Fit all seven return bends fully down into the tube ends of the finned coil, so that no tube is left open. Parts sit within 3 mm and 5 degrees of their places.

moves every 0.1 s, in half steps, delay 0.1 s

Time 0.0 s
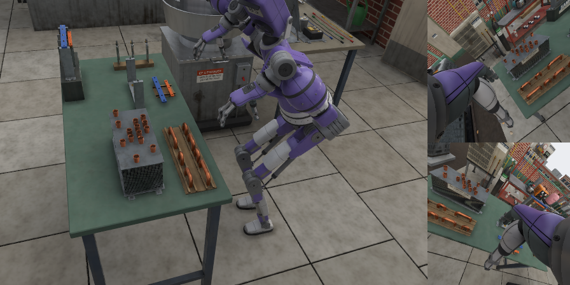C541 R506680601500600500401500483096t515488623i521606624m504606625r487607622e502634676 L528674488500600500599500517096t515512623i521394624m504394625r487393622e605677492

hold
R500496500 L500496500
R500486500e492502494 L500486500e492496497
R500470500e486498491 L501472501e487488495
R501460499e489484491 L500458500e489474497
R503450500500500503500e496474493 L501450499499500501500e489464497
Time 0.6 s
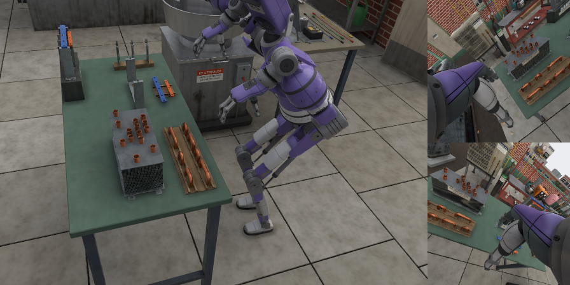C541 R506674601500600500401500483096t515488623i521606624m504606625r487607622e500633674 L528668488500600500599500517096t515512623i521394624m504394625r487393622e603674491

R501442501e502468496 L503442500e486458497
R501450501e501468499 L503450500e492460497
R500456500e503466500 L501454501501500501500e499458499
R501454499e506462500 L500452500e500454500
R501458499e507464502 L500460500e503458500
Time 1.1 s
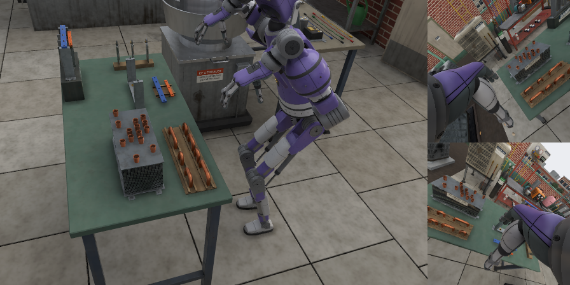C541 R506661601499600500401499483096t515488623i521606624m504606625r487607622e501624674 L529654488498600500599502517096t515512623i521394624m504394625r487393622e601663491

R501460501e508464503 L500460500e504458502
R501458501e510462505 L501458501e506456500
R501456501e513460505 L501454501e507454502
R500458500499500501500e514460506 L500458500e510454502
R500458500e517460506 L500458500499500501500e513450502
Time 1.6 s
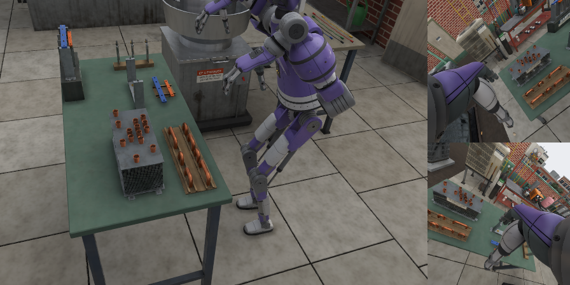C541 R507649601498600500401498483096t515488623i521606624m504606625r487607622e504614675 L529643488498600500599502517096t515512623i521394624m504394625r487393622e602650491

R500458500e520462506 L500458500e513450502
R500466500e518468505 L500466500e511454503
R497474500501500499500e517476506 L497474500501500499500e510458502
R496480498e520480506 L496480498501500499500e514458503
R493492498500500497500e514490506 L496492498500500497500e513468502
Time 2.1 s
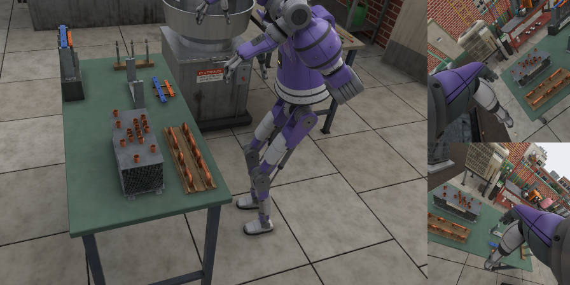C541 R506640601499600500401499483096t515488623i521606624m504606625r487607622e508606676 L528634488499600500599501517096t515512623i521394624m504394625r487393622e606638492

R496506498 L496504498
hold
hold
hold
R501496501500500500500 L501496501
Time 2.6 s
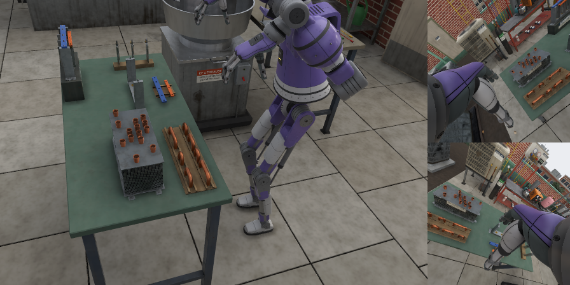C541 R506641601500600500401500483096t515488623i521606624m504606625r487607622e509606677 L528635488500600500599500517096t515512623i521394624m504394625r487393622e606637492

B500501500
B501504501
R501498499 B503507502
B504511503
B506515503
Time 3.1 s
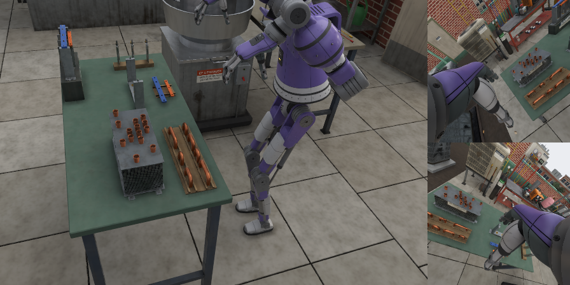C541 R505641598500600500402500483096t515488623i521606624m504606625r487607622e508606674 L528635485500600500598500517096t515512623i521394624m504394625r487393622e607637489

B507518504
B508521505
B509525506
B510528507
B511531507
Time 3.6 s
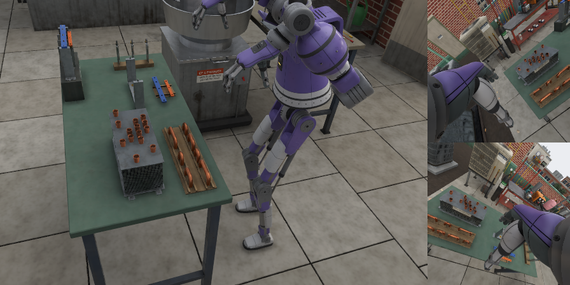C541 R503641584500600500402500481096t515488623i521606624m504606625r487607622e505606660 L528635472500600500598501519096t515512623i521394624m504394625r487393622e607637477

B512533508
B512535508
B513536509
B514538509
B514539509
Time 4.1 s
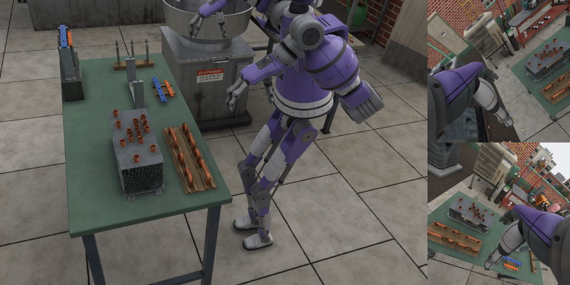C541 R501641562500600500403500478096t515488623i521606624m504606625r487607622e500606638 L530635450499600500597501522096t515512623i521394624m504394625r487393622e608637458

B514540509
B514541510
B515541510
B515540510
B514539510
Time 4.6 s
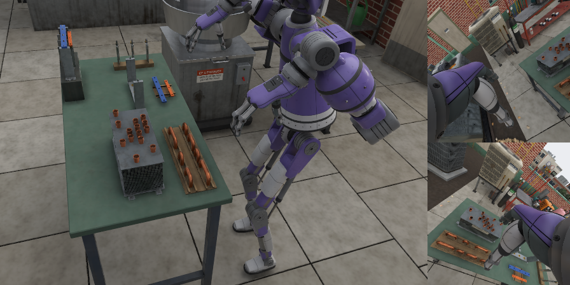C541 R500641536500600500403500474096t515488623i521606624m504606625r487607622e496606612 L532635425499600500597501526096t515512623i521394624m504394625r487393622e610637437

B514538509
B513537508
B513536508
B512534508
B511531508
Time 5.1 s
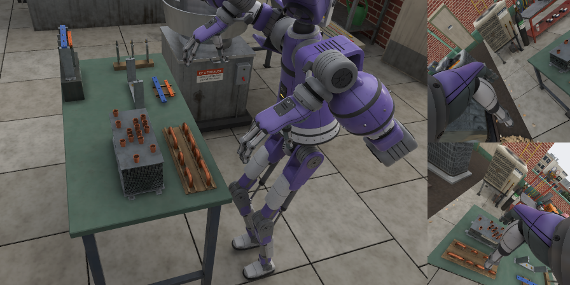C541 R499641513500600500404500471096t515488623i521606624m504606625r487607622e493606589 L535635403499600500596501529096t515512623i521394624m504394625r487393622e612637417

B510529507
B510526506
B509523505
B508520505
B506516504
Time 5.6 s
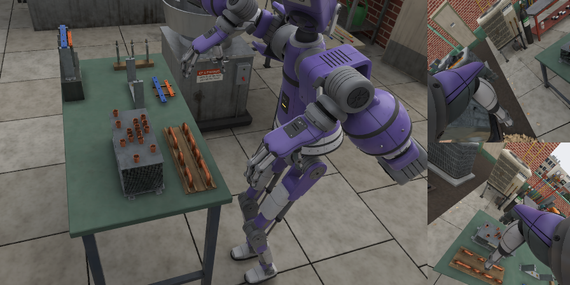C541 R499641497500600500405500469096t515488623i521606624m504606625r487607622e491606573 L537635388500600500595500531096t515512623i521394624m504394625r487393622e614637404

B504513504
B503510503
B502506501
hold
hold
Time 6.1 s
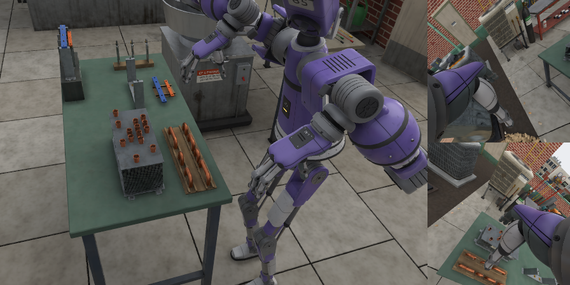C541 R499641492500600500405500469096t515488623i521606624m504606625r487607622e491606567 L538635383499600500595501532096t515512623i521394624m504394625r487393622e615637399

hold
hold
hold
hold
hold
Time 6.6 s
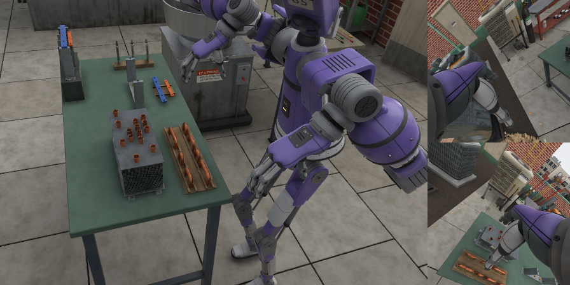C541 R499641492500600500405500469096t515488623i521606624m504606625r487607622e491606568 L538635383500600500595501532096t515512623i521394624m504394625r487393622e615637399

hold
E497500
E482501
E454503
E420505
E388506
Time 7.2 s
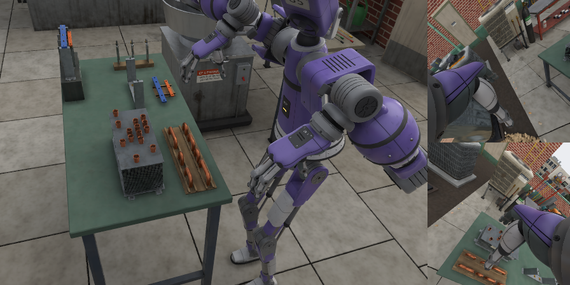C541 R499641492500600500405500469096t515488623i521606624m504606625r487607622e491606568 L538635383499600500595501532096t515512623i521394624m504394625r487393622e615637399

E364507
E353508
E357508
E372507
E400506
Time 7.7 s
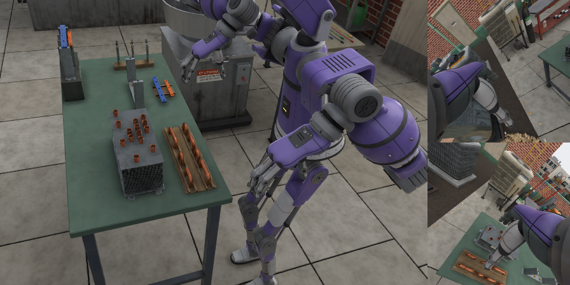C541 R499641492500600500405500469096t515488623i521606624m504606625r487607622e491606568 L538635383499600500595501532096t515512623i521394624m504394625r487393622e615637399

E436504
hold
hold
hold
hold
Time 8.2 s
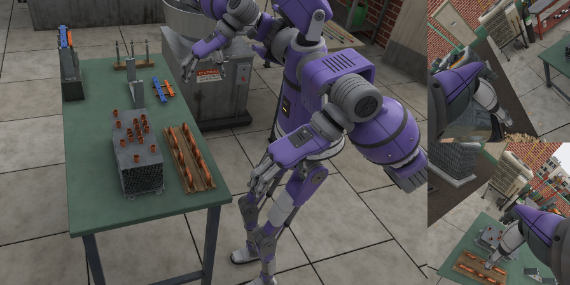C541 R499641492500600500405500469096t515488623i521606624m504606625r487607622e491606568 L538635383499600500595501532096t515512623i521394624m504394625r487393622e615637399

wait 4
Ri501500500m501500500r500484501
Ri502500500r500456492
Ri502500500m502500500r502439465
Rr503455448
hold
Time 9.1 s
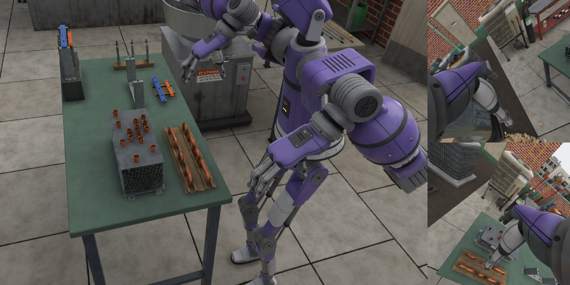C541 R499641492500600500405500469096t515488623i523605624m506606625r489548599e491606568 L538635383499600500595501532096t515512623i521394624m504394625r487393622e615637399

Rr501497482
Rr500499494
Rr500501496
R502502500500500498500r500501497
R508508501501498492500
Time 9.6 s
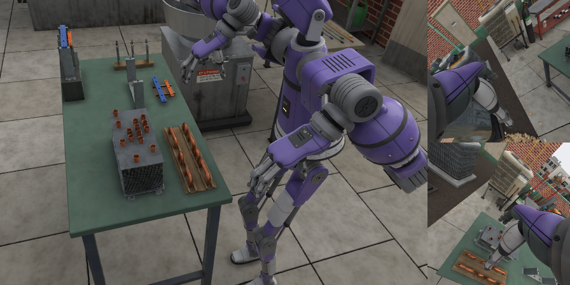C541 R499641492500600500405500469096t515488623i523606624m506606625r490540567e491606568 L538635383499600500595501532096t515512623i521394624m504394625r487393622e615637399

R520516502500496482500e499502510
R532524502498494470500e500502518
R547528503497492458500e499506522
R561528503496492448500e497510527
R575520503493494436500e498512530
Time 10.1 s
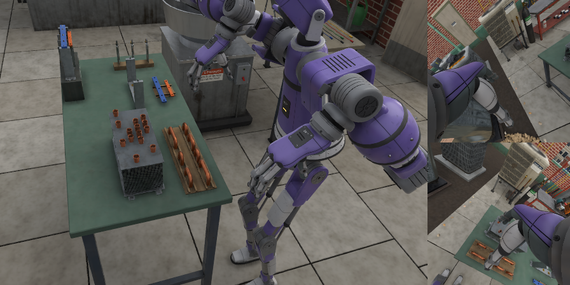C541 R508646493525597499410523464096t515488623i523606624m506606625r490540566e490608572 L538635383500600500595501532096t515512623i521394624m504394625r487393622e615637399

R585504500488498429500e498514538
R588488498484502419500e501516540
R586466494482508416500e501516540
R575444487478514412500e503518540
R560424479475522408500e503520544
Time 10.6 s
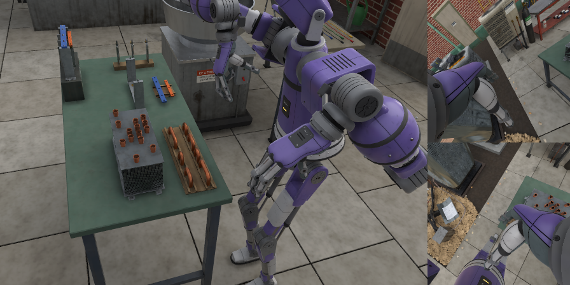C541 R532642491580558488442570458096t515488623i523606624m506606625r490540566e490611582 L538635383500600500595500532096t515512623i521394624m504394625r487393622e615637399

R533404476476528412500e505520542
R507398473478532412500e505520542
R481400474479536420500e507518539
R461408474481538426500e508516537
R445420478486538433500e508516531
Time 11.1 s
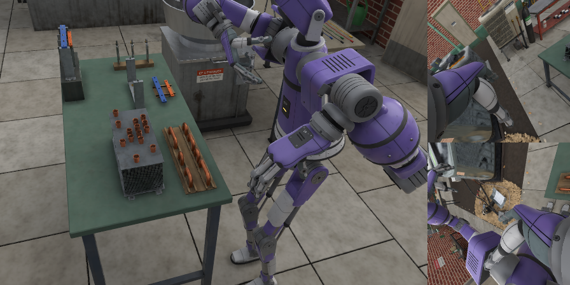C541 R536615484589485458491586450096t515488623i523606624m506606625r490540566e492615592 L538635383499600500595501532096t515512623i521394624m504394625r487393622e615637399

R438434483489534441500e507514527
R440452489492530453500e507510523
R449466492496524464500e506506517
R465480496497516476500e503508512
R482490498498508486500e501506506
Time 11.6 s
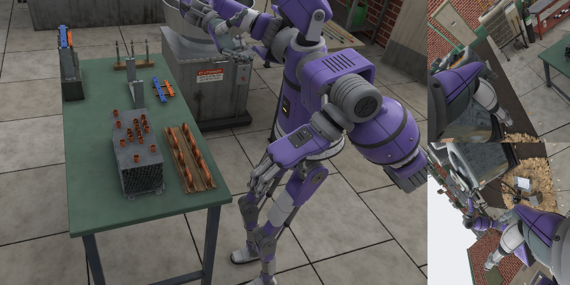C541 R521600479560447440514581443096t515488623i523606624m506606625r490540566e494618597 L538635383499600500595501532096t515512623i521394624m504394625r487393622e615637399

hold
R500500500
hold
hold
R498500500
R488494497499506492500
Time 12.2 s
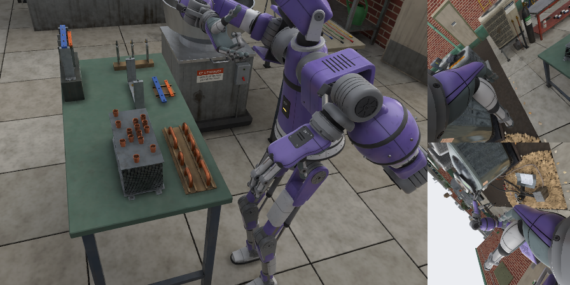C541 R519599479557445439516580442096t515488623i523606624m506606625r490540566e494618597 L538635383499600500595501532096t515512623i521394624m504394625r487393622e615637399

R465486496499514474500
R433478498500524450500e497536512
R398476504502532427500e498552516
R365484514499538409500e503562522
R338498529497542392500e507568527
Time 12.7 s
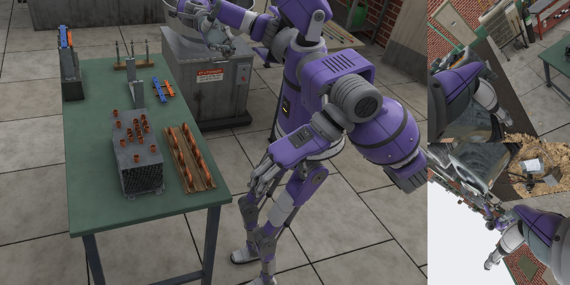C541 R501594479517429431536569437096t515488623i523606624m506606625r490540566e493628601 L538635383499600500595501532096t515512623i521394624m504394625r487393622e615637399

R324524549494544380500
R321552567487544375500
R333574584481542375500e524568533
R350596594478542378500e530562535
R378600595477540392500e530550531
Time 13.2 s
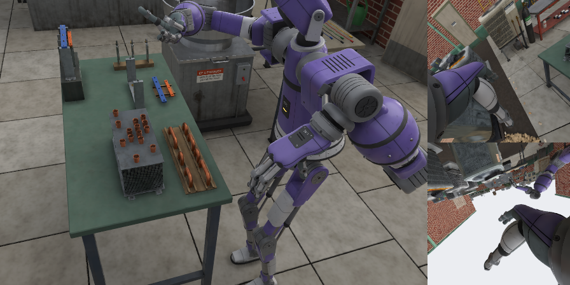C541 R452607496423460450552507415096t515488623i523606624m506606625r490540566e499645610 L538635383499600500595501531096t515512623i521394624m504394625r487393622e615637399

R412596587480534412500e527540527
R438582570482528432500e521530522
R463556549486522453500e516518514
R483530526491512475500
R495508509497504492500
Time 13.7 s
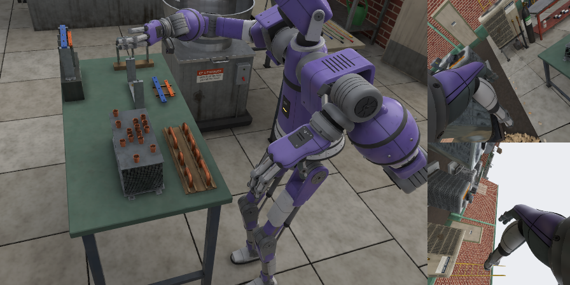C541 R433629516404513475520467408096t515488623i523606624m506606625r490540566e504651615 L538635383499600500595501531096t515512623i521394624m504394625r487393622e615637399

R498504502
hold
hold
R500500500
R497508506497504494500
R488524520494508483500
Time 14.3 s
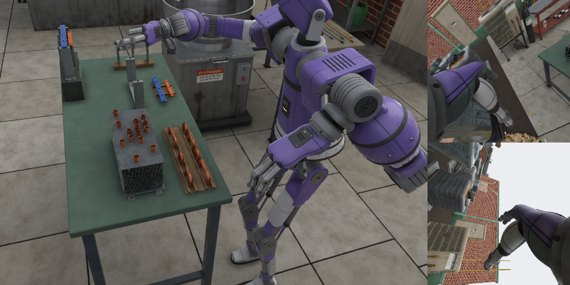C541 R433630516404514476518466408096t515488623i523606624m506606625r490540566e504652615 L538635383499600500595501532096t515512623i521394624m504394625r487393622e615637399

R482542536490514469500e511518509
R478562555485522455500e518526512
R480584571481530442500e524532515
R486598584478536434500e531530521
R495612595477540426500e537530524
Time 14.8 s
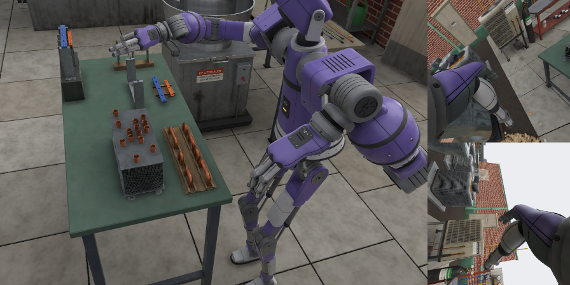C541 R428646530412547489486453413096t515488623i523606624m506606625r490540566e510658619 L538635383499600500595501531096t515512623i521394624m504394625r487393622e615637399

R510618602477544422500e541528525
R528614601477546424500e543526525
R542612600479548426500e543522525
R551596591484546431500e539516524
R556582584487544437500e537510522
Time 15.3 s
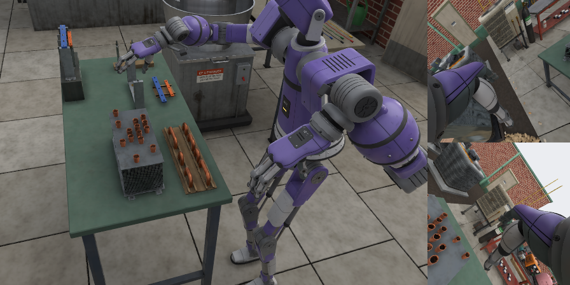C541 R436678557460592501426468440096t515488623i523606624m506606625r490540566e521664626 L538635383499600500595501531096t515512623i521394624m504394625r487393622e615637399

R557564570492538449500e530506519
R551548556495532458500e526502515
R539534540496524468500e517500510
R525518523498516480500e509500505
R511510509
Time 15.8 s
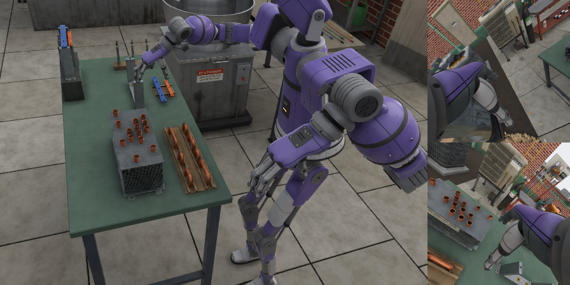C541 R450692571498600500406498466096t515488623i523606624m506606625r490540566e527664629 L538635383499600500595501532096t515512623i521394624m504394625r487393622e615637399

hold
hold
hold
R500482500t500502500i500495501m500498500
R504462498t500507501i500490501m500493500
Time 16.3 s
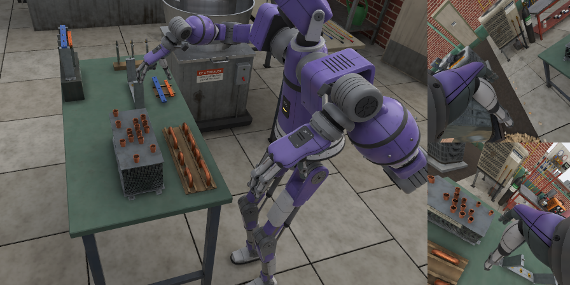C541 R451691572500600500405500468096t515488623i523604625m506606625r490540566e527664629 L538635383499600500595501532096t515512623i521394624m504394625r487393622e615637399

R522454481t500512501i500486501m500488500
R544466465t500514501i501488500m500488500
R553510456t500511500i501489500m500488500
R551554456t500510500i500489500m500488500
R542586463500500498500t500511500i500488500m500488500
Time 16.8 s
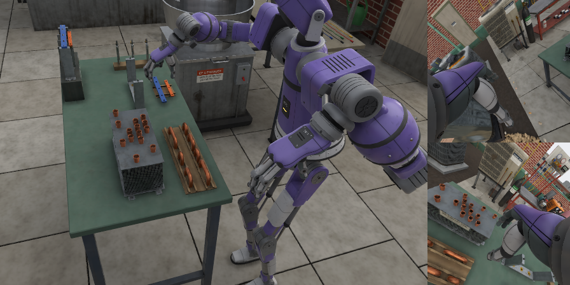C541 R461690564500600500405500468064t515506624i524584626m506587625r490540566e527665629 L538635383500600500595501532096t515512623i521394624m504394625r487393622e615637399

R531594474t500512500i500488500m500488500
R526602479t500511500i500495500m500488500
R520602482t500509500i500495500m500495500
R516602486t500502500m500496500
R515600490i500499500m500499500
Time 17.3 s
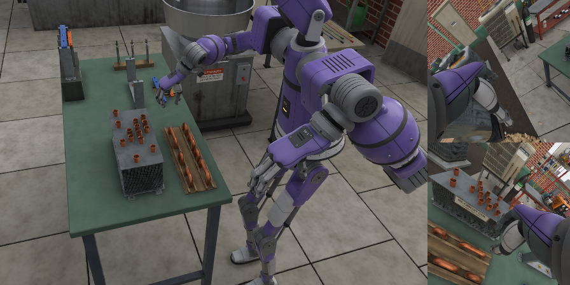C541 R467716558500600500405500468036t515521625i524571626m506573625r490540566e535676627 L538635383499600500595501532096t515512623i521394624m504394625r487393622e615637399

R511596493t500506499i499496499m500495499r500500499
R507584493t500502500i500500499m500499500r499500500
R504562496t500505499i500498499m500498499r500500499
R502544498t500499500i500502500m500501500r500500501
R502524500
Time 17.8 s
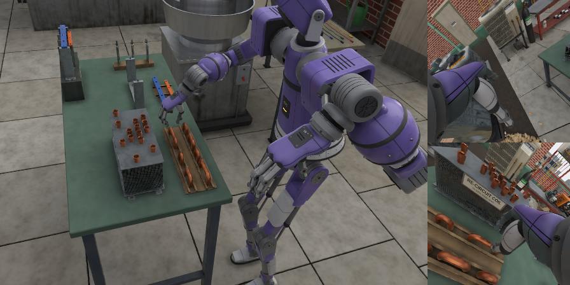C541 R469735556500600500405500468030t515525624i524570625m506570625r490540566e541685623 L538635383499600500595501532096t515512623i521394624m504394625r487393622e615637399

R500510500i500501501
hold
hold
hold
R502520498t500504501i500494500m500496501
R502540498
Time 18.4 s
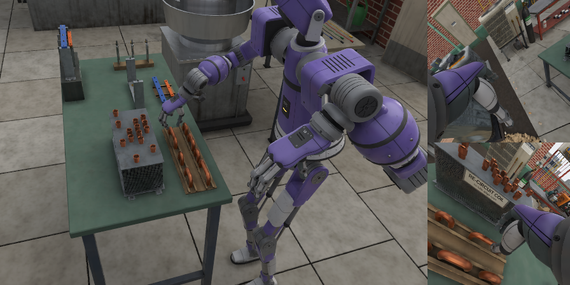C541 R469737556500600500405500468032t515523624i524570626m506571625r490540567e541686622 L538635383499600500595501532096t515512623i521394624m504394625r487393622e615637399

R502548498500502500500t500505500i500494500m500495500
R500538500t500506500i500494500m500494500
R502524500t500506500i500494500m500494500
R500512500t500505500i500494500m500494500
R500506500t500506500i500494500m500494500
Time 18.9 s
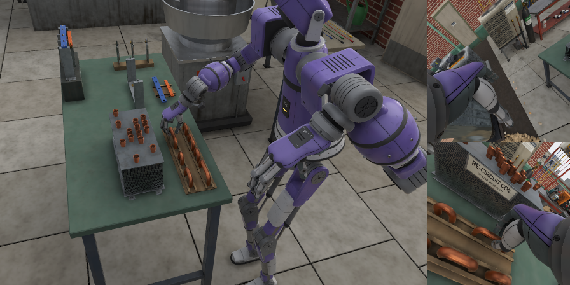C541 R470746556500600500405500469014t515531625i524560626m506562626r490540567e543689619 L538635383499600500595501532096t515512623i521394624m504394625r487393622e615637399

Rt500501499i500499499m500494499
Rt501509497i499495498m500497498r500500499
Rt501517494i498492497m500495496r500500497
Rt502523492i498490497m500492496
Ri498489496r500500497
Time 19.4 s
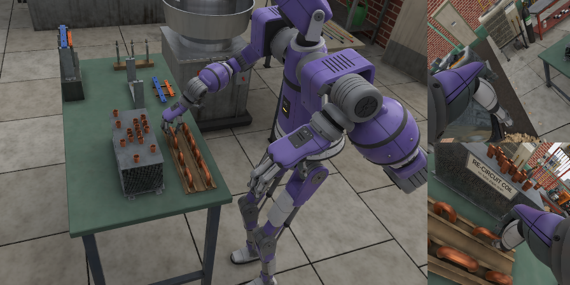C541 R470746556500600500405500469011t515533624i524559626m506559625r490540565e543690619 L538635383500600500595501532096t515512623i521394624m504394625r487393622e615637399

Rt502520493m499491496r500500497
Rr500500497
R500498500r500500497
R500482500
R500460500r500501497
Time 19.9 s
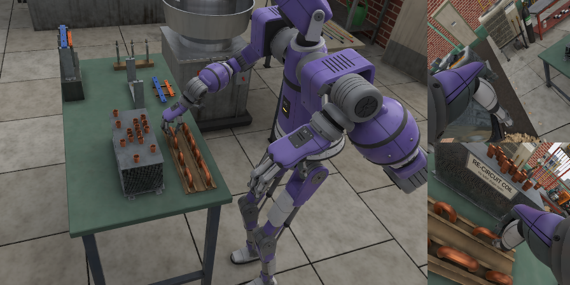C541 R470746556500600500405500469010t515533624i524558626m506559625r490540560e543689620 L538635383500600500595501532096t515512623i521394624m504394625r487393622e615637399

R496434498
R490416497500498500500
R475406495500486500500r500501498
R463404492500474500500
R452412489500468500500
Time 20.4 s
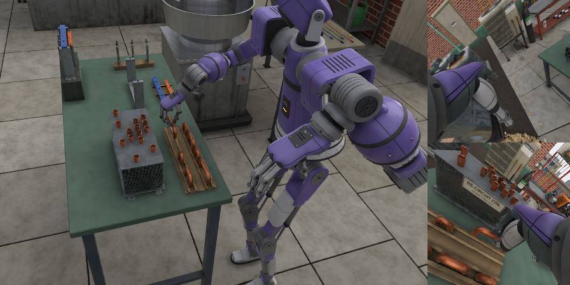C541 R466727555500600500407500463010t515533624i524558626m506559625r490542557e535681624 L538635383499600500595501532096t515512623i521394624m504394625r487393622e615637399

R444414486500466500500
R438422483500466500500
R429424482500466500500
R423436481498466498500
R417444480498466500500
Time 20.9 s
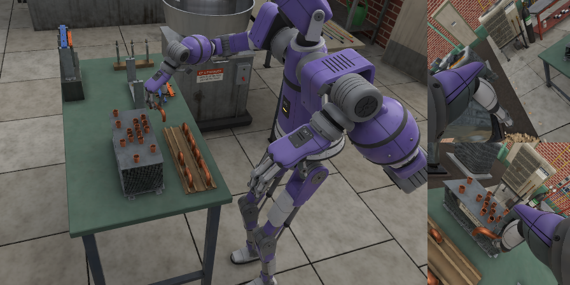C541 R450706551500600500423500437010t515533624i524558626m506559625r490542556e518674617 L538635383500600500595501532096t515512623i521394624m504394625r487393622e615637399

R411456478500466502500
R409470478500466502500
R413492480500468500500
R427512482500474500500
R454526489500484502500
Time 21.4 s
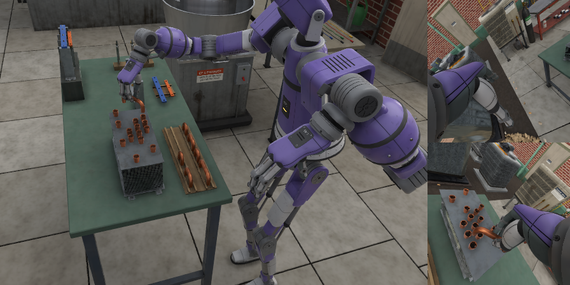C541 R428699546501600500445500417010t515533624i524558626m506559625r490542556e500670598 L538635383500600500595501532096t515512623i521394624m504394625r487393622e615637399

R477528497
R494522501
R500512502
hold
hold
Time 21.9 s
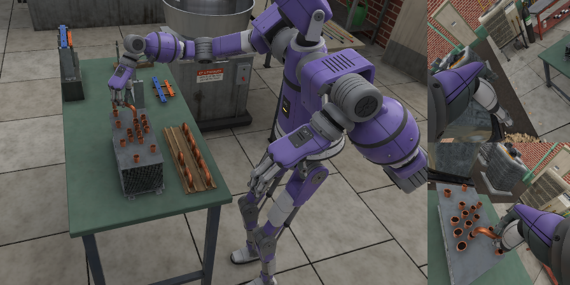C541 R424704545500600500449500414010t515533624i524558626m506559625r490542556e499671596 L538635383499600500595501532096t515512623i521394624m504394625r487393622e615637399

hold
R500502498
R500506496502500500500
R502510496
R500508496502502500500
R500508498
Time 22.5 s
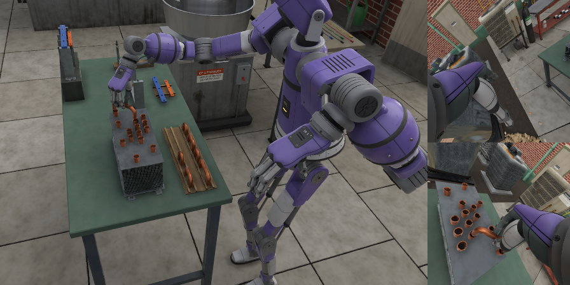C541 R424705544500600501449501414010t515533624i524558626m506559625r490542556e499671595 L538635383499600500595501532096t515512623i521394624m504394625r487393622e615637399

R500506500
R500506502
R500506500
R500506500
R500506500
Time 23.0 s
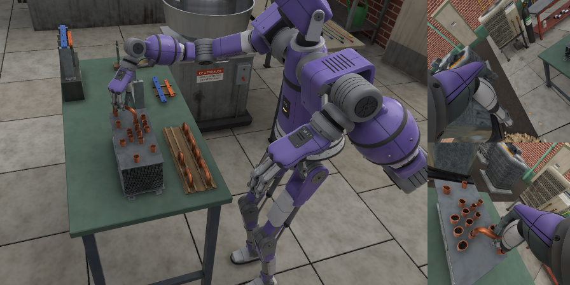C541 R424707544500600501448501415010t515533624i524558626m506559625r490542556e500672595 L538635383499600500595501532096t515512623i521394624m504394625r487393622e615637399

R500506500
R500508500
R500510500
R500510500
R500510500
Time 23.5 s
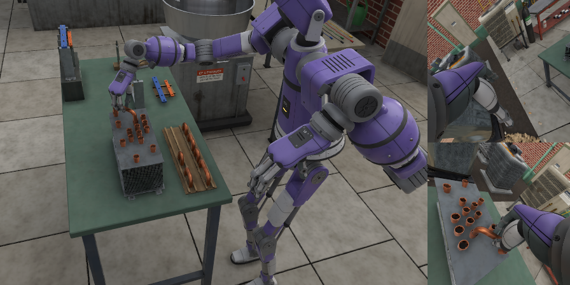C541 R424709544500600501448501415010t515533624i524558626m506559625r490542556e500672595 L538635383499600500595501532096t515512623i521394624m504394625r487393622e615637399

R500510500
R500510500
R500500500t503520493r500501500
hold
hold
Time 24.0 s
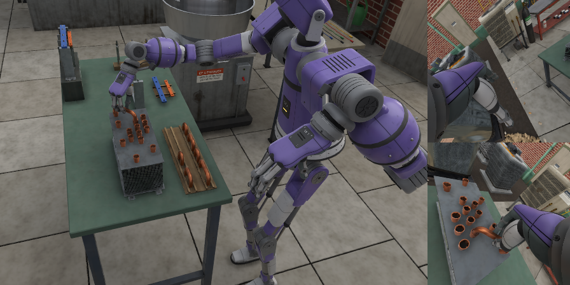C541 R424710544500600501448501415010t515533624i524558626m506559625r490543556e500673595 L538635383500600500595500532096t515512623i521394624m504394625r487393622e615637399

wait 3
Rt502512497i499494498m500495498
R498502500t500501500i500499500m500499500
Rt500499500i500501500m500501500
Rt500499500i500502500m500502500
Rt500499500i500502500m500502500
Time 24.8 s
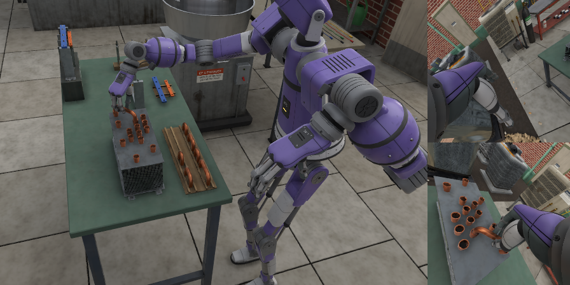C541 R424710544500600501448501415014t515531625i524560626m506560625r490543556e500673595 L538635383499600500595501532096t515512623i521394624m504394625r487393622e615637399

R500502500t500498500i500503500m500503500
Rt500496500i500505500m500504500r500499503
R502494500t500498500i500503500m500502500r500498504
R500476500t500494500i500507500m500507500r500499505
R506456497500502500500i500507500m500507500r500499505
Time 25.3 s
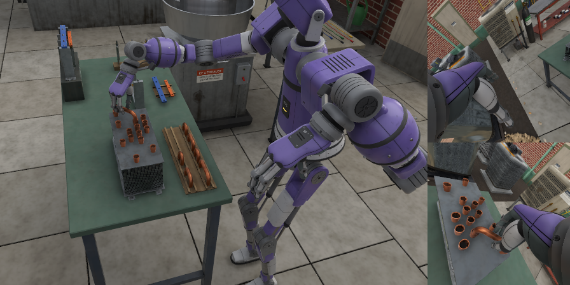C541 R424709544500600501448501415024t515527625i524566626m506565625r490541560e500672595 L538635383499600500595501532096t515512623i521394624m504394625r487393622e615637399

R531446486500508500500r500499505
R557452473500514500500r500499504
R582474462500518500500
R592498457500520500500
R597514454498522498500
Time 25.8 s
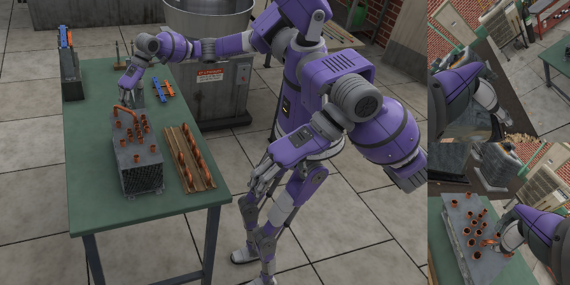C541 R439700537499600502438501422033t515523625i524571626m506571625r490540566e506674603 L538635383500600500595501532096t515512623i521394624m504394625r487393622e615637399

R597520454498522498500
R595526455500522498500
R597532454500522498500
R595534455498522500500
R595536455500524500500
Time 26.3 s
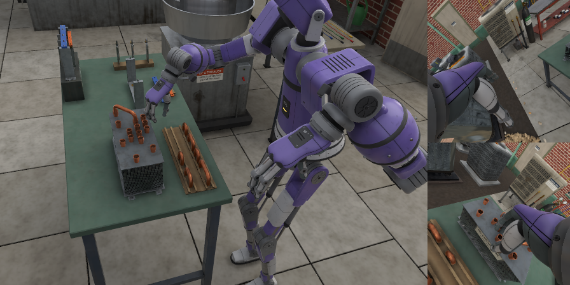C541 R465707525500600501423500436033t515523625i524571626m506571625r490540566e514683605 L538635383500600500595501532096t515512623i521394624m504394625r487393622e615637399

R592538457500522498500
R592544457500522498500
R590546457500522500500
R588550458500522500500
R586556460500522500500
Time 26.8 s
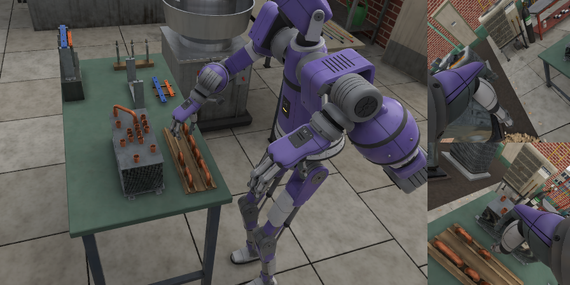C541 R488718514500600500412500453033t515523625i524571626m506571625r490540566e524697595 L538635383500600500595501532096t515512623i521394624m504394625r487393622e615637399

R578560465500522500500
R563560470500520500500
R548562478500516500500
R525552489500510500500
R511538495
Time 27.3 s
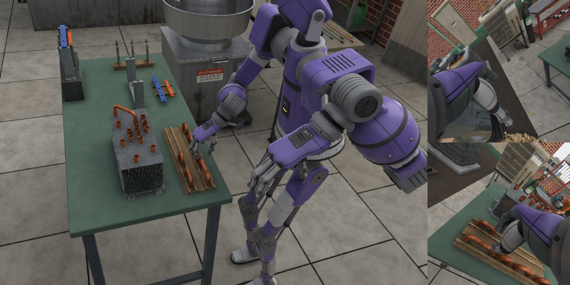C541 R503734507500600500405500468033t515523625i524571626m506571625r490540566e537706588 L538635383499600500595501532096t515512623i521394624m504394625r487393622e615637399

R502522498
R500510500
hold
hold
hold
R502522496t500506500i500494500m500496500e500500502
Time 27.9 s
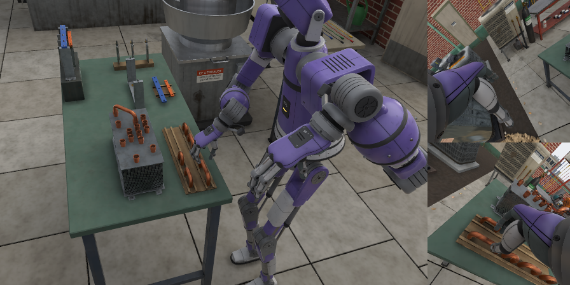C541 R504737507500600500405500468033t515523625i524571626m506571625r490540566e538707588 L538635383499600500595501532096t515512623i521394624m504394625r487393622e615637399

R505544493t500507500i500493500m500495500e506502503
R504548496t500507500i500493500m500495500
R502538498t500506500i500493500m500495500
R500524498t500506500i500493500m500495500
R500512500t500506499i500493499m500495500
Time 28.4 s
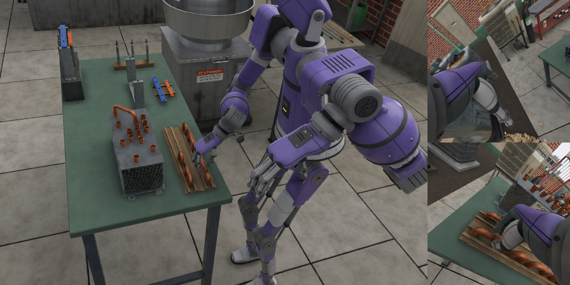C541 R504746506500600500405500468016t515532625i524562626m506564625r490540566e540707589 L538635383499600500595501532096t515512623i521394624m504394625r487393622e615637399

R500504500t500501499i500498499m500495500
Rm500495500
Rt500507498i499495499m500498499
Rt501516496i498492498m500496498r500500498
Rt502523493i498489497m499493496r500500497
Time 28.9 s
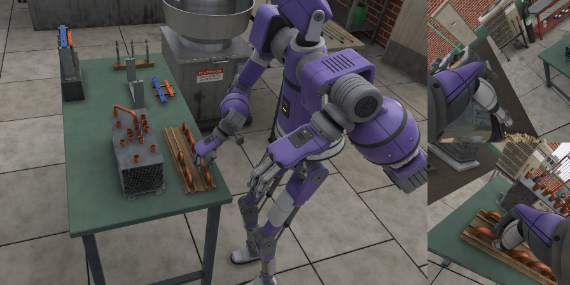C541 R504747506500600500405500468012t515532625i524559626m506560626r490540566e540707589 L538635383499600500595501532096t515512623i521394624m504394625r487393622e615637399

Rt503523492i498488496m499492496r500500497
R500502500t503521492m499491495r500500497
Rr500500497
Rr500500497
hold
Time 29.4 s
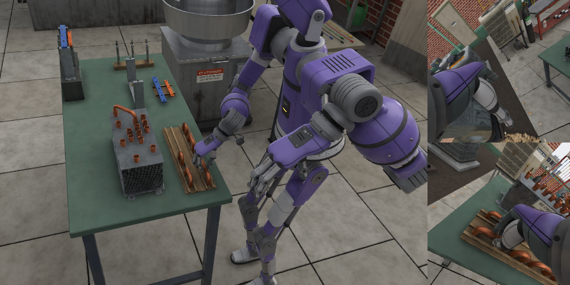C541 R504747506500600500405500468010t515534624i525559626m506560625r490540560e540707589 L538635383499600500595501532096t515512623i521394624m504394625r487393622e615637399

R500490500r500501497
R500472500
R494446499
R488422497r500501499e470492485
R469410496500496500500
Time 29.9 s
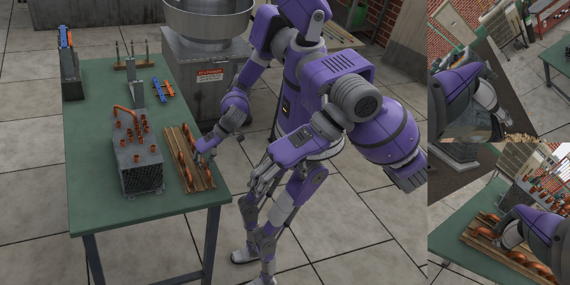C541 R504739506500600500405500468010t515534624i525559626m506560625r490541557e537707587 L538635383499600500595501532096t515512623i521394624m504394625r487393622e615637399

R449414492500490500500
R430422490500488500500
R422428489500488500500
R416432488500488500500
R412438488500486500500
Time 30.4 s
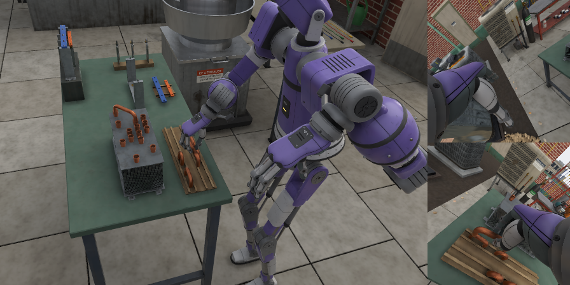C541 R488718504500600500408500460010t515534624i525559626m506560625r490542556e521700581 L538635383500600500595501532096t515512623i521394624m504394625r487393622e615637399

R408444487500486500500
R404448487500486500500
R406454487500488500500e444456482
R404456487498488502500
R402462487498488502500
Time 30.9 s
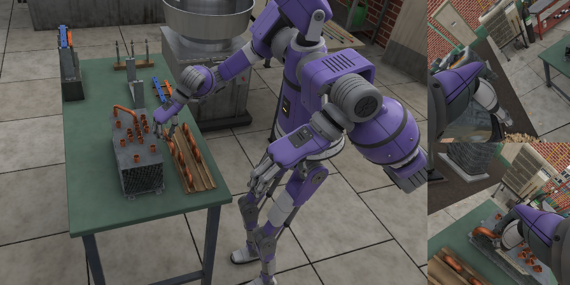C541 R464705500501600500414501449010t515534624i525559626m506560625r490542556e506689575 L538635383500600500595501532096t515512623i521394624m504394625r487393622e615637399

R398468486498486502500
R404482485500488500500
R414498488500490500500
R434514490500492502500i497487495r500501499
R461528496
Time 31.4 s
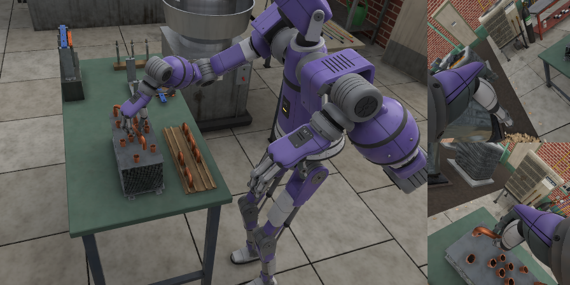C541 R439700497501600500420501440010t515534624i525559626m506560625r490542556e498679567 L538635383499600500595501532096t515512623i521394624m504394625r487393622e615637399

R486530498
R498520500
R500508500
hold
hold
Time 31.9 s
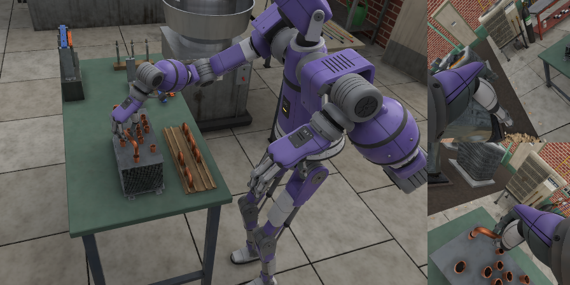C541 R436704496500600500421500439010t514534624i525559626m506560625r490543556e498680567 L538635383499600500595501532096t515512623i521394624m504394625r487393622e615637399

hold
R500502500500502500500
R500506498502508498500
R500510496502512498500
R500510496
R500510498
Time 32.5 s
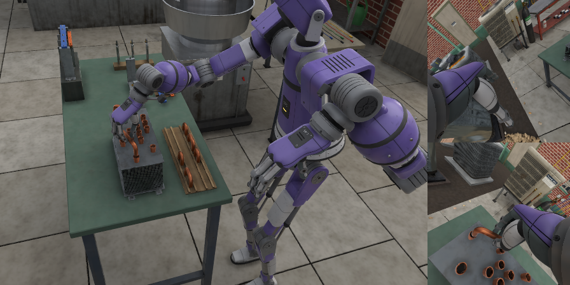C541 R436706496501600501417501444010t514534624i525559626m506560625r490543556e499681566 L538635383499600500595501532096t515512623i521394624m504394625r487393622e615637399

R500508500
R502506500
R502506500
R500506500
R500508500t505521492m500492496
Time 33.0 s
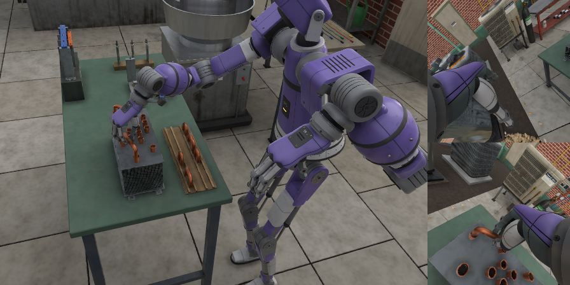C541 R436708496501600501417501444010t514534624i525558626m506560625r490543556e499681566 L538635383499600500595501532096t515512623i521394624m504394625r487393622e615637399

R500510500
R500512500
R500512500
R500510500
hold
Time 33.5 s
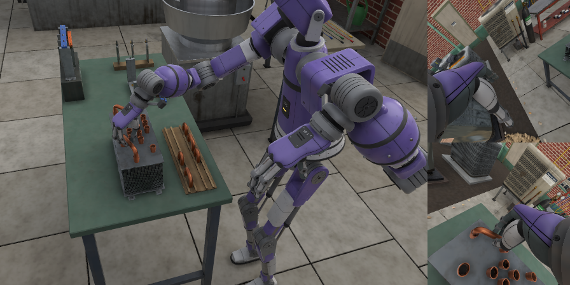C541 R436710496501600501417501444010t515534624i525558626m506560625r490543556e500682566 L538635383499600500595501531096t515512623i521394624m504394625r487393622e615637399

R500498500
hold
hold
hold
hold
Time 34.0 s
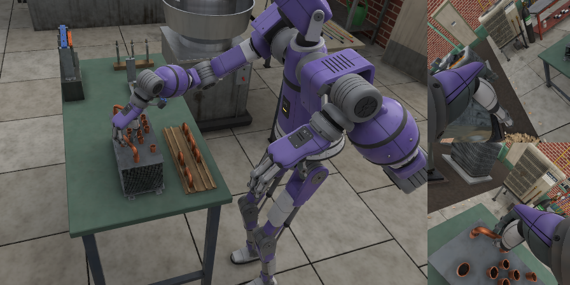C541 R436710496501600501417501444010t515534624i525558626m506560625r490543556e500682566 L538635383500600500595501532096t515512623i521394624m504394625r487393622e615637399

hold
R500502498t503514496i498492497m500495498
Rt501503499i499498499m500499499
Rt500499500i500501500m500501500
R502502500t500499500i500501500m500501500
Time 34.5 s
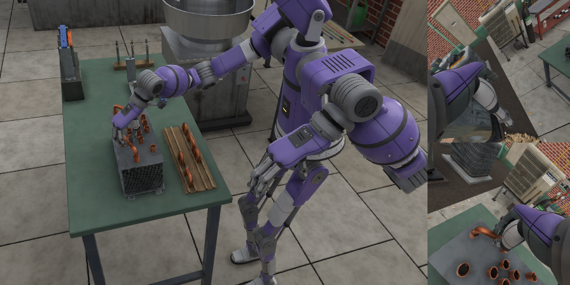C541 R436710496501600501417501444012t514532625i524559626m507561625r490543556e500682566 L538635383499600500595501532096t515512623i521394624m504394625r487393622e615637399

Rt500499500i500502500m500502500
R500502500t500498500i500503500m500503500
Rt501496500i500506500m500504500r500499502
R500490500m500504500r500498504
R500472500t500493500i500508500m500508501r500499505
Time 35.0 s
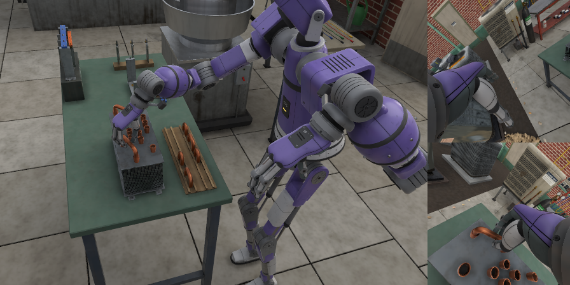C541 R436711496501600501417501444021t515529625i525564626m507565625r490542557e500682566 L538635383499600500595501532096t515512623i521394624m504394625r487393622e615637399

R509456511i499506500m500505501r500499505
R530452531500504500500t500496500m500503500r500499505
R550460552500508500500r500499504
R566482569500508500500r500499503
R573502574500510500500r500500502
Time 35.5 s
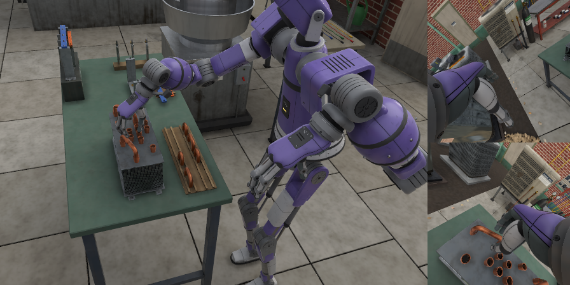C541 R443701503500600501415500447033t515523625i524571626m507571625r490540565e502684576 L538635383499600500595501531096t515512623i521394624m504394625r487393622e615637399

R575516576500510498500
R577526575500510498500
R575534574502510498500
R575540576502510498500
R571544572500510500500
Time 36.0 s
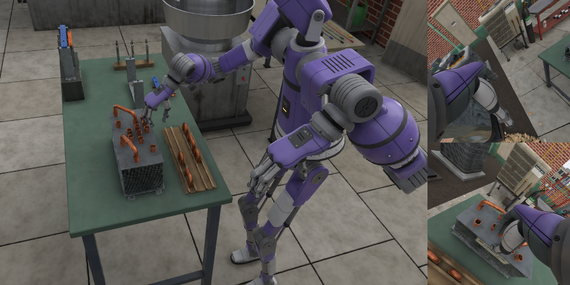C541 R463706523500600501411500455033t515523625i524571626m507571625r490540566e516691597 L538635383499600500595501531096t515512623i521394624m504394625r487393622e615637399

R569548570500510500500
R566552567500510498500
R564558565500510498500
R562564563500510500500e581476575
R557568558502510500500e576472564
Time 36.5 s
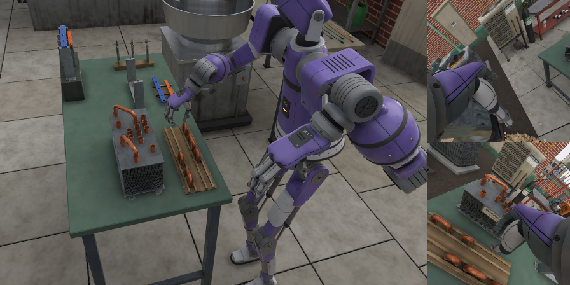C541 R480720541500600500407500463033t515523625i524571626m507571625r490540566e538689618 L538635383499600500595501531096t515512623i521394624m504394625r487393622e615637399

R546568545502508500500e565482543
R532562531500506500500e553492524
R518552518e533500510
R507534507500502500500e516502502
R504520502e508504499
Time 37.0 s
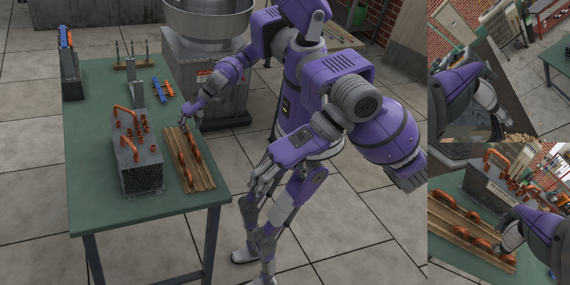C541 R489735550500600500405500468033t515523625i524571626m507571625r490540566e550686624 L538635383499600500595501532096t515512623i521394624m504394625r487393622e615637399

R500506500
hold
hold
R500500500
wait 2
R500524500500498500500t500506500i500493500m500495500
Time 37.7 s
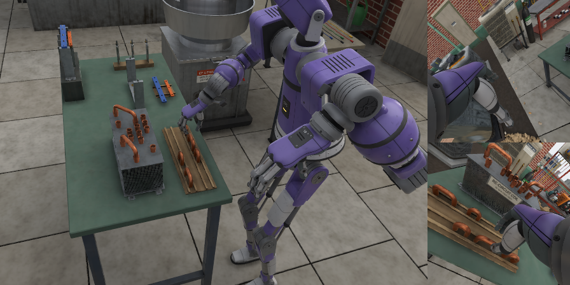C541 R490737550500600500405500468033t515523625i524571626m507571625r490540566e550687624 L538635383499600500595501532096t515512623i521394624m504394625r487393622e615637399

R500546498
R500548498500498500500t500506500i500493500m500495500
R500538500t500505500i500493500m500495500
R500524500t500505500i500493500m500495500
R500514500t500505500i500493499m500495500
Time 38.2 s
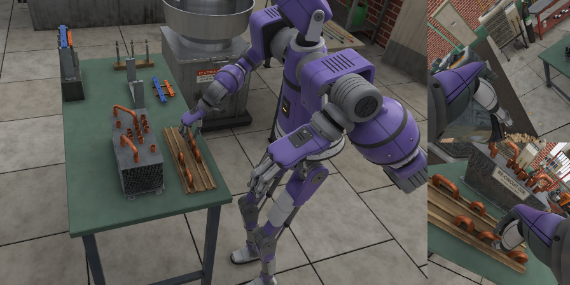C541 R490747550500600500406500467015t515531625i524560626m507563625r490540566e552690622 L538635383499600500595501532096t515512623i521394624m504394625r487393622e615637399

Rt500501500i500497499m500495500
Rm500495500
Rt500503499i500498499m500499500
Rt501512497i499495499m499498499r500500499
Rt502519494i498491497m499494496r500500497
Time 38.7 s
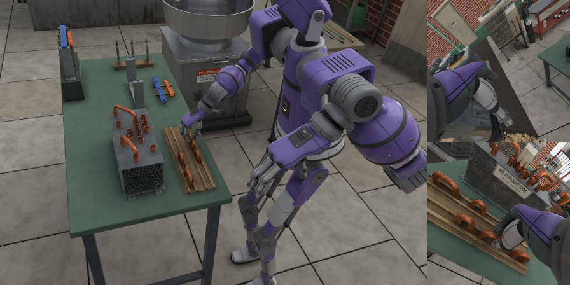C541 R489747550500600500406500467012t515532625i524558626m506559626r490540566e553690622 L538635383499600500595501532096t515512623i521394624m504394625r487393622e615637399

Rt502523492i498488496m499491495
Rr500500497
Rr500500497
R500496500i497489496
R500478500r500500497
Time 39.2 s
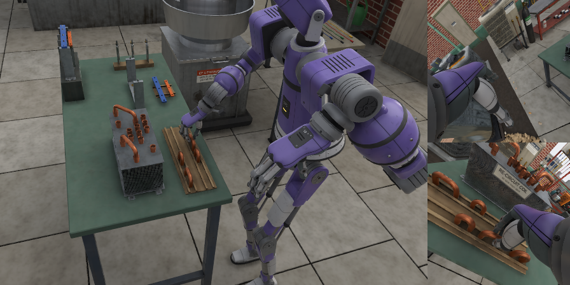C541 R490747549500600500406500467010t514533624i525558626m506559625r490540561e553690622 L538635383499600500595501532096t515512623i521394624m504394625r487393622e615637399

R498456500
R492430497r500501497
R481412494500498500500
R466406488500490500500
R448404482500482500500t503521493r500501498
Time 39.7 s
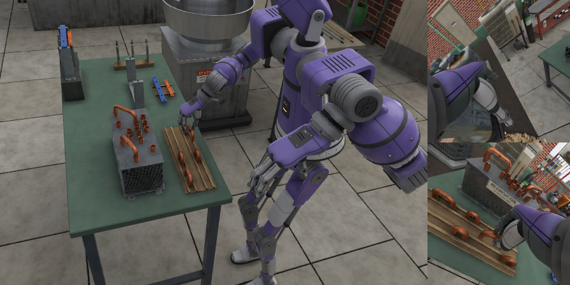C541 R486729548500600500406500465010t514533624i524558626m506559625r490541557e545685624 L538635383499600500595501532096t515512623i521394624m504394625r487393622e615637399

R435410477500480500500
R427416476500480498500
R420424473500480498500
R414428470500480500500
R412438468500480502500
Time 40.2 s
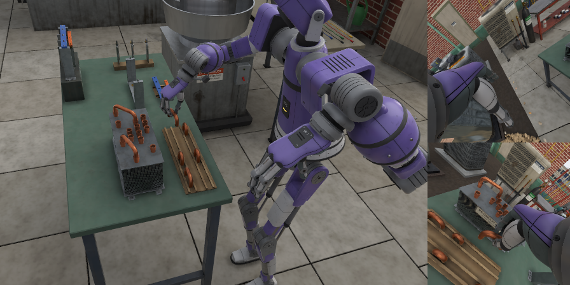C541 R466708542501600500414501448010t514533625i524558626m506559625r490542556e523681616 L538635383500600500595501532096t515512623i521394624m504394625r487393622e615637399

R408444469498480502500
R402452467498480500500
R402462467500480500500
R397474466500480502500
R399488466500480502500
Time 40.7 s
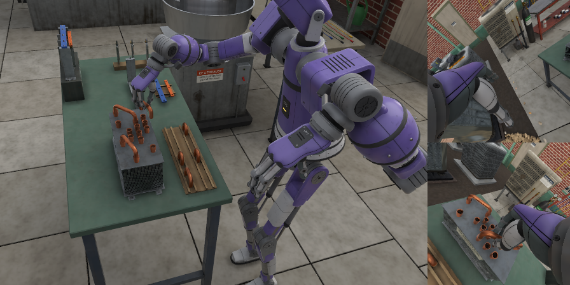C541 R441696533501600500426501433010t514533625i524558626m506559625r490542556e505676599 L538635383500600500595501532096t515512623i521394624m504394625r487393622e615637399

R412512470500482502500
R429532476498486502500
R458544487498492502500
R481540494500496502500
R496528500
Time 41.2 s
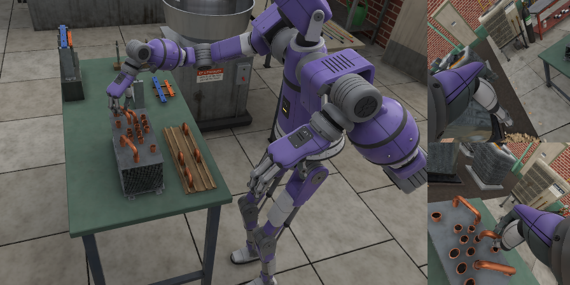C541 R425703528501600500434500425010t514533625i524558626m506559625r490542556e498674587 L538635383500600500595501532096t515512623i521394624m504394625r487393622e615637399

R500512502
R500504500
hold
R500502500
hold
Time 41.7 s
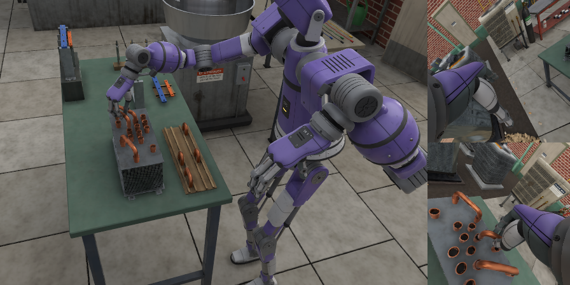C541 R425705528500600500434500425010t514533625i524558626m506559625r490542556e499675587 L538635383499600500595501532096t515512623i521394624m504394625r487393622e615637399

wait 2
R500502498
R500504496498502500500
R502506496i498488495r500501500
R502506498
R500508500
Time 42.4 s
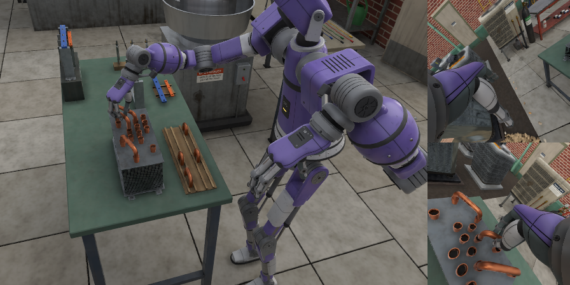C541 R425706527500600499433499426010t514533625i524557625m506559625r490543556e499676587 L538635383499600500595501532096t515512623i521394624m504394625r487393622e615637399

R500508500
R500506500
R500506500
R500506500
R500506500
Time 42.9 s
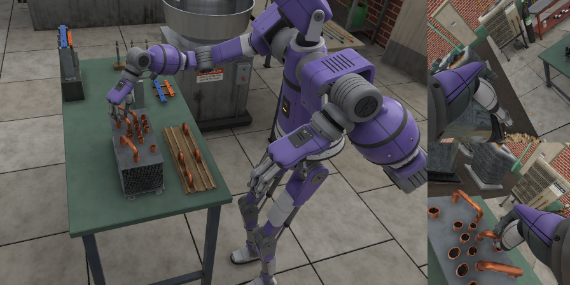C541 R425708527500600499433500426010t514533625i524557625m506559625r490543556e499676587 L538635383499600500595501532096t515512623i521394624m504394625r487393622e615637399

R500506500
R500508500
R500512500
R500512500
R500510500
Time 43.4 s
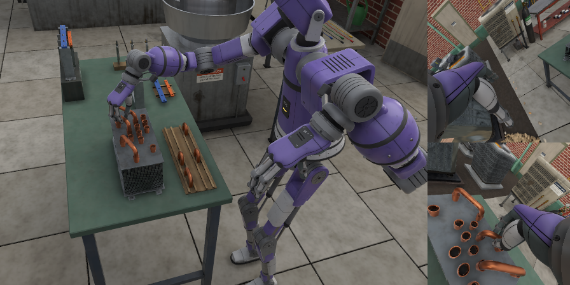C541 R425710527500600499433499426010t515533625i524558625m506558625r490543556e500677587 L538635383500600500595501532096t515512623i521394624m504394625r487393622e615637399

R500508500
R500508500
hold
R500500500
R500498500500500500500
hold
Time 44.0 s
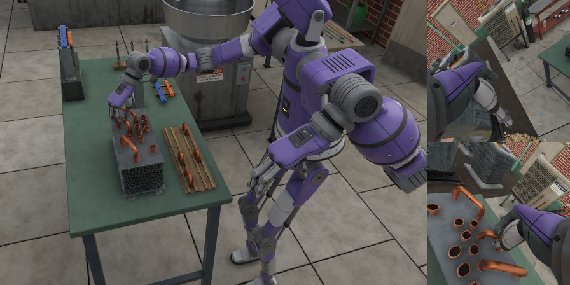C541 R425711527500600499433499426010t514533625i524557625m506558624r490543556e500678587 L538635383500600500595500532096t515512623i521394624m504394625r487393622e615637399

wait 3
R500502500t502515495i498492497m500495498
Rt501504499i499498499m500498499
Rt500499500i500501500m500501500
Rt500499500i500501500m500501500
Rt500499500i500502500m500502500
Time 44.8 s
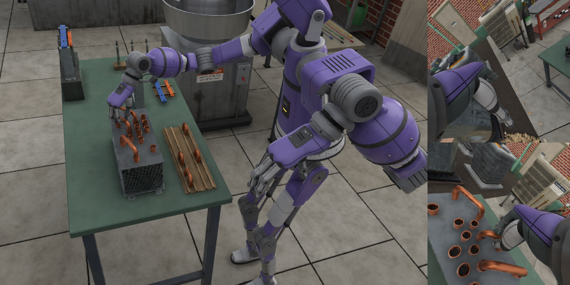C541 R425711527500600499433499426013t514531625i524559625m506560625r490543556e500678587 L538635383499600500595501532096t515512623i521394624m504394625r487393622e615637399

Rt500498500i500502500m500502500
Rt500496500i500506500m500505500r500499502
R500490500r500499503
R500470500t501493500i500509500m500509501r500498506
R513454494500504500500m500506501r500498506
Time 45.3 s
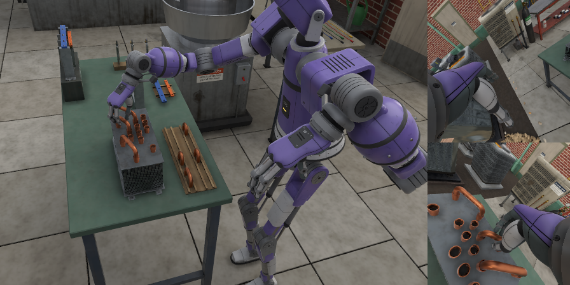C541 R425709527500600499433499426026t514526625i524566625m506566625r490542559e500677587 L538635383500600500595501532096t515512623i521394624m504394625r487393622e615637399

R544450479500510500500m500504500r500499505
R574462465500514500500r500499504
R594486459500518500500m500501500
R603510454500520500500
R603526452500522498500
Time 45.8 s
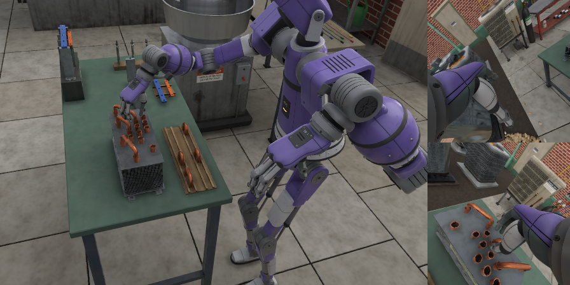C541 R444702519499600499424499436034t515522625i524571625m506571625r490540565e504682591 L538635383500600500595501532096t515512623i521394624m504394625r487393622e615637399

R599534454500522498500
R599542454500522498500
R596548457500520498500
R592554457502520498500
R588560459502520500500
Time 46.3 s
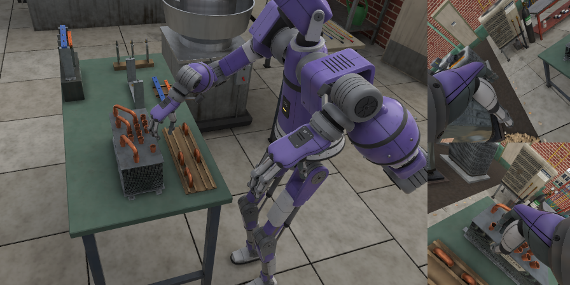C541 R470714507500600500412500452034t515522625i524571625m506571625r490540566e514694585 L538635383500600500595501532096t515512623i521394624m504394625r487393622e615637399

R584568462500520500500
R575572467500520500500
R561574473500518500500
R542566479502514500500
R525554489
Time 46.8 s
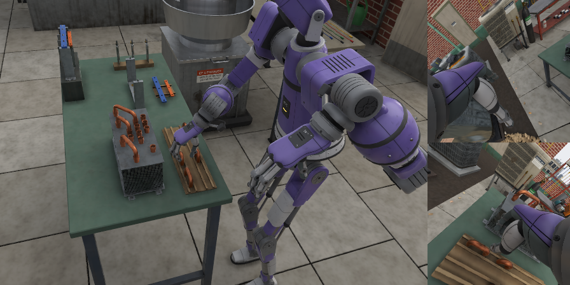C541 R487732499500600500406500467034t515522625i524571625m506571625r490540566e527705578 L538635383499600500595501532096t515512623i521394624m504394625r487393622e615637399

R511538495500502498500
R502520500
R498508500
hold
hold
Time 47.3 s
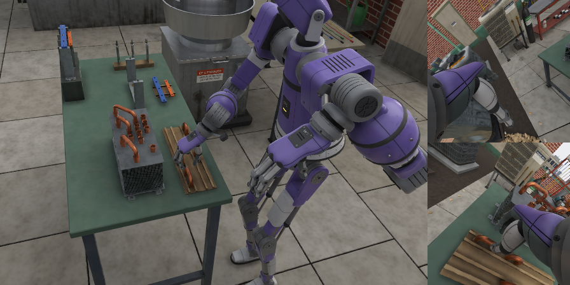C541 R489737498500600500405500468034t515522625i524571625m506571625r490540566e530706578 L538635383499600500595501532096t515512623i521394624m504394625r487393622e615637399

hold
R502520500500502502500t500507500i500495500m500495500e500500504
R502540500
R502546500t500507500i500495500m500495500
R500536500t500506500i500495500m500495500
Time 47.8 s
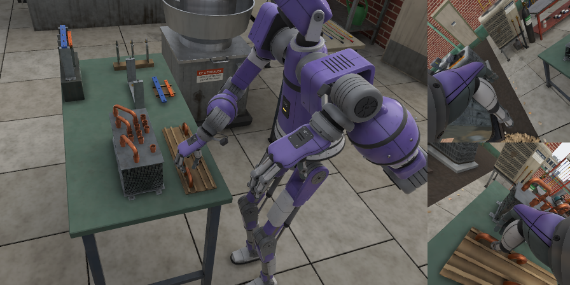C541 R489743498500600500405500469022t515529625i524566625m506566625r490540566e531706579 L538635383500600500595501532096t515512623i521394624m504394625r487393622e615637399

R500524500t500505500i500495500m500495500
R500514500t500506500i500495500m500495500
Rt500506500i500494500m500495500
Rt500503499i499499500m500499500
Rt501511496i499496498m500497498r500501499
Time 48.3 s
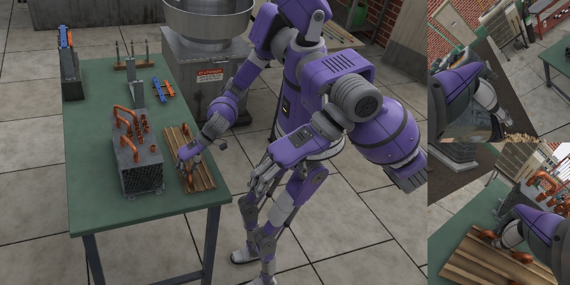C541 R489746498499600500405499469013t515533626i524560626m506561626r490540566e532707579 L538635383499600500595501532096t515512623i521394624m504394625r487393622e615637399

Rt502518493i498493497m500493496r500500497
Rt502521492i498490496m500490495r500500497
Rr500500497
Rm499490496r500500497
Ri498489497r500500497
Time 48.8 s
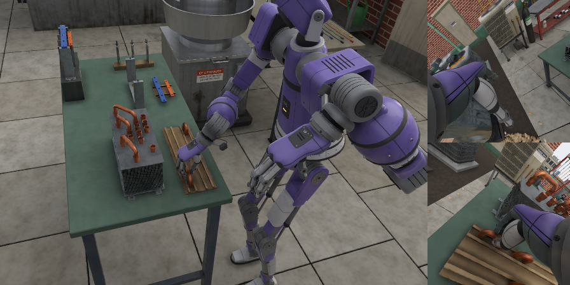C541 R489747498500600500405500469011t515535624i524561625m507561625r490540561e532707579 L538635383499600500595501532096t515512623i521394624m504394625r487393622e615637399

R500496500r500501497
R500480500
R498460500r500501498
R492434501
R482416502500498500500r500501498
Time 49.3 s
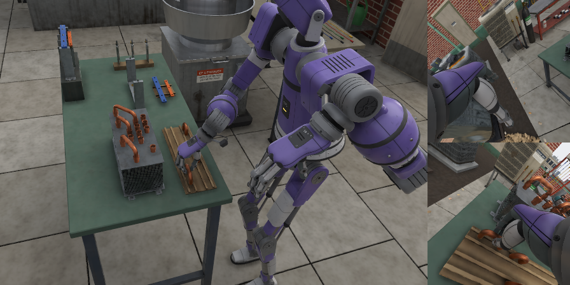C541 R488739498499600500405499469011t515535624i523560626m506560625r490541557e530706579 L538635383499600500595501532096t515512623i521394624m504394625r487393622e615637399

R468408506500488500500e450474500
R457406509500476500500e439462509
R447404510500470500500e435456512
R443410511500470498500e439452509
R437416513500470498500
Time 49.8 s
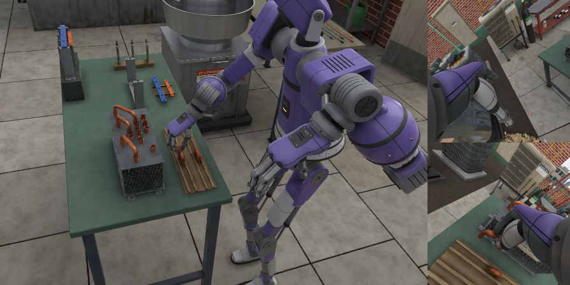C541 R477715501500600500413500451010t515535624i523560626m506560625r490542556e515697580 L538635383500600500595501532096t515512623i521394624m504394625r487393622e615637399

R429420514500470500500
R419432516500470500500
R415448516500472500500
R418474518500474500500
R429498514500478500500
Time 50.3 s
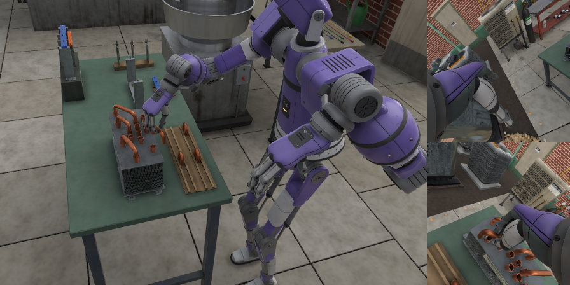C541 R457699505500600500429500430010t515535624i523560626m506560625r490542556e503684582 L538635383500600500595501532096t515512623i521394624m504394625r487393622e615637399

R453518510500486500500
R476528505
R492524503
hold
R500504500
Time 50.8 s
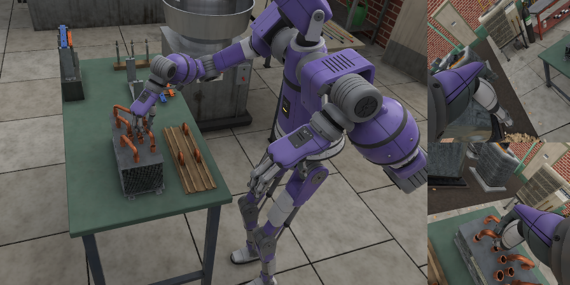C541 R450704506500600500433500425010t515535624i523560626m506560625r490542556e503683582 L538635383499600500595501532096t515512623i521394624m504394625r487393622e615637399

hold
hold
hold
R502500500498498500500
R502504500496498502500t501519493i499489496r500501500
R502508502495498505500
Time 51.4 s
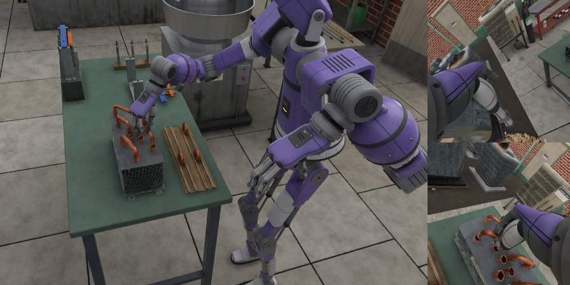C541 R450704506500600499434500425010t515535624i523560626m506560625r490542556e503684583 L538635383499600500595501532096t515512623i521394624m504394625r487393622e615637399

R502510502496498504500
R500510500498498502500
R500510498
R500508498
R500506500
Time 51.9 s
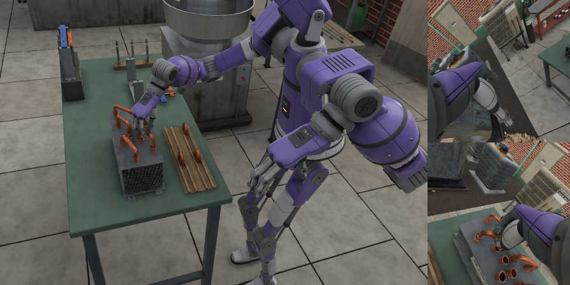C541 R450707506498600497435496424010t515535624i524560626m506560625r490543556e505685584 L538635383499600500595501532096t515512623i521394624m504394625r487393622e615637399

R500506500
R500508500
R502510500
R500510500
R500510500
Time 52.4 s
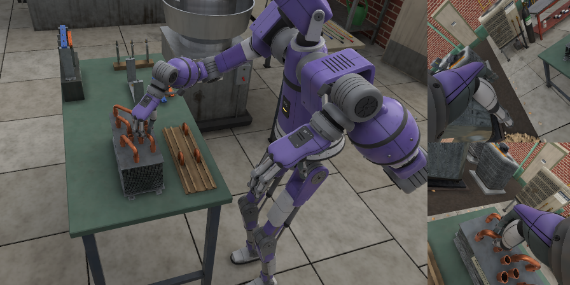C541 R450709506498600497435496424010t515535624i524560626m506560625r490543556e506686584 L538635383500600500595501532096t515512623i521394624m504394625r487393622e615637399

R500510500
R500510500
R500508500
R500500500
hold
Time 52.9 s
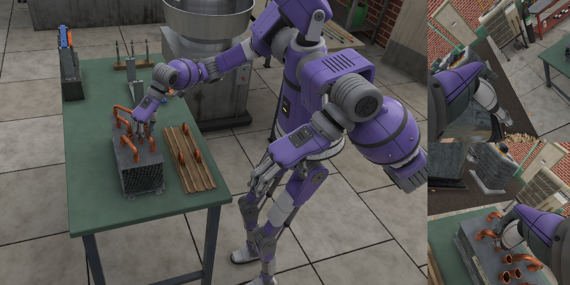C541 R450710506497600497435496424010t515535624i524560625m506560625r490543556e506686584 L538635383499600500595501532096t515512623i521394624m504394625r487393622e615637399

hold
hold
hold
hold
Rt501512496i499494498m500495498
R502502500t500502500i500499500m500499500
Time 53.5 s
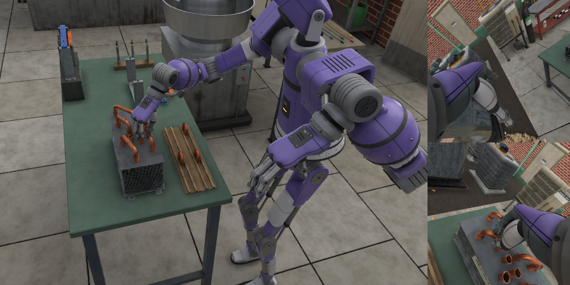C541 R450710506498600497435496424011t515534624i524560626m506560625r490543556e506686584 L538635383499600500595501532096t515512623i521394624m504394625r487393622e615637399

Rt500499500i500501500m500501500
Rt500499500i500501500m500501500
R500502500t500499500i500502500m500502500
Rt500498500i500503500m500503500
Rt500496500i500504500m500504500r500499503
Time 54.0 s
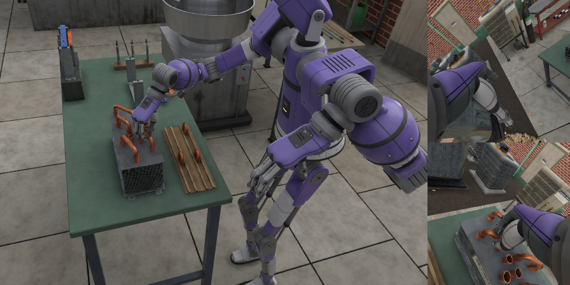C541 R450711506498600497435496424016t515532625i524563626m506563626r490543556e506686585 L538635383499600500595501532096t515512623i521394624m504394625r487393622e615637399

R500492500i500502500r500498505
R500474500t500493500i500506500m500507500r500499505
R503458510500502500500t500494500i500506500r500499505
R516450532500506500500m500504500r500499505
R529458559500512498500
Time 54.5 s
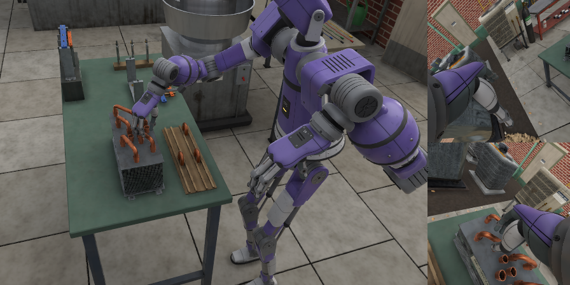C541 R451703508497600497434496425032t514524625i524571626m506571626r490541564e505684587 L538635383499600500595501532096t515512623i521394624m504394625r487393622e615637399

R540478582500516498500
R545502591502518498500
R547518593502520498500
R547526591502520498500
R545532589502520498500
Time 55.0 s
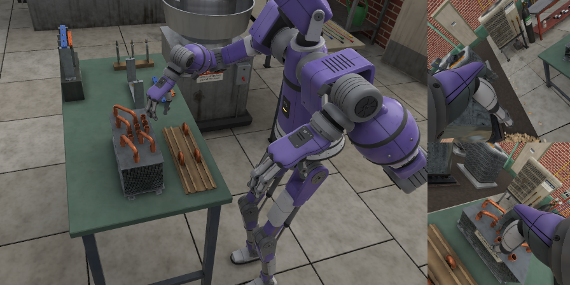C541 R463703531498600498422497437033t514523625i524571626m506571626r490540566e517684608 L538635383499600500595501531096t515512623i521394624m504394625r487393622e615637399

R543538590502520498500
R542544586502520498500
R542548584502520498500
R540552580502520498500
R539558578502520498500
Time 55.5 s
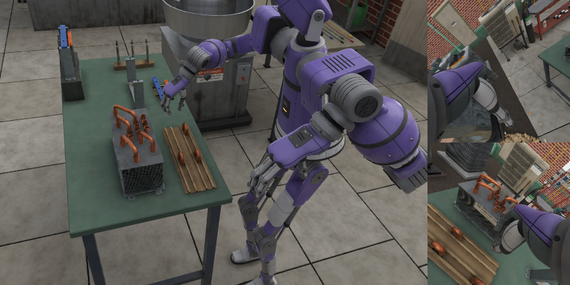C541 R474715554499600499412499453033t514523625i524571626m506571626r490540566e537676628 L538635383499600500595501531096t515512623i521394624m504394625r487393622e615637399

R539564574502518500500
R536570568502518500500e579494523
R529570557502518498500e569514506
R521562540502514498500
R511552521502508498500
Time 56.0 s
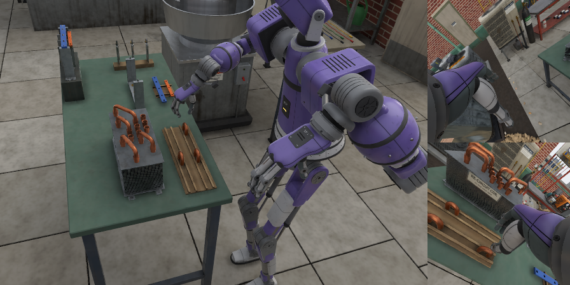C541 R482732570500600500406500467033t514523625i524571626m506571626r490540566e555675633 L538635383500600500595500532096t515512623i521394624m504394625r487393622e615637399

R505536509
R502520504
R500508502
hold
hold
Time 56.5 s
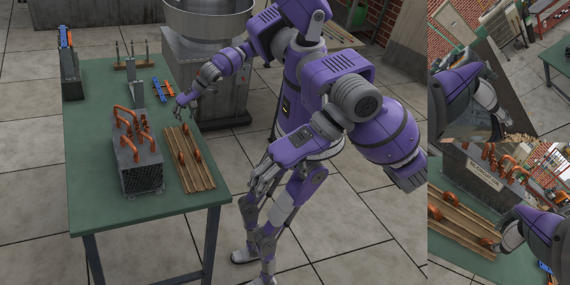C541 R482737571500600500405500468033t514523625i524571626m506571626r490540566e557677632 L538635383499600500595501532096t515512623i521394624m504394625r487393622e615637399

hold
R500524502t501507500i499494500m500495500
R499544506500500502500t501508500i499493500
R498548504t500507500i500493500m500494500
R498538502t500506500i500493500m500494500
R500526500t500505500i500493500m500494500
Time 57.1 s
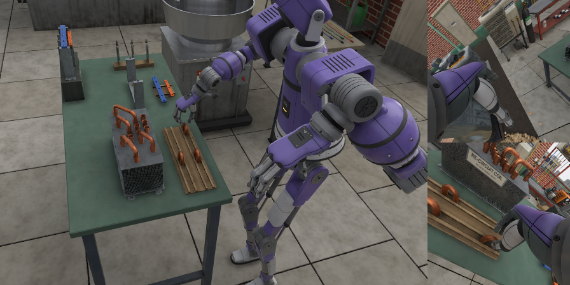C541 R482745572500600500405500468018t515531625i524564626m506565626r490540566e559681630 L538635383500600500595501532096t515512623i521394624m504394625r487393622e615637399

R502512500t500506499i500493499m500494499
Rt500501499i500498499m500494499
Rt501509497i499495498m500497498
R500502500t502518494i498492497m499495497r500500497
Rt502524491i498489496m499492496
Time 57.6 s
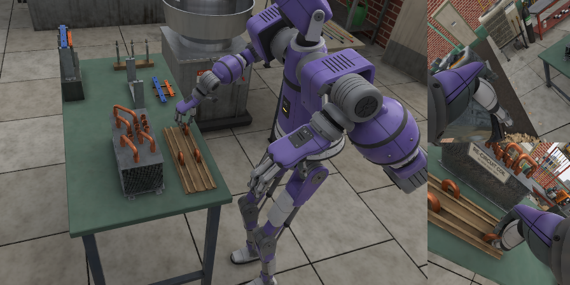C541 R482747572499600500405500468012t515533625i524559626m507560625r490540566e560682629 L538635383499600500595501532096t515512623i521394624m504394625r487393622e615637399

Rt502522492r500500497
Rr500500497
hold
Rr500500497
R500498500
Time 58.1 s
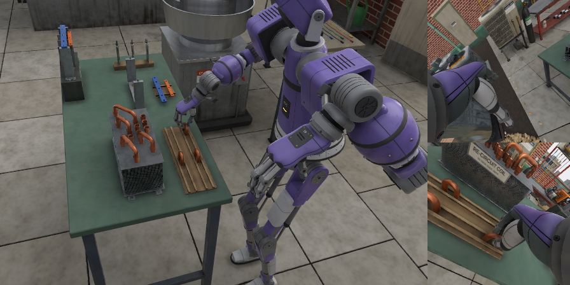C541 R482747572499600500405500468010t515534624i524559626m506560625r490541560e560682629 L538635383499600500595501532096t515512623i521394624m504394625r487393622e615637399

R500482500r500501497
R498460500
R496436496
R489418491i498488496r500501499
R476412481
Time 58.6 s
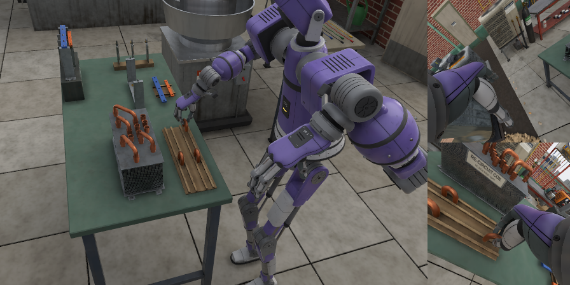C541 R482737571499600500405499468010t515534624i524559626m506560625r490542557e557677632 L538635383499600500595501532096t515512623i521394624m504394625r487393622e615637399

R463410472498500502500
R454416465
R449422460498500502500
R442424454
R440430453498500502500
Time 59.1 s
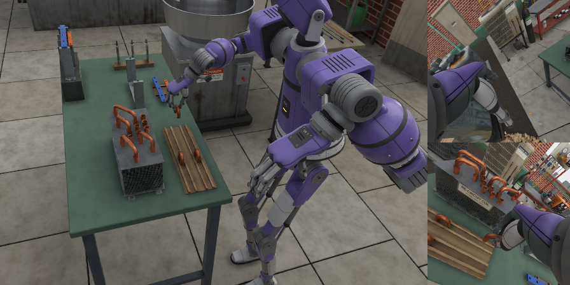C541 R471715563498600499405498468010t514534624i524559626m506560625r490542556e539675629 L538635383500600500595501532096t515512623i521394624m504394625r487393622e615637399

R436434449t504521492r500501499
R433442447498500504500
R429452444
R427462442498500504500
R431484446
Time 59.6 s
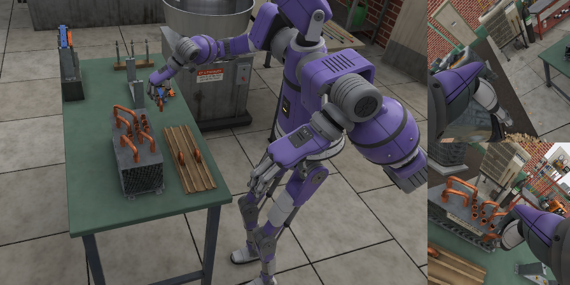C541 R454701549496600499405496468010t515534624i524559626m506560625r490543556e518680613 L538635383500600500595501532096t515512623i521394624m504394625r487393622e615637399

R442506452498500504500
R464524470
R482528488
R496524498
hold
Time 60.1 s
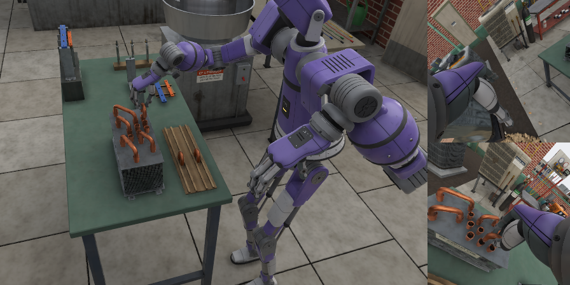C541 R443704541494600498405494468010t515534624i524559626m506560625r490543556e514683604 L538635383500600500595501531096t515512623i521394624m504394625r487393622e615637399

R500504500
hold
hold
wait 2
R498504500502500498500
R496508498503498494500
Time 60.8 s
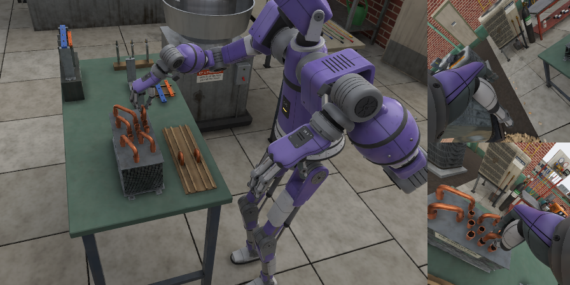C541 R443705541494600498405494468010t515534624i524559626m506560625r490543556e514683604 L538635383499600500595501532096t515512623i521394624m504394625r487393622e615637399

R496510496
R500510498
R502510500
R502508500
R500506500
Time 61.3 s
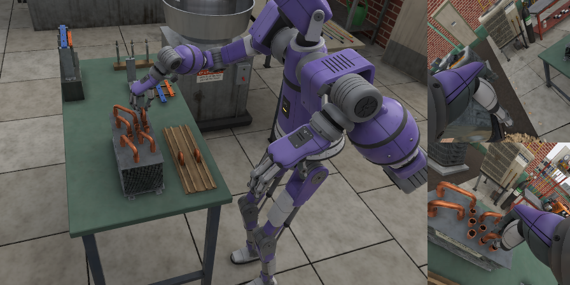C541 R442707540497600499405497468010t515534624i524559626m506560625r490543556e513684603 L538635383499600500595501532096t515512623i521394624m504394625r487393622e615637399

R500506500
R500510500
R500500500t504521493i497487495
hold
hold
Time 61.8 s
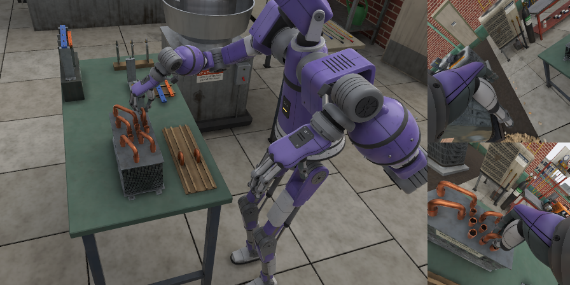C541 R443708540497600499405497468010t515534624i524559626m506560625r490543556e513684603 L538635383500600500595501532096t515512623i521394624m504394625r487393622e615637399

hold
hold
hold
R498492500
R498486500
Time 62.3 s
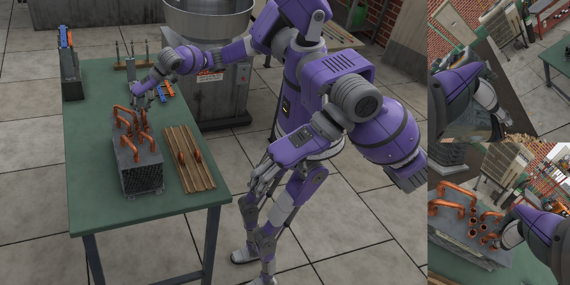C541 R442708540497600499405497468010t516534625i524559626m506560625r490543556e513684603 L538635383499600500595501532096t515512623i521394624m504394625r487393622e615637399

R500484500
R502488500
hold
hold
hold
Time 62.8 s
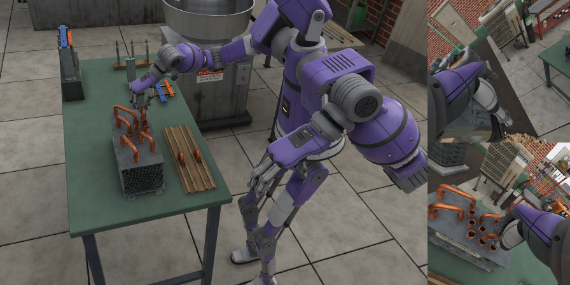C541 R442705540497600499405497468010t516534625i524559626m506560625r490543556e513683603 L538635383499600500595501532096t515512623i521394624m504394625r487393622e615637399

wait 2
R500502500500502498500
R498506500502502496500
R498508500
R500510500500500498500
R502510500
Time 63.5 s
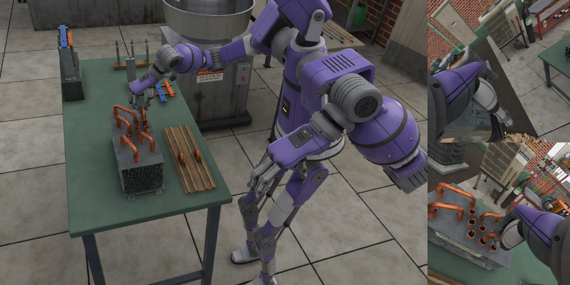C541 R442706540499600500405499468010t516534625i524559626m506560625r490543556e512683602 L538635383500600500595501532096t515512623i521394624m504394625r487393622e615637399

R500508500
R500506500
R500506500
R500508500
R500510500
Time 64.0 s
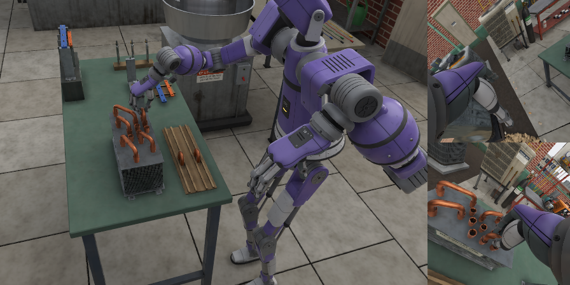C541 R442708540499600499405499468010t516534625i524559626m506560625r490543556e513684602 L538635383499600500595501532096t515512623i521394624m504394625r487393622e615637399

R500512500t502521492
R500512500
R500510500
R500508500
R498506500
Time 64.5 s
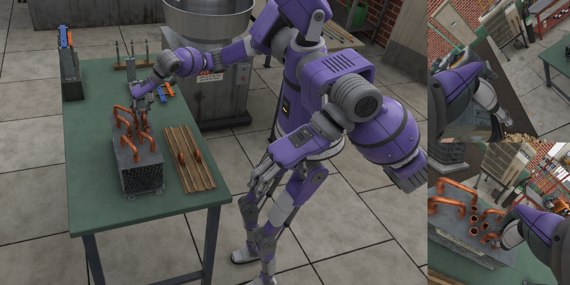C541 R443710540499600499405499468010t515534625i524559626m506560625r490543556e514685602 L538635383499600500595501532096t515512623i521394624m504394625r487393622e615637399

R498500500
hold
hold
R500500500
hold
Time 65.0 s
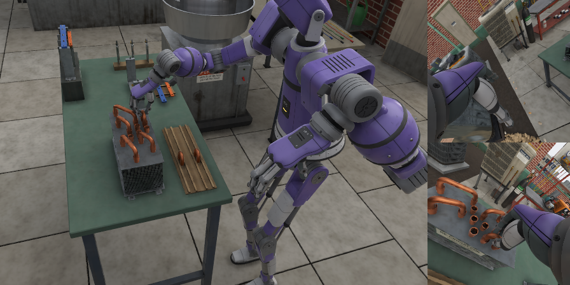C541 R442710540499600499405499468010t515534625i524559626m506560625r490543556e514685602 L538635383500600500595501532096t515512623i521394624m504394625r487393622e615637399

hold
Rt501511497i499493498m500496499
R498502500t500501500i500499500m500499500
Rt500499500i500501500m500501500
Rt500499500i500502500m500502500
Rt500499500i500503500m500503500
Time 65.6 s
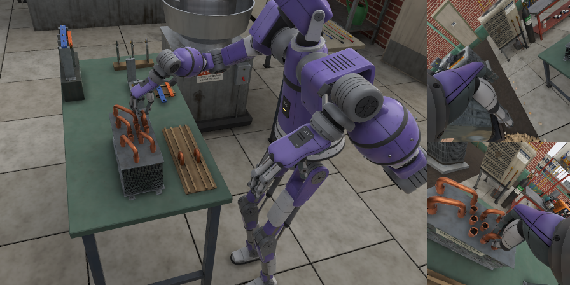C541 R442710540499600499405499468014t515531625i524560626m506560625r490543556e514685602 L538635383499600500595501532096t515512623i521394624m504394625r487393622e615637399

Rt500498500i500503500m500504500
Rt500496499i500504499m500507500r500498504
R500494500t500498499m500507501
R498474500t500494500i500507500m500514502r500498506
R510456499t500494500i500507500m500515501r500499505
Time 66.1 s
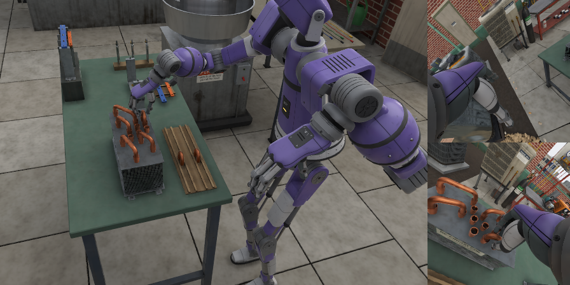C541 R443709540499600499405499468022t515528624i524565625m506566625r490541559e513684602 L538635383500600500595501532096t515512623i521394624m504394625r487393622e615637399

R543450493m500505500r500499505
R575462485t500498500m500498500
R596492481r500500502
R604522480502500498500m500497500
R608542479i500499500r500500501
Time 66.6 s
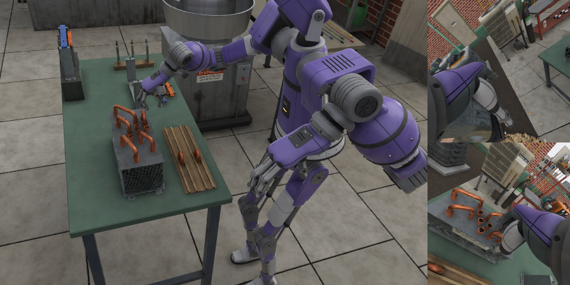C541 R459702537499600499405499468034t515522625i524572625m506572625r490540565e517685606 L538635383499600500595501532096t515512623i521394624m504394625r487393622e615637399

R601550482
R599560482
R594570481
R586578482
R577582485
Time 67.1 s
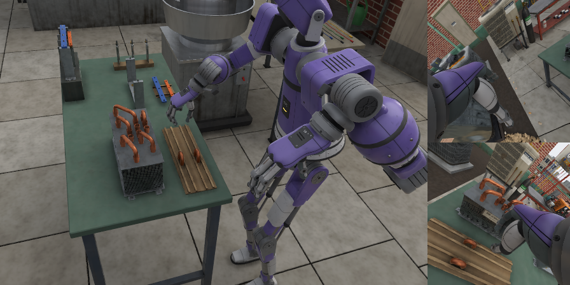C541 R484717532499600500405499468033t515522625i524571625m506571625r490540566e532694609 L538635383499600500595501532096t515512623i521394624m504394625r487393622e615637399

R559578489
R541570493e539512506
R524558495
R510540499
R502522500
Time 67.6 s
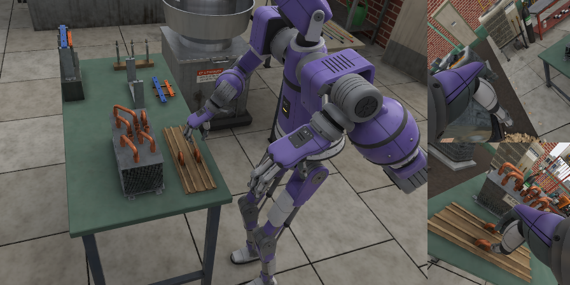C541 R496735530500600500405500468033t515522625i524571625m506571625r490540566e542697610 L538635383499600500595501532096t515512623i521394624m504394625r487393622e615637399

R500508500
hold
hold
hold
R500522496500500498500t500505500i500496500m500495500
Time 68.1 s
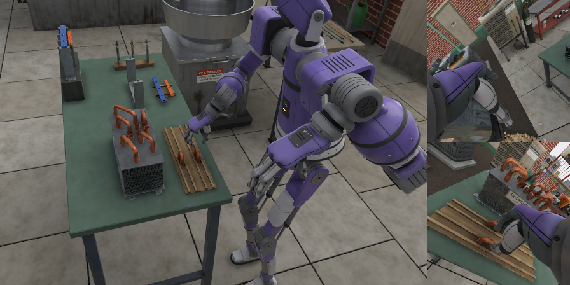C541 R497737530500600500405500468033t515522625i524571625m506571625r490540566e543697610 L538635383499600500595501532096t515512623i521394624m504394625r487393622e615637399

R499542494
R502546496t500505500i500496500m500495500
R502538498t500505500i500496500m500495500
R500524500t500505500i500496500m500495500
R500512500t500505500i500496500m500495500
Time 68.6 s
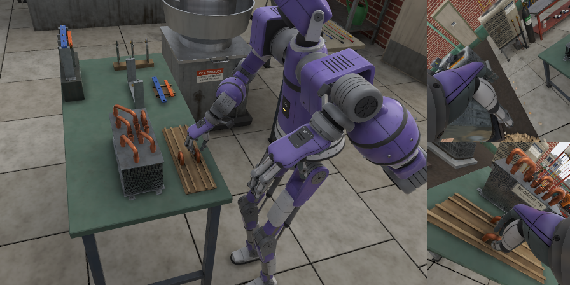C541 R497747529501600500405501468018t515530625i524564625m506563625r490540566e545699609 L538635383499600500595501532096t515512623i521394624m504394625r487393622e615637399

R500504500t500505500i500495500m500495500
Rt500503500m500495500
Rt500500499m500500499
Rt501509497i499498499m500496498r500500499
Rt502517495i499495498m500493497r500500497
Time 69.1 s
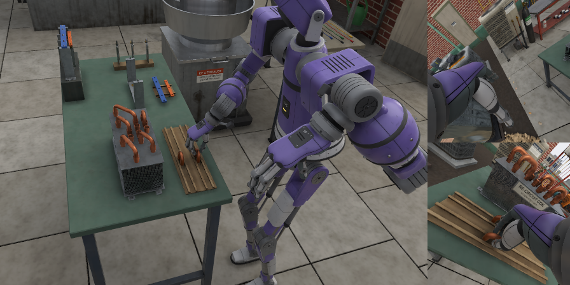C541 R497747529500600500405500468013t515532624i524560625m506560625r490540566e546699609 L538635383500600500595501532096t515512623i521394624m504394625r487393622e615637399

Rt502522493i498492497m499490496
Ri498491497m499490495r500500497
Rm499489495r500500497
R500496500t502519493i499490497r500500497
R500480500r500500497
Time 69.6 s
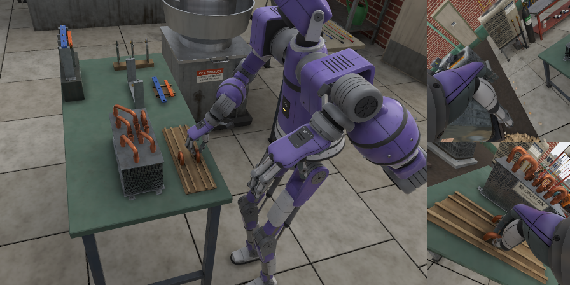C541 R497747529500600500405500468010t515535624i523561625m506560625r490540561e546699609 L538635383499600500595501532096t515512623i521394624m504394625r487393622e615637399

R498460500
R492434501r500501497
R484418500500496500500e460484503
R470416500500484500500
R460424499498472500500r500501499
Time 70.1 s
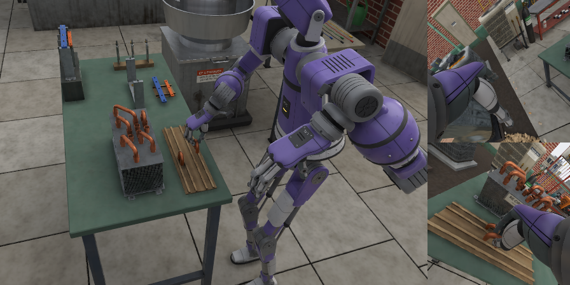C541 R493731529500600500407500464010t515535624i524560625m506560625r490541557e538696610 L538635383499600500595501532096t515512623i521394624m504394625r487393622e615637399

R454432499498464500500
R452438500498462502500
R446444500498464502500r500501499
R442444501498464502500
R439446499498464500500
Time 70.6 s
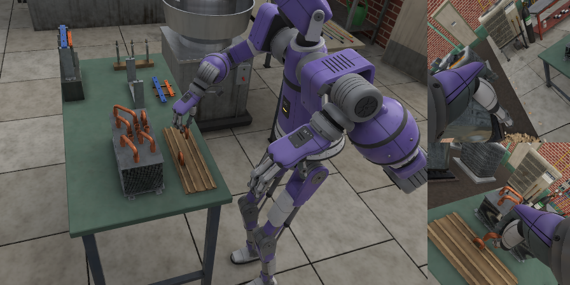C541 R480714529499600499423498436010t515535624i524560625m506560625r490543556e524683615 L538635383500600500595501532096t515512623i521394624m504394625r487393622e615637399

R439452499498464500500
R436454500496464500500
R434456500496464502500
R430460500498464502500
R429468498498464502500
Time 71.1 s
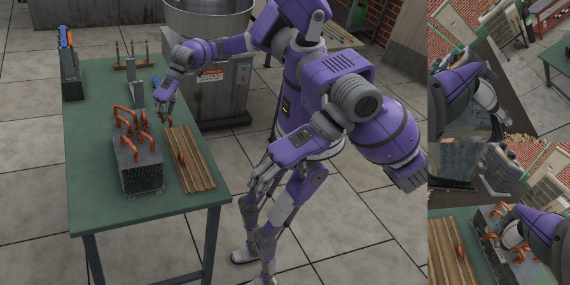C541 R463702529499600496448496415010t515535624i524560625m506560625r490543556e513675612 L538635383499600500595501532096t515512623i521394624m504394625r487393622e615637399

R425476499498464502500
R425484499498464502500
R431500498498466502500
R443514499498472502500
R466526500500482502500
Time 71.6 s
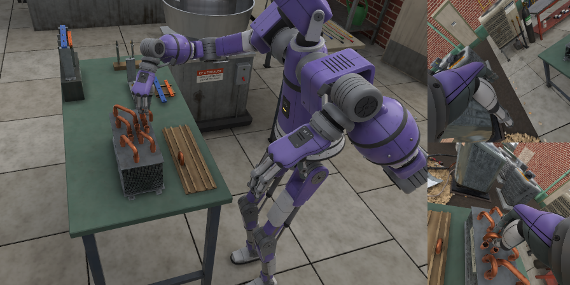C541 R445700528499600494476494403010t515535624i524560625m506560625r490543556e503672600 L538635383500600500595501532096t515512623i521394624m504394625r487393622e615637399

R484528500500492502500
R494522501
R498512500
hold
hold
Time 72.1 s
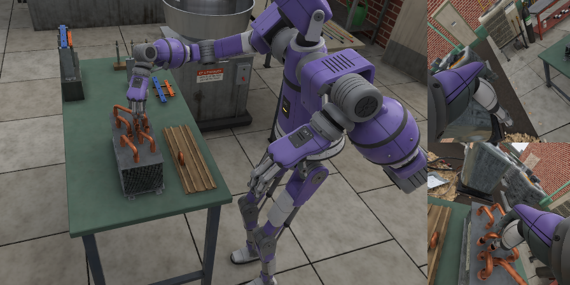C541 R442705528499600494480494402010t515535624i524560625m506560625r490543556e502674598 L538635383499600500595501532096t515512623i521394624m504394625r487393622e615637399

Rt501519493i498490496
hold
hold
R502502500504500500500
R502508498508498499500
R502510496512498497500
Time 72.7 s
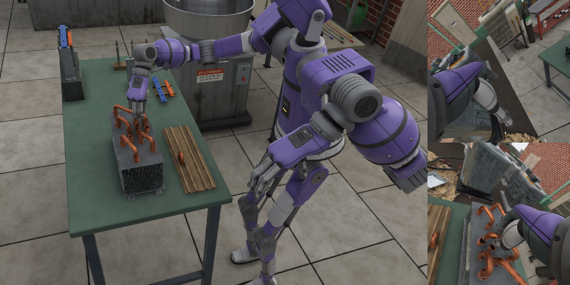C541 R443705528499600496480496402010t515535624i524560625m506560625r490543556e502673598 L538635383499600500595501532096t515512623i521394624m504394625r487393622e615637399

R500510496
R500510498
R500508500
R500506502
R500506500
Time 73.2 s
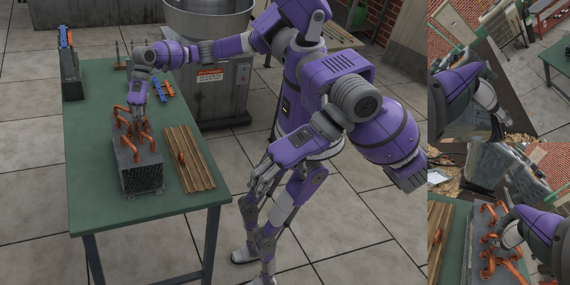C541 R443708528501600500481500402010t515535624i524560625m506560625r490543556e501673596 L538635383500600500595501532096t515512623i521394624m504394625r487393622e615637399

R500506500
R500508500
R500512500
R502512500
R500510500
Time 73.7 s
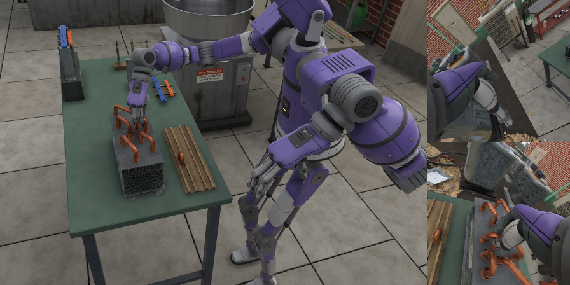C541 R443710528500600500481500402010t515535624i524560625m506560625r490543556e502674596 L538635383499600500595501532096t515512623i521394624m504394625r487393622e615637399

R500508500
R500508500
R500500500
hold
R500500500
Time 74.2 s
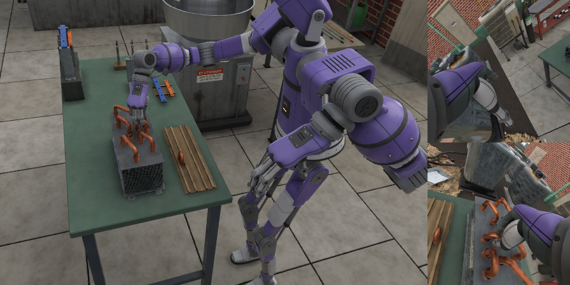C541 R443711528500600500481500402010t514534624i524560625m506559625r490543556e502675596 L538635383500600500595501532096t515512623i521394624m504394625r487393622e615637399

hold
hold
hold
R500502500t501514495i499493498m500492497
Rt500505499i500498499m500497499
Rt500499500i500501500m500501500
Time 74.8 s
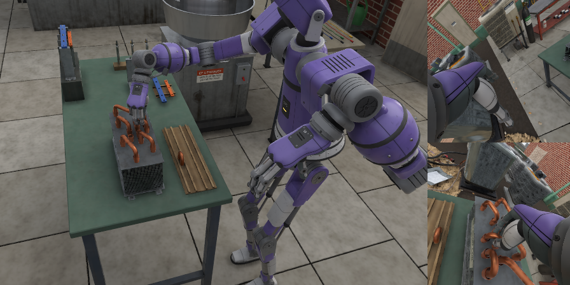C541 R443711528500600500481500402011t514534624i524560625m506560625r490543556e502675596 L538635383499600500595501532096t515512623i521394624m504394625r487393622e615637399

Rt500499500i500501500m500501500
Rt500499500i500502500m500502500
Rt500498500i500503500m500502500
R500500500t500497500i500504500m500504500
R500492500t500496500m500504500r500499502
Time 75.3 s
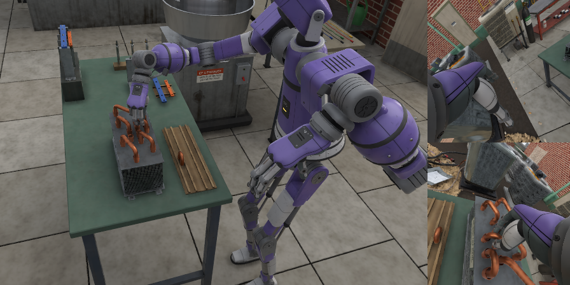C541 R443711528500600500481500402017t514531625i524563625m506562626r490543556e502675596 L538635383499600500595501532096t515512623i521394624m504394625r487393622e615637399

R500474500t501492500i500508501m500508500r500499505
R506456499500504500500i500506501r500499505
R524454497500514500500i500504500r500499506
R542462497500524500500r500499505
R556484495500532500500r500499504
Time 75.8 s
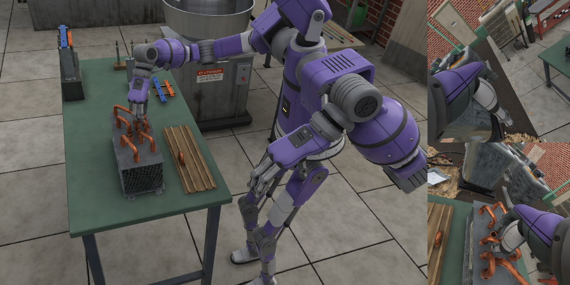C541 R446703528500600500474500403033t515523625i524571625m506571626r490541563e503673600 L538635383499600500595501532096t515512623i521394624m504394625r487393622e615637399

R562506495500536500500
R562524495500538500500r500500501
R558534493500540500500r500500501
R554540494500540498500
R550544494500538498500
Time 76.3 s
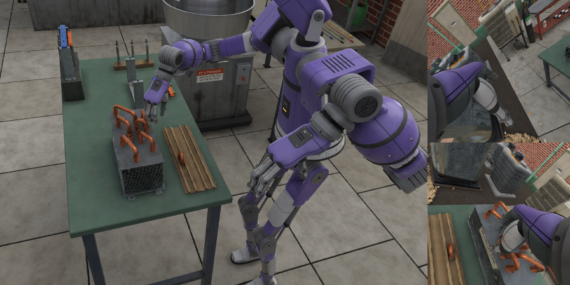C541 R461707526499600500444500417034t515522625i524571625m506571626r490540566e512678608 L538635383500600500595501532096t515512623i521394624m504394625r487393622e615637399

R548548496500538500500
R544552495500538500500
R540552495500536500500
R538556496500538500500
R534558496500538500500
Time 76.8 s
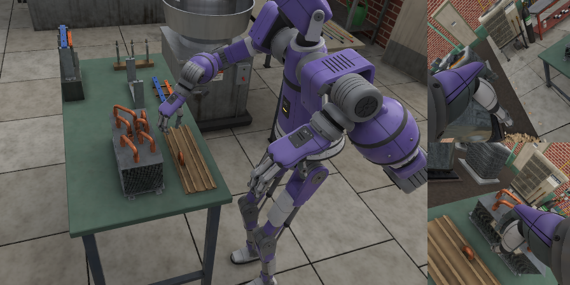C541 R473720525500600500419500441034t515522625i524571625m506571626r490540566e522688608 L538635383499600500595501532096t515512623i521394624m504394625r487393622e615637399

R532558496500536500500
R526554499500534500500
R520548498500528500500
R512540499500516500500
R508534499
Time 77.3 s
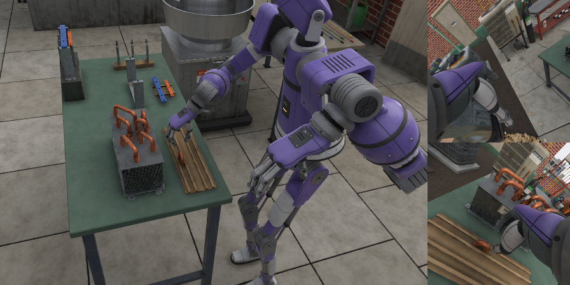C541 R480733524500600500406500467034t515522625i524571625m506571626r490540566e530697603 L538635383499600500595501532096t515512623i521394624m504394625r487393622e615637399

R502520500
hold
hold
R500500500
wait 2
R500522500t500505500i500496500m500495500
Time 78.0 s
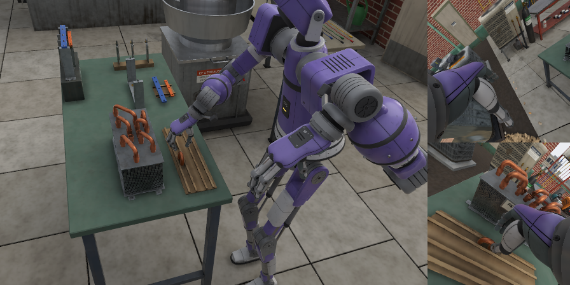C541 R480737524500600500405500468034t515522625i524571625m506571626r490540566e531697603 L538635383499600500595501532096t515512623i521394624m504394625r487393622e615637399

R500542498t500506500i500495500m500494500
R502548498t500506500i500495500m500494500
R502538498t500505500i500495500m500494500
R500524500t500505500i500495500m500494500
R500512500t500505500i500495500m500494500
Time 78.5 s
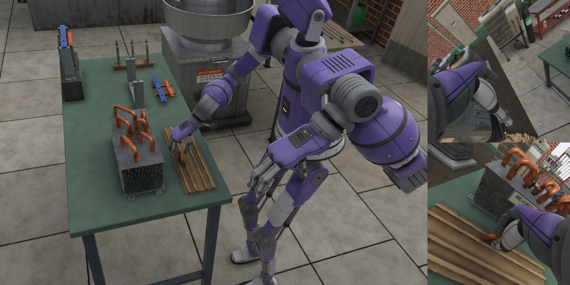C541 R480747524500600500405500468017t515531625i524563625m506562626r490540566e534699602 L538635383499600500595501532096t515512623i521394624m504394625r487393622e615637399

R500504500t500505500i500495500m500494500
Rt500500499i500495500m500499499
Rt500505498i499498499m500497498
Rt501514496i499496498m500494497r500500498
Rt502521493i498494497m500490496r500500497
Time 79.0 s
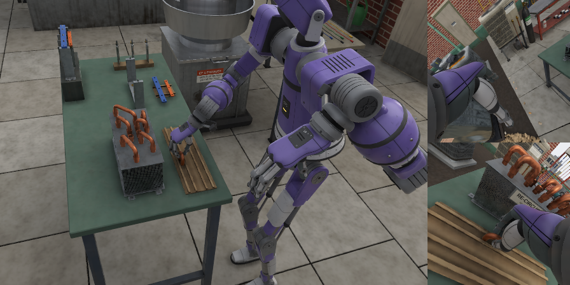C541 R480747524500600500405500468012t515533624i524560625m506559626r490540566e535700602 L538635383500600500595501532096t515512623i521394624m504394625r487393622e615637399

Rt502521493i499491497m500489495r500500497
Rm499489495r500500497
Rr500500497
R500496500r500500497
R500480500r500500497
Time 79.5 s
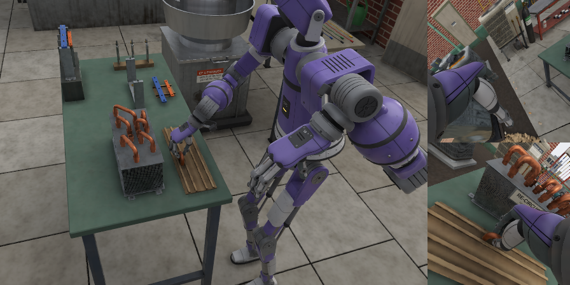C541 R480747524500600500405500468011t515534624i524560625m506559626r490540560e535699602 L538635383499600500595501532096t515512623i521394624m504394625r487393622e615637399

R498460500
R494434499r500501497e474486501
R488416497502504500500e463484494
R481416496502516500500
R475426495500528502500i498491497r500501499
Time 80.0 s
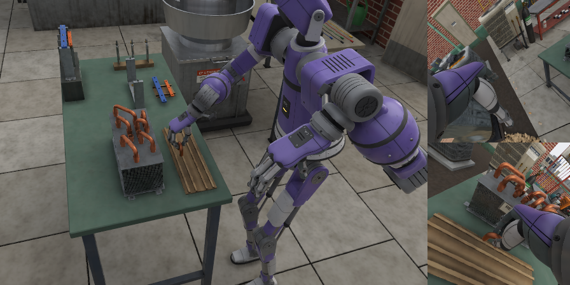C541 R478730524500600500404500472010t515534624i524559625m506559626r490541557e528697600 L538635383499600500595501532096t515512623i521394624m504394625r487393622e615637399

R471434493500536502500
R467436494500538502500
R463438492500538502500
R461440493502536502500
R459444493502536502500
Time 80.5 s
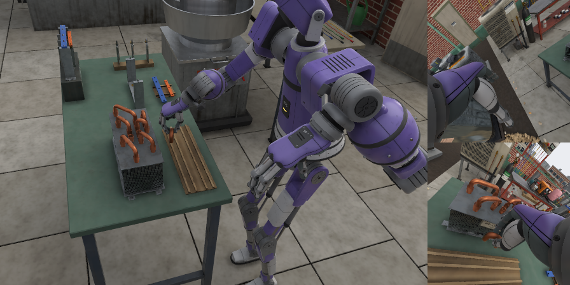C541 R469714522498600501400498505010t515534624i524560625m506559626r490542556e519698585 L538635383500600500595501532096t515512623i521394624m504394625r487393622e615637399

R456444489500534504500e444470448
R458452487500530502500e407418495
R461462493500526502500e392378525
R458468501502528502500e410376519
R451470496500532500500e433398492
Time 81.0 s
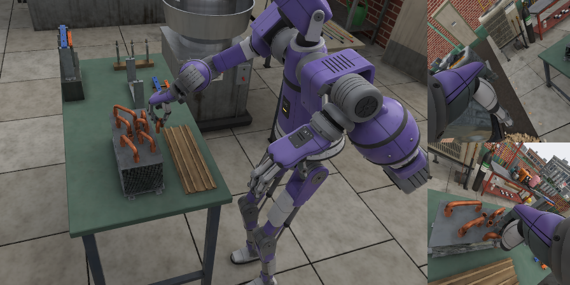C541 R458702520496600503405495532010t515534624i524560625m506559626r490542556e498677582 L538635383499600500595501532096t515512623i521394624m504394625r487393622e615637399

R443472491500534500500e450418472
R434480488500536502500e467444458
R432490488500536504500e480468448
R442510489500532502500
R453522491500526502500
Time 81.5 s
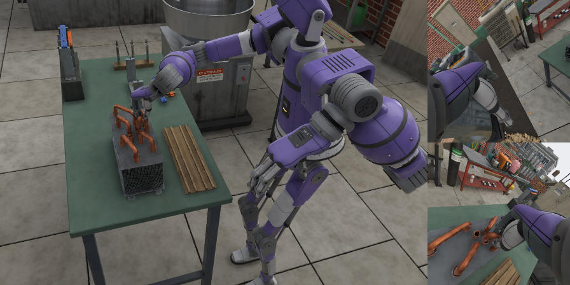C541 R442699517496600504420494560010t515534624i524560625m506559626r490542556e490664570 L538635383500600500595500532096t515512623i521394624m504394625r487393622e615637399

R469530496498516502500
R484530498498508502500
R494520499
R500508500
R500504500
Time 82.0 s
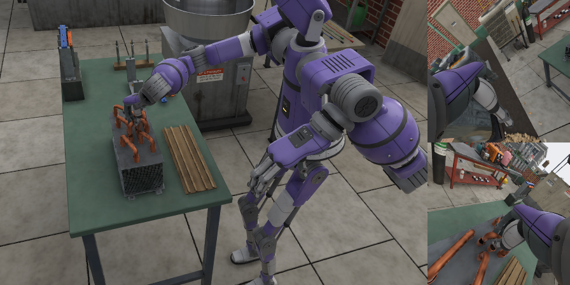C541 R438704517496600504425494566010t515534624i524560625m506559626r490542556e491666566 L538635383499600500595501532096t515512623i521394624m504394625r487393622e615637399

R500502500
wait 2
R500500500
R500504500498498496500
R498510500495498493500
R498512500
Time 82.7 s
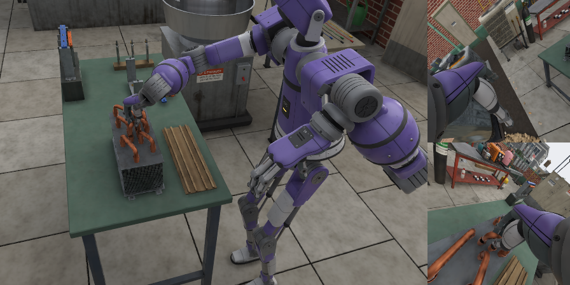C541 R438706517498600502425497566010t515534624i524560625m506559626r490542556e491666567 L538635383499600500595501532096t515512623i521394624m504394625r487393622e615637399

R500510500
R500508500
R500508500
R500506500
R500506500
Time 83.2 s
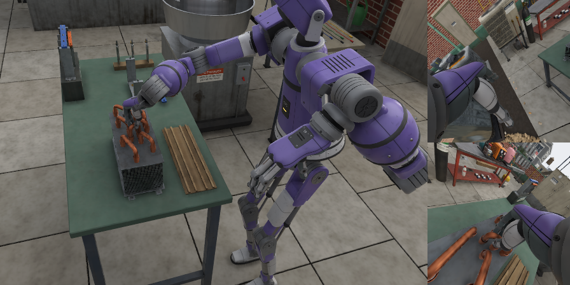C541 R438708517499600502425498566010t515534624i524560625m506559626r490542556e491667567 L538635383499600500595501532096t515512623i521394624m504394625r487393622e615637399

R500508500
R500510500
R500510500
R500510500
R500510500
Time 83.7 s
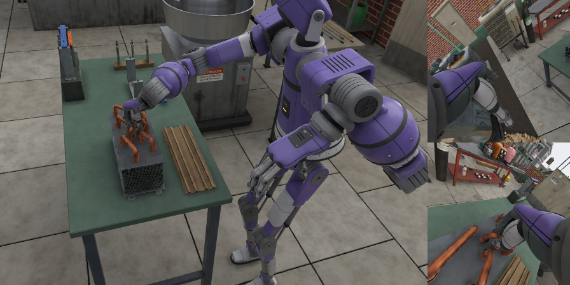C541 R438710517499600502425498566010t515534624i524559625m506559626r490542556e492668567 L538635383499600500595501532096t515512623i521394624m504394625r487393622e615637399

R500508500
R500500500
hold
hold
hold
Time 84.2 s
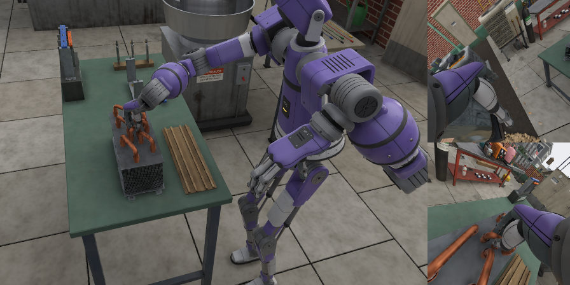C541 R438711517499600502425498566010t515534624i524559625m506559626r490542556e492669567 L538635383500600500595501532096t515512623i521394624m504394625r487393622e615637399

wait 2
Rt503518494i498492497m500491496r500501500
R500502500t501508498i499496499m500496499
Rt500499500i501500500m499500500r500499500
Rt500499500i500501500m500501500r500499500
Rt500499500i500502500m500502500
R500502500t500499500i500502500m500502500
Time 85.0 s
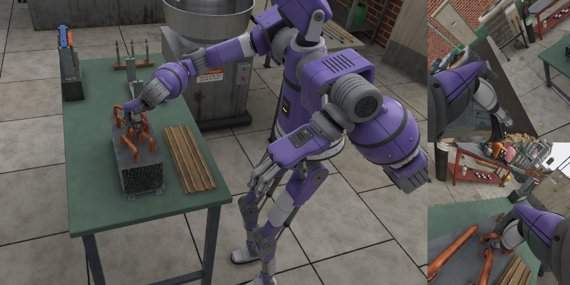C541 R438711517499600502425498566014t515532625i524561625m506561626r490542556e492669567 L538635383500600500595501532096t515512623i521394624m504394625r487393622e615637399

Rt500497500i500504500m500504500
R500492500
R500474500t500492500i500508500m500509500r500499504
R500454504500496500500m500507499r500498506
R505440511500486500500r500499507
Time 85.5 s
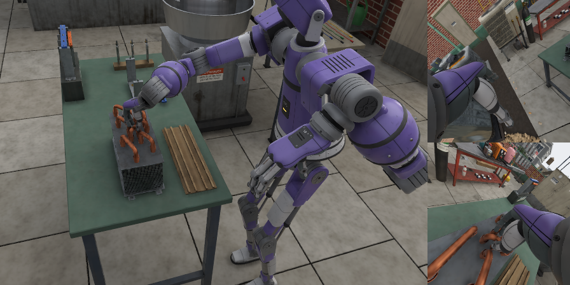C541 R438706517498600502424498565030t515524625i524569625m506570626r490541560e491667567 L538635383499600500595501532096t515512623i521394624m504394625r487393622e615637399

R511436523500476498500r500500505
R518438534500468498500r500500504
R523446544500464498500
R524454550500462500500e510476585
R527460555500462498500
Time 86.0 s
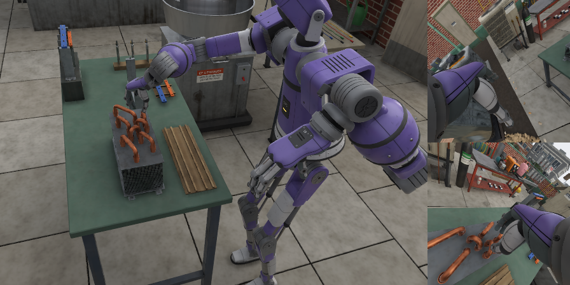C541 R442691526498600501409498541033t515523625i524571625m506571625r490540566e491661585 L538635383499600500595501531096t515512623i521394624m504394625r487393622e615637399

R529464557500462498500
R529468557500464498500
R529472559500464498500
R529476561500464498500
R532482565500462498500
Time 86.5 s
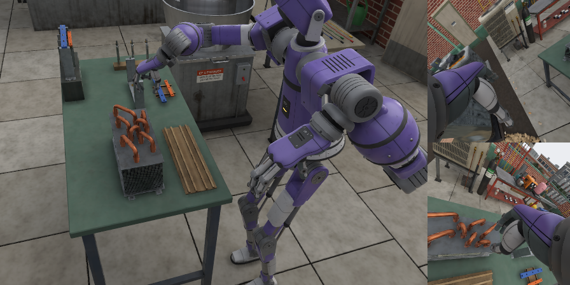C541 R450683542499600501400499508033t515523625i524571625m506571625r490540566e500656608 L538635383499600500595501531096t515512623i521394624m504394625r487393622e615637399

R532488565500462498500
R532496565500462498500
R532504563498464498500
R526514553498468498500
R521524540500476500500
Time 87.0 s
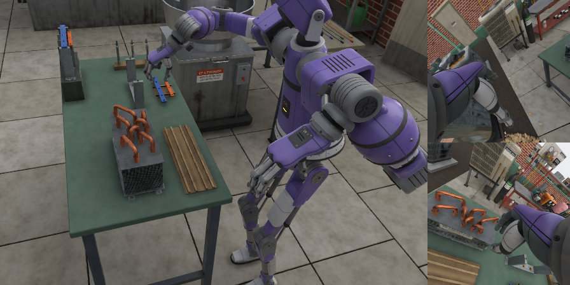C541 R458683558500600500403500475033t515523625i524571625m506571625r490540566e519646630 L538635383499600500595501531096t515512623i521394624m504394625r487393622e615637399

R511530523500486500500
R505528511
R500518504
R500508500500500500500
hold
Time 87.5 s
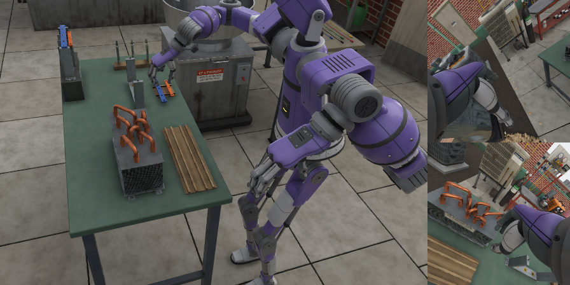C541 R460688561500600500405500469033t515523625i524571625m506571625r490540566e523644633 L538635383499600500595501532096t515512623i521394624m504394625r487393622e615637399

R500502500
hold
hold
hold
hold
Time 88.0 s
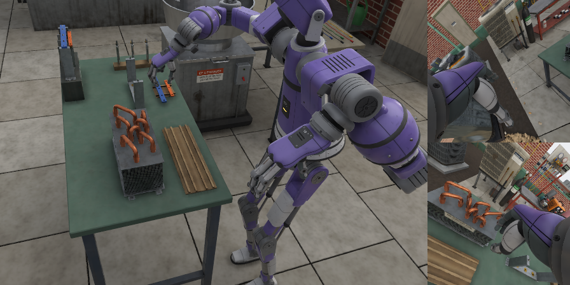C541 R460688561500600500405500469033t515523625i524571625m506571625r490540566e523644633 L538635383499600500595501532096t515512623i521394624m504394625r487393622e615637399

hold
hold
hold
hold
hold
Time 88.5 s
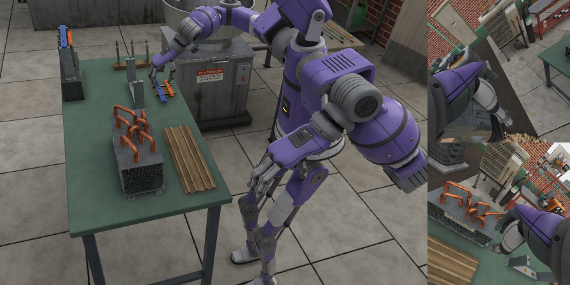C541 R460688561500600500405500469033t515523625i524571625m506571625r490540566e523644633 L538635383499600500595501532096t515512623i521394624m504394625r487393622e615637399

done
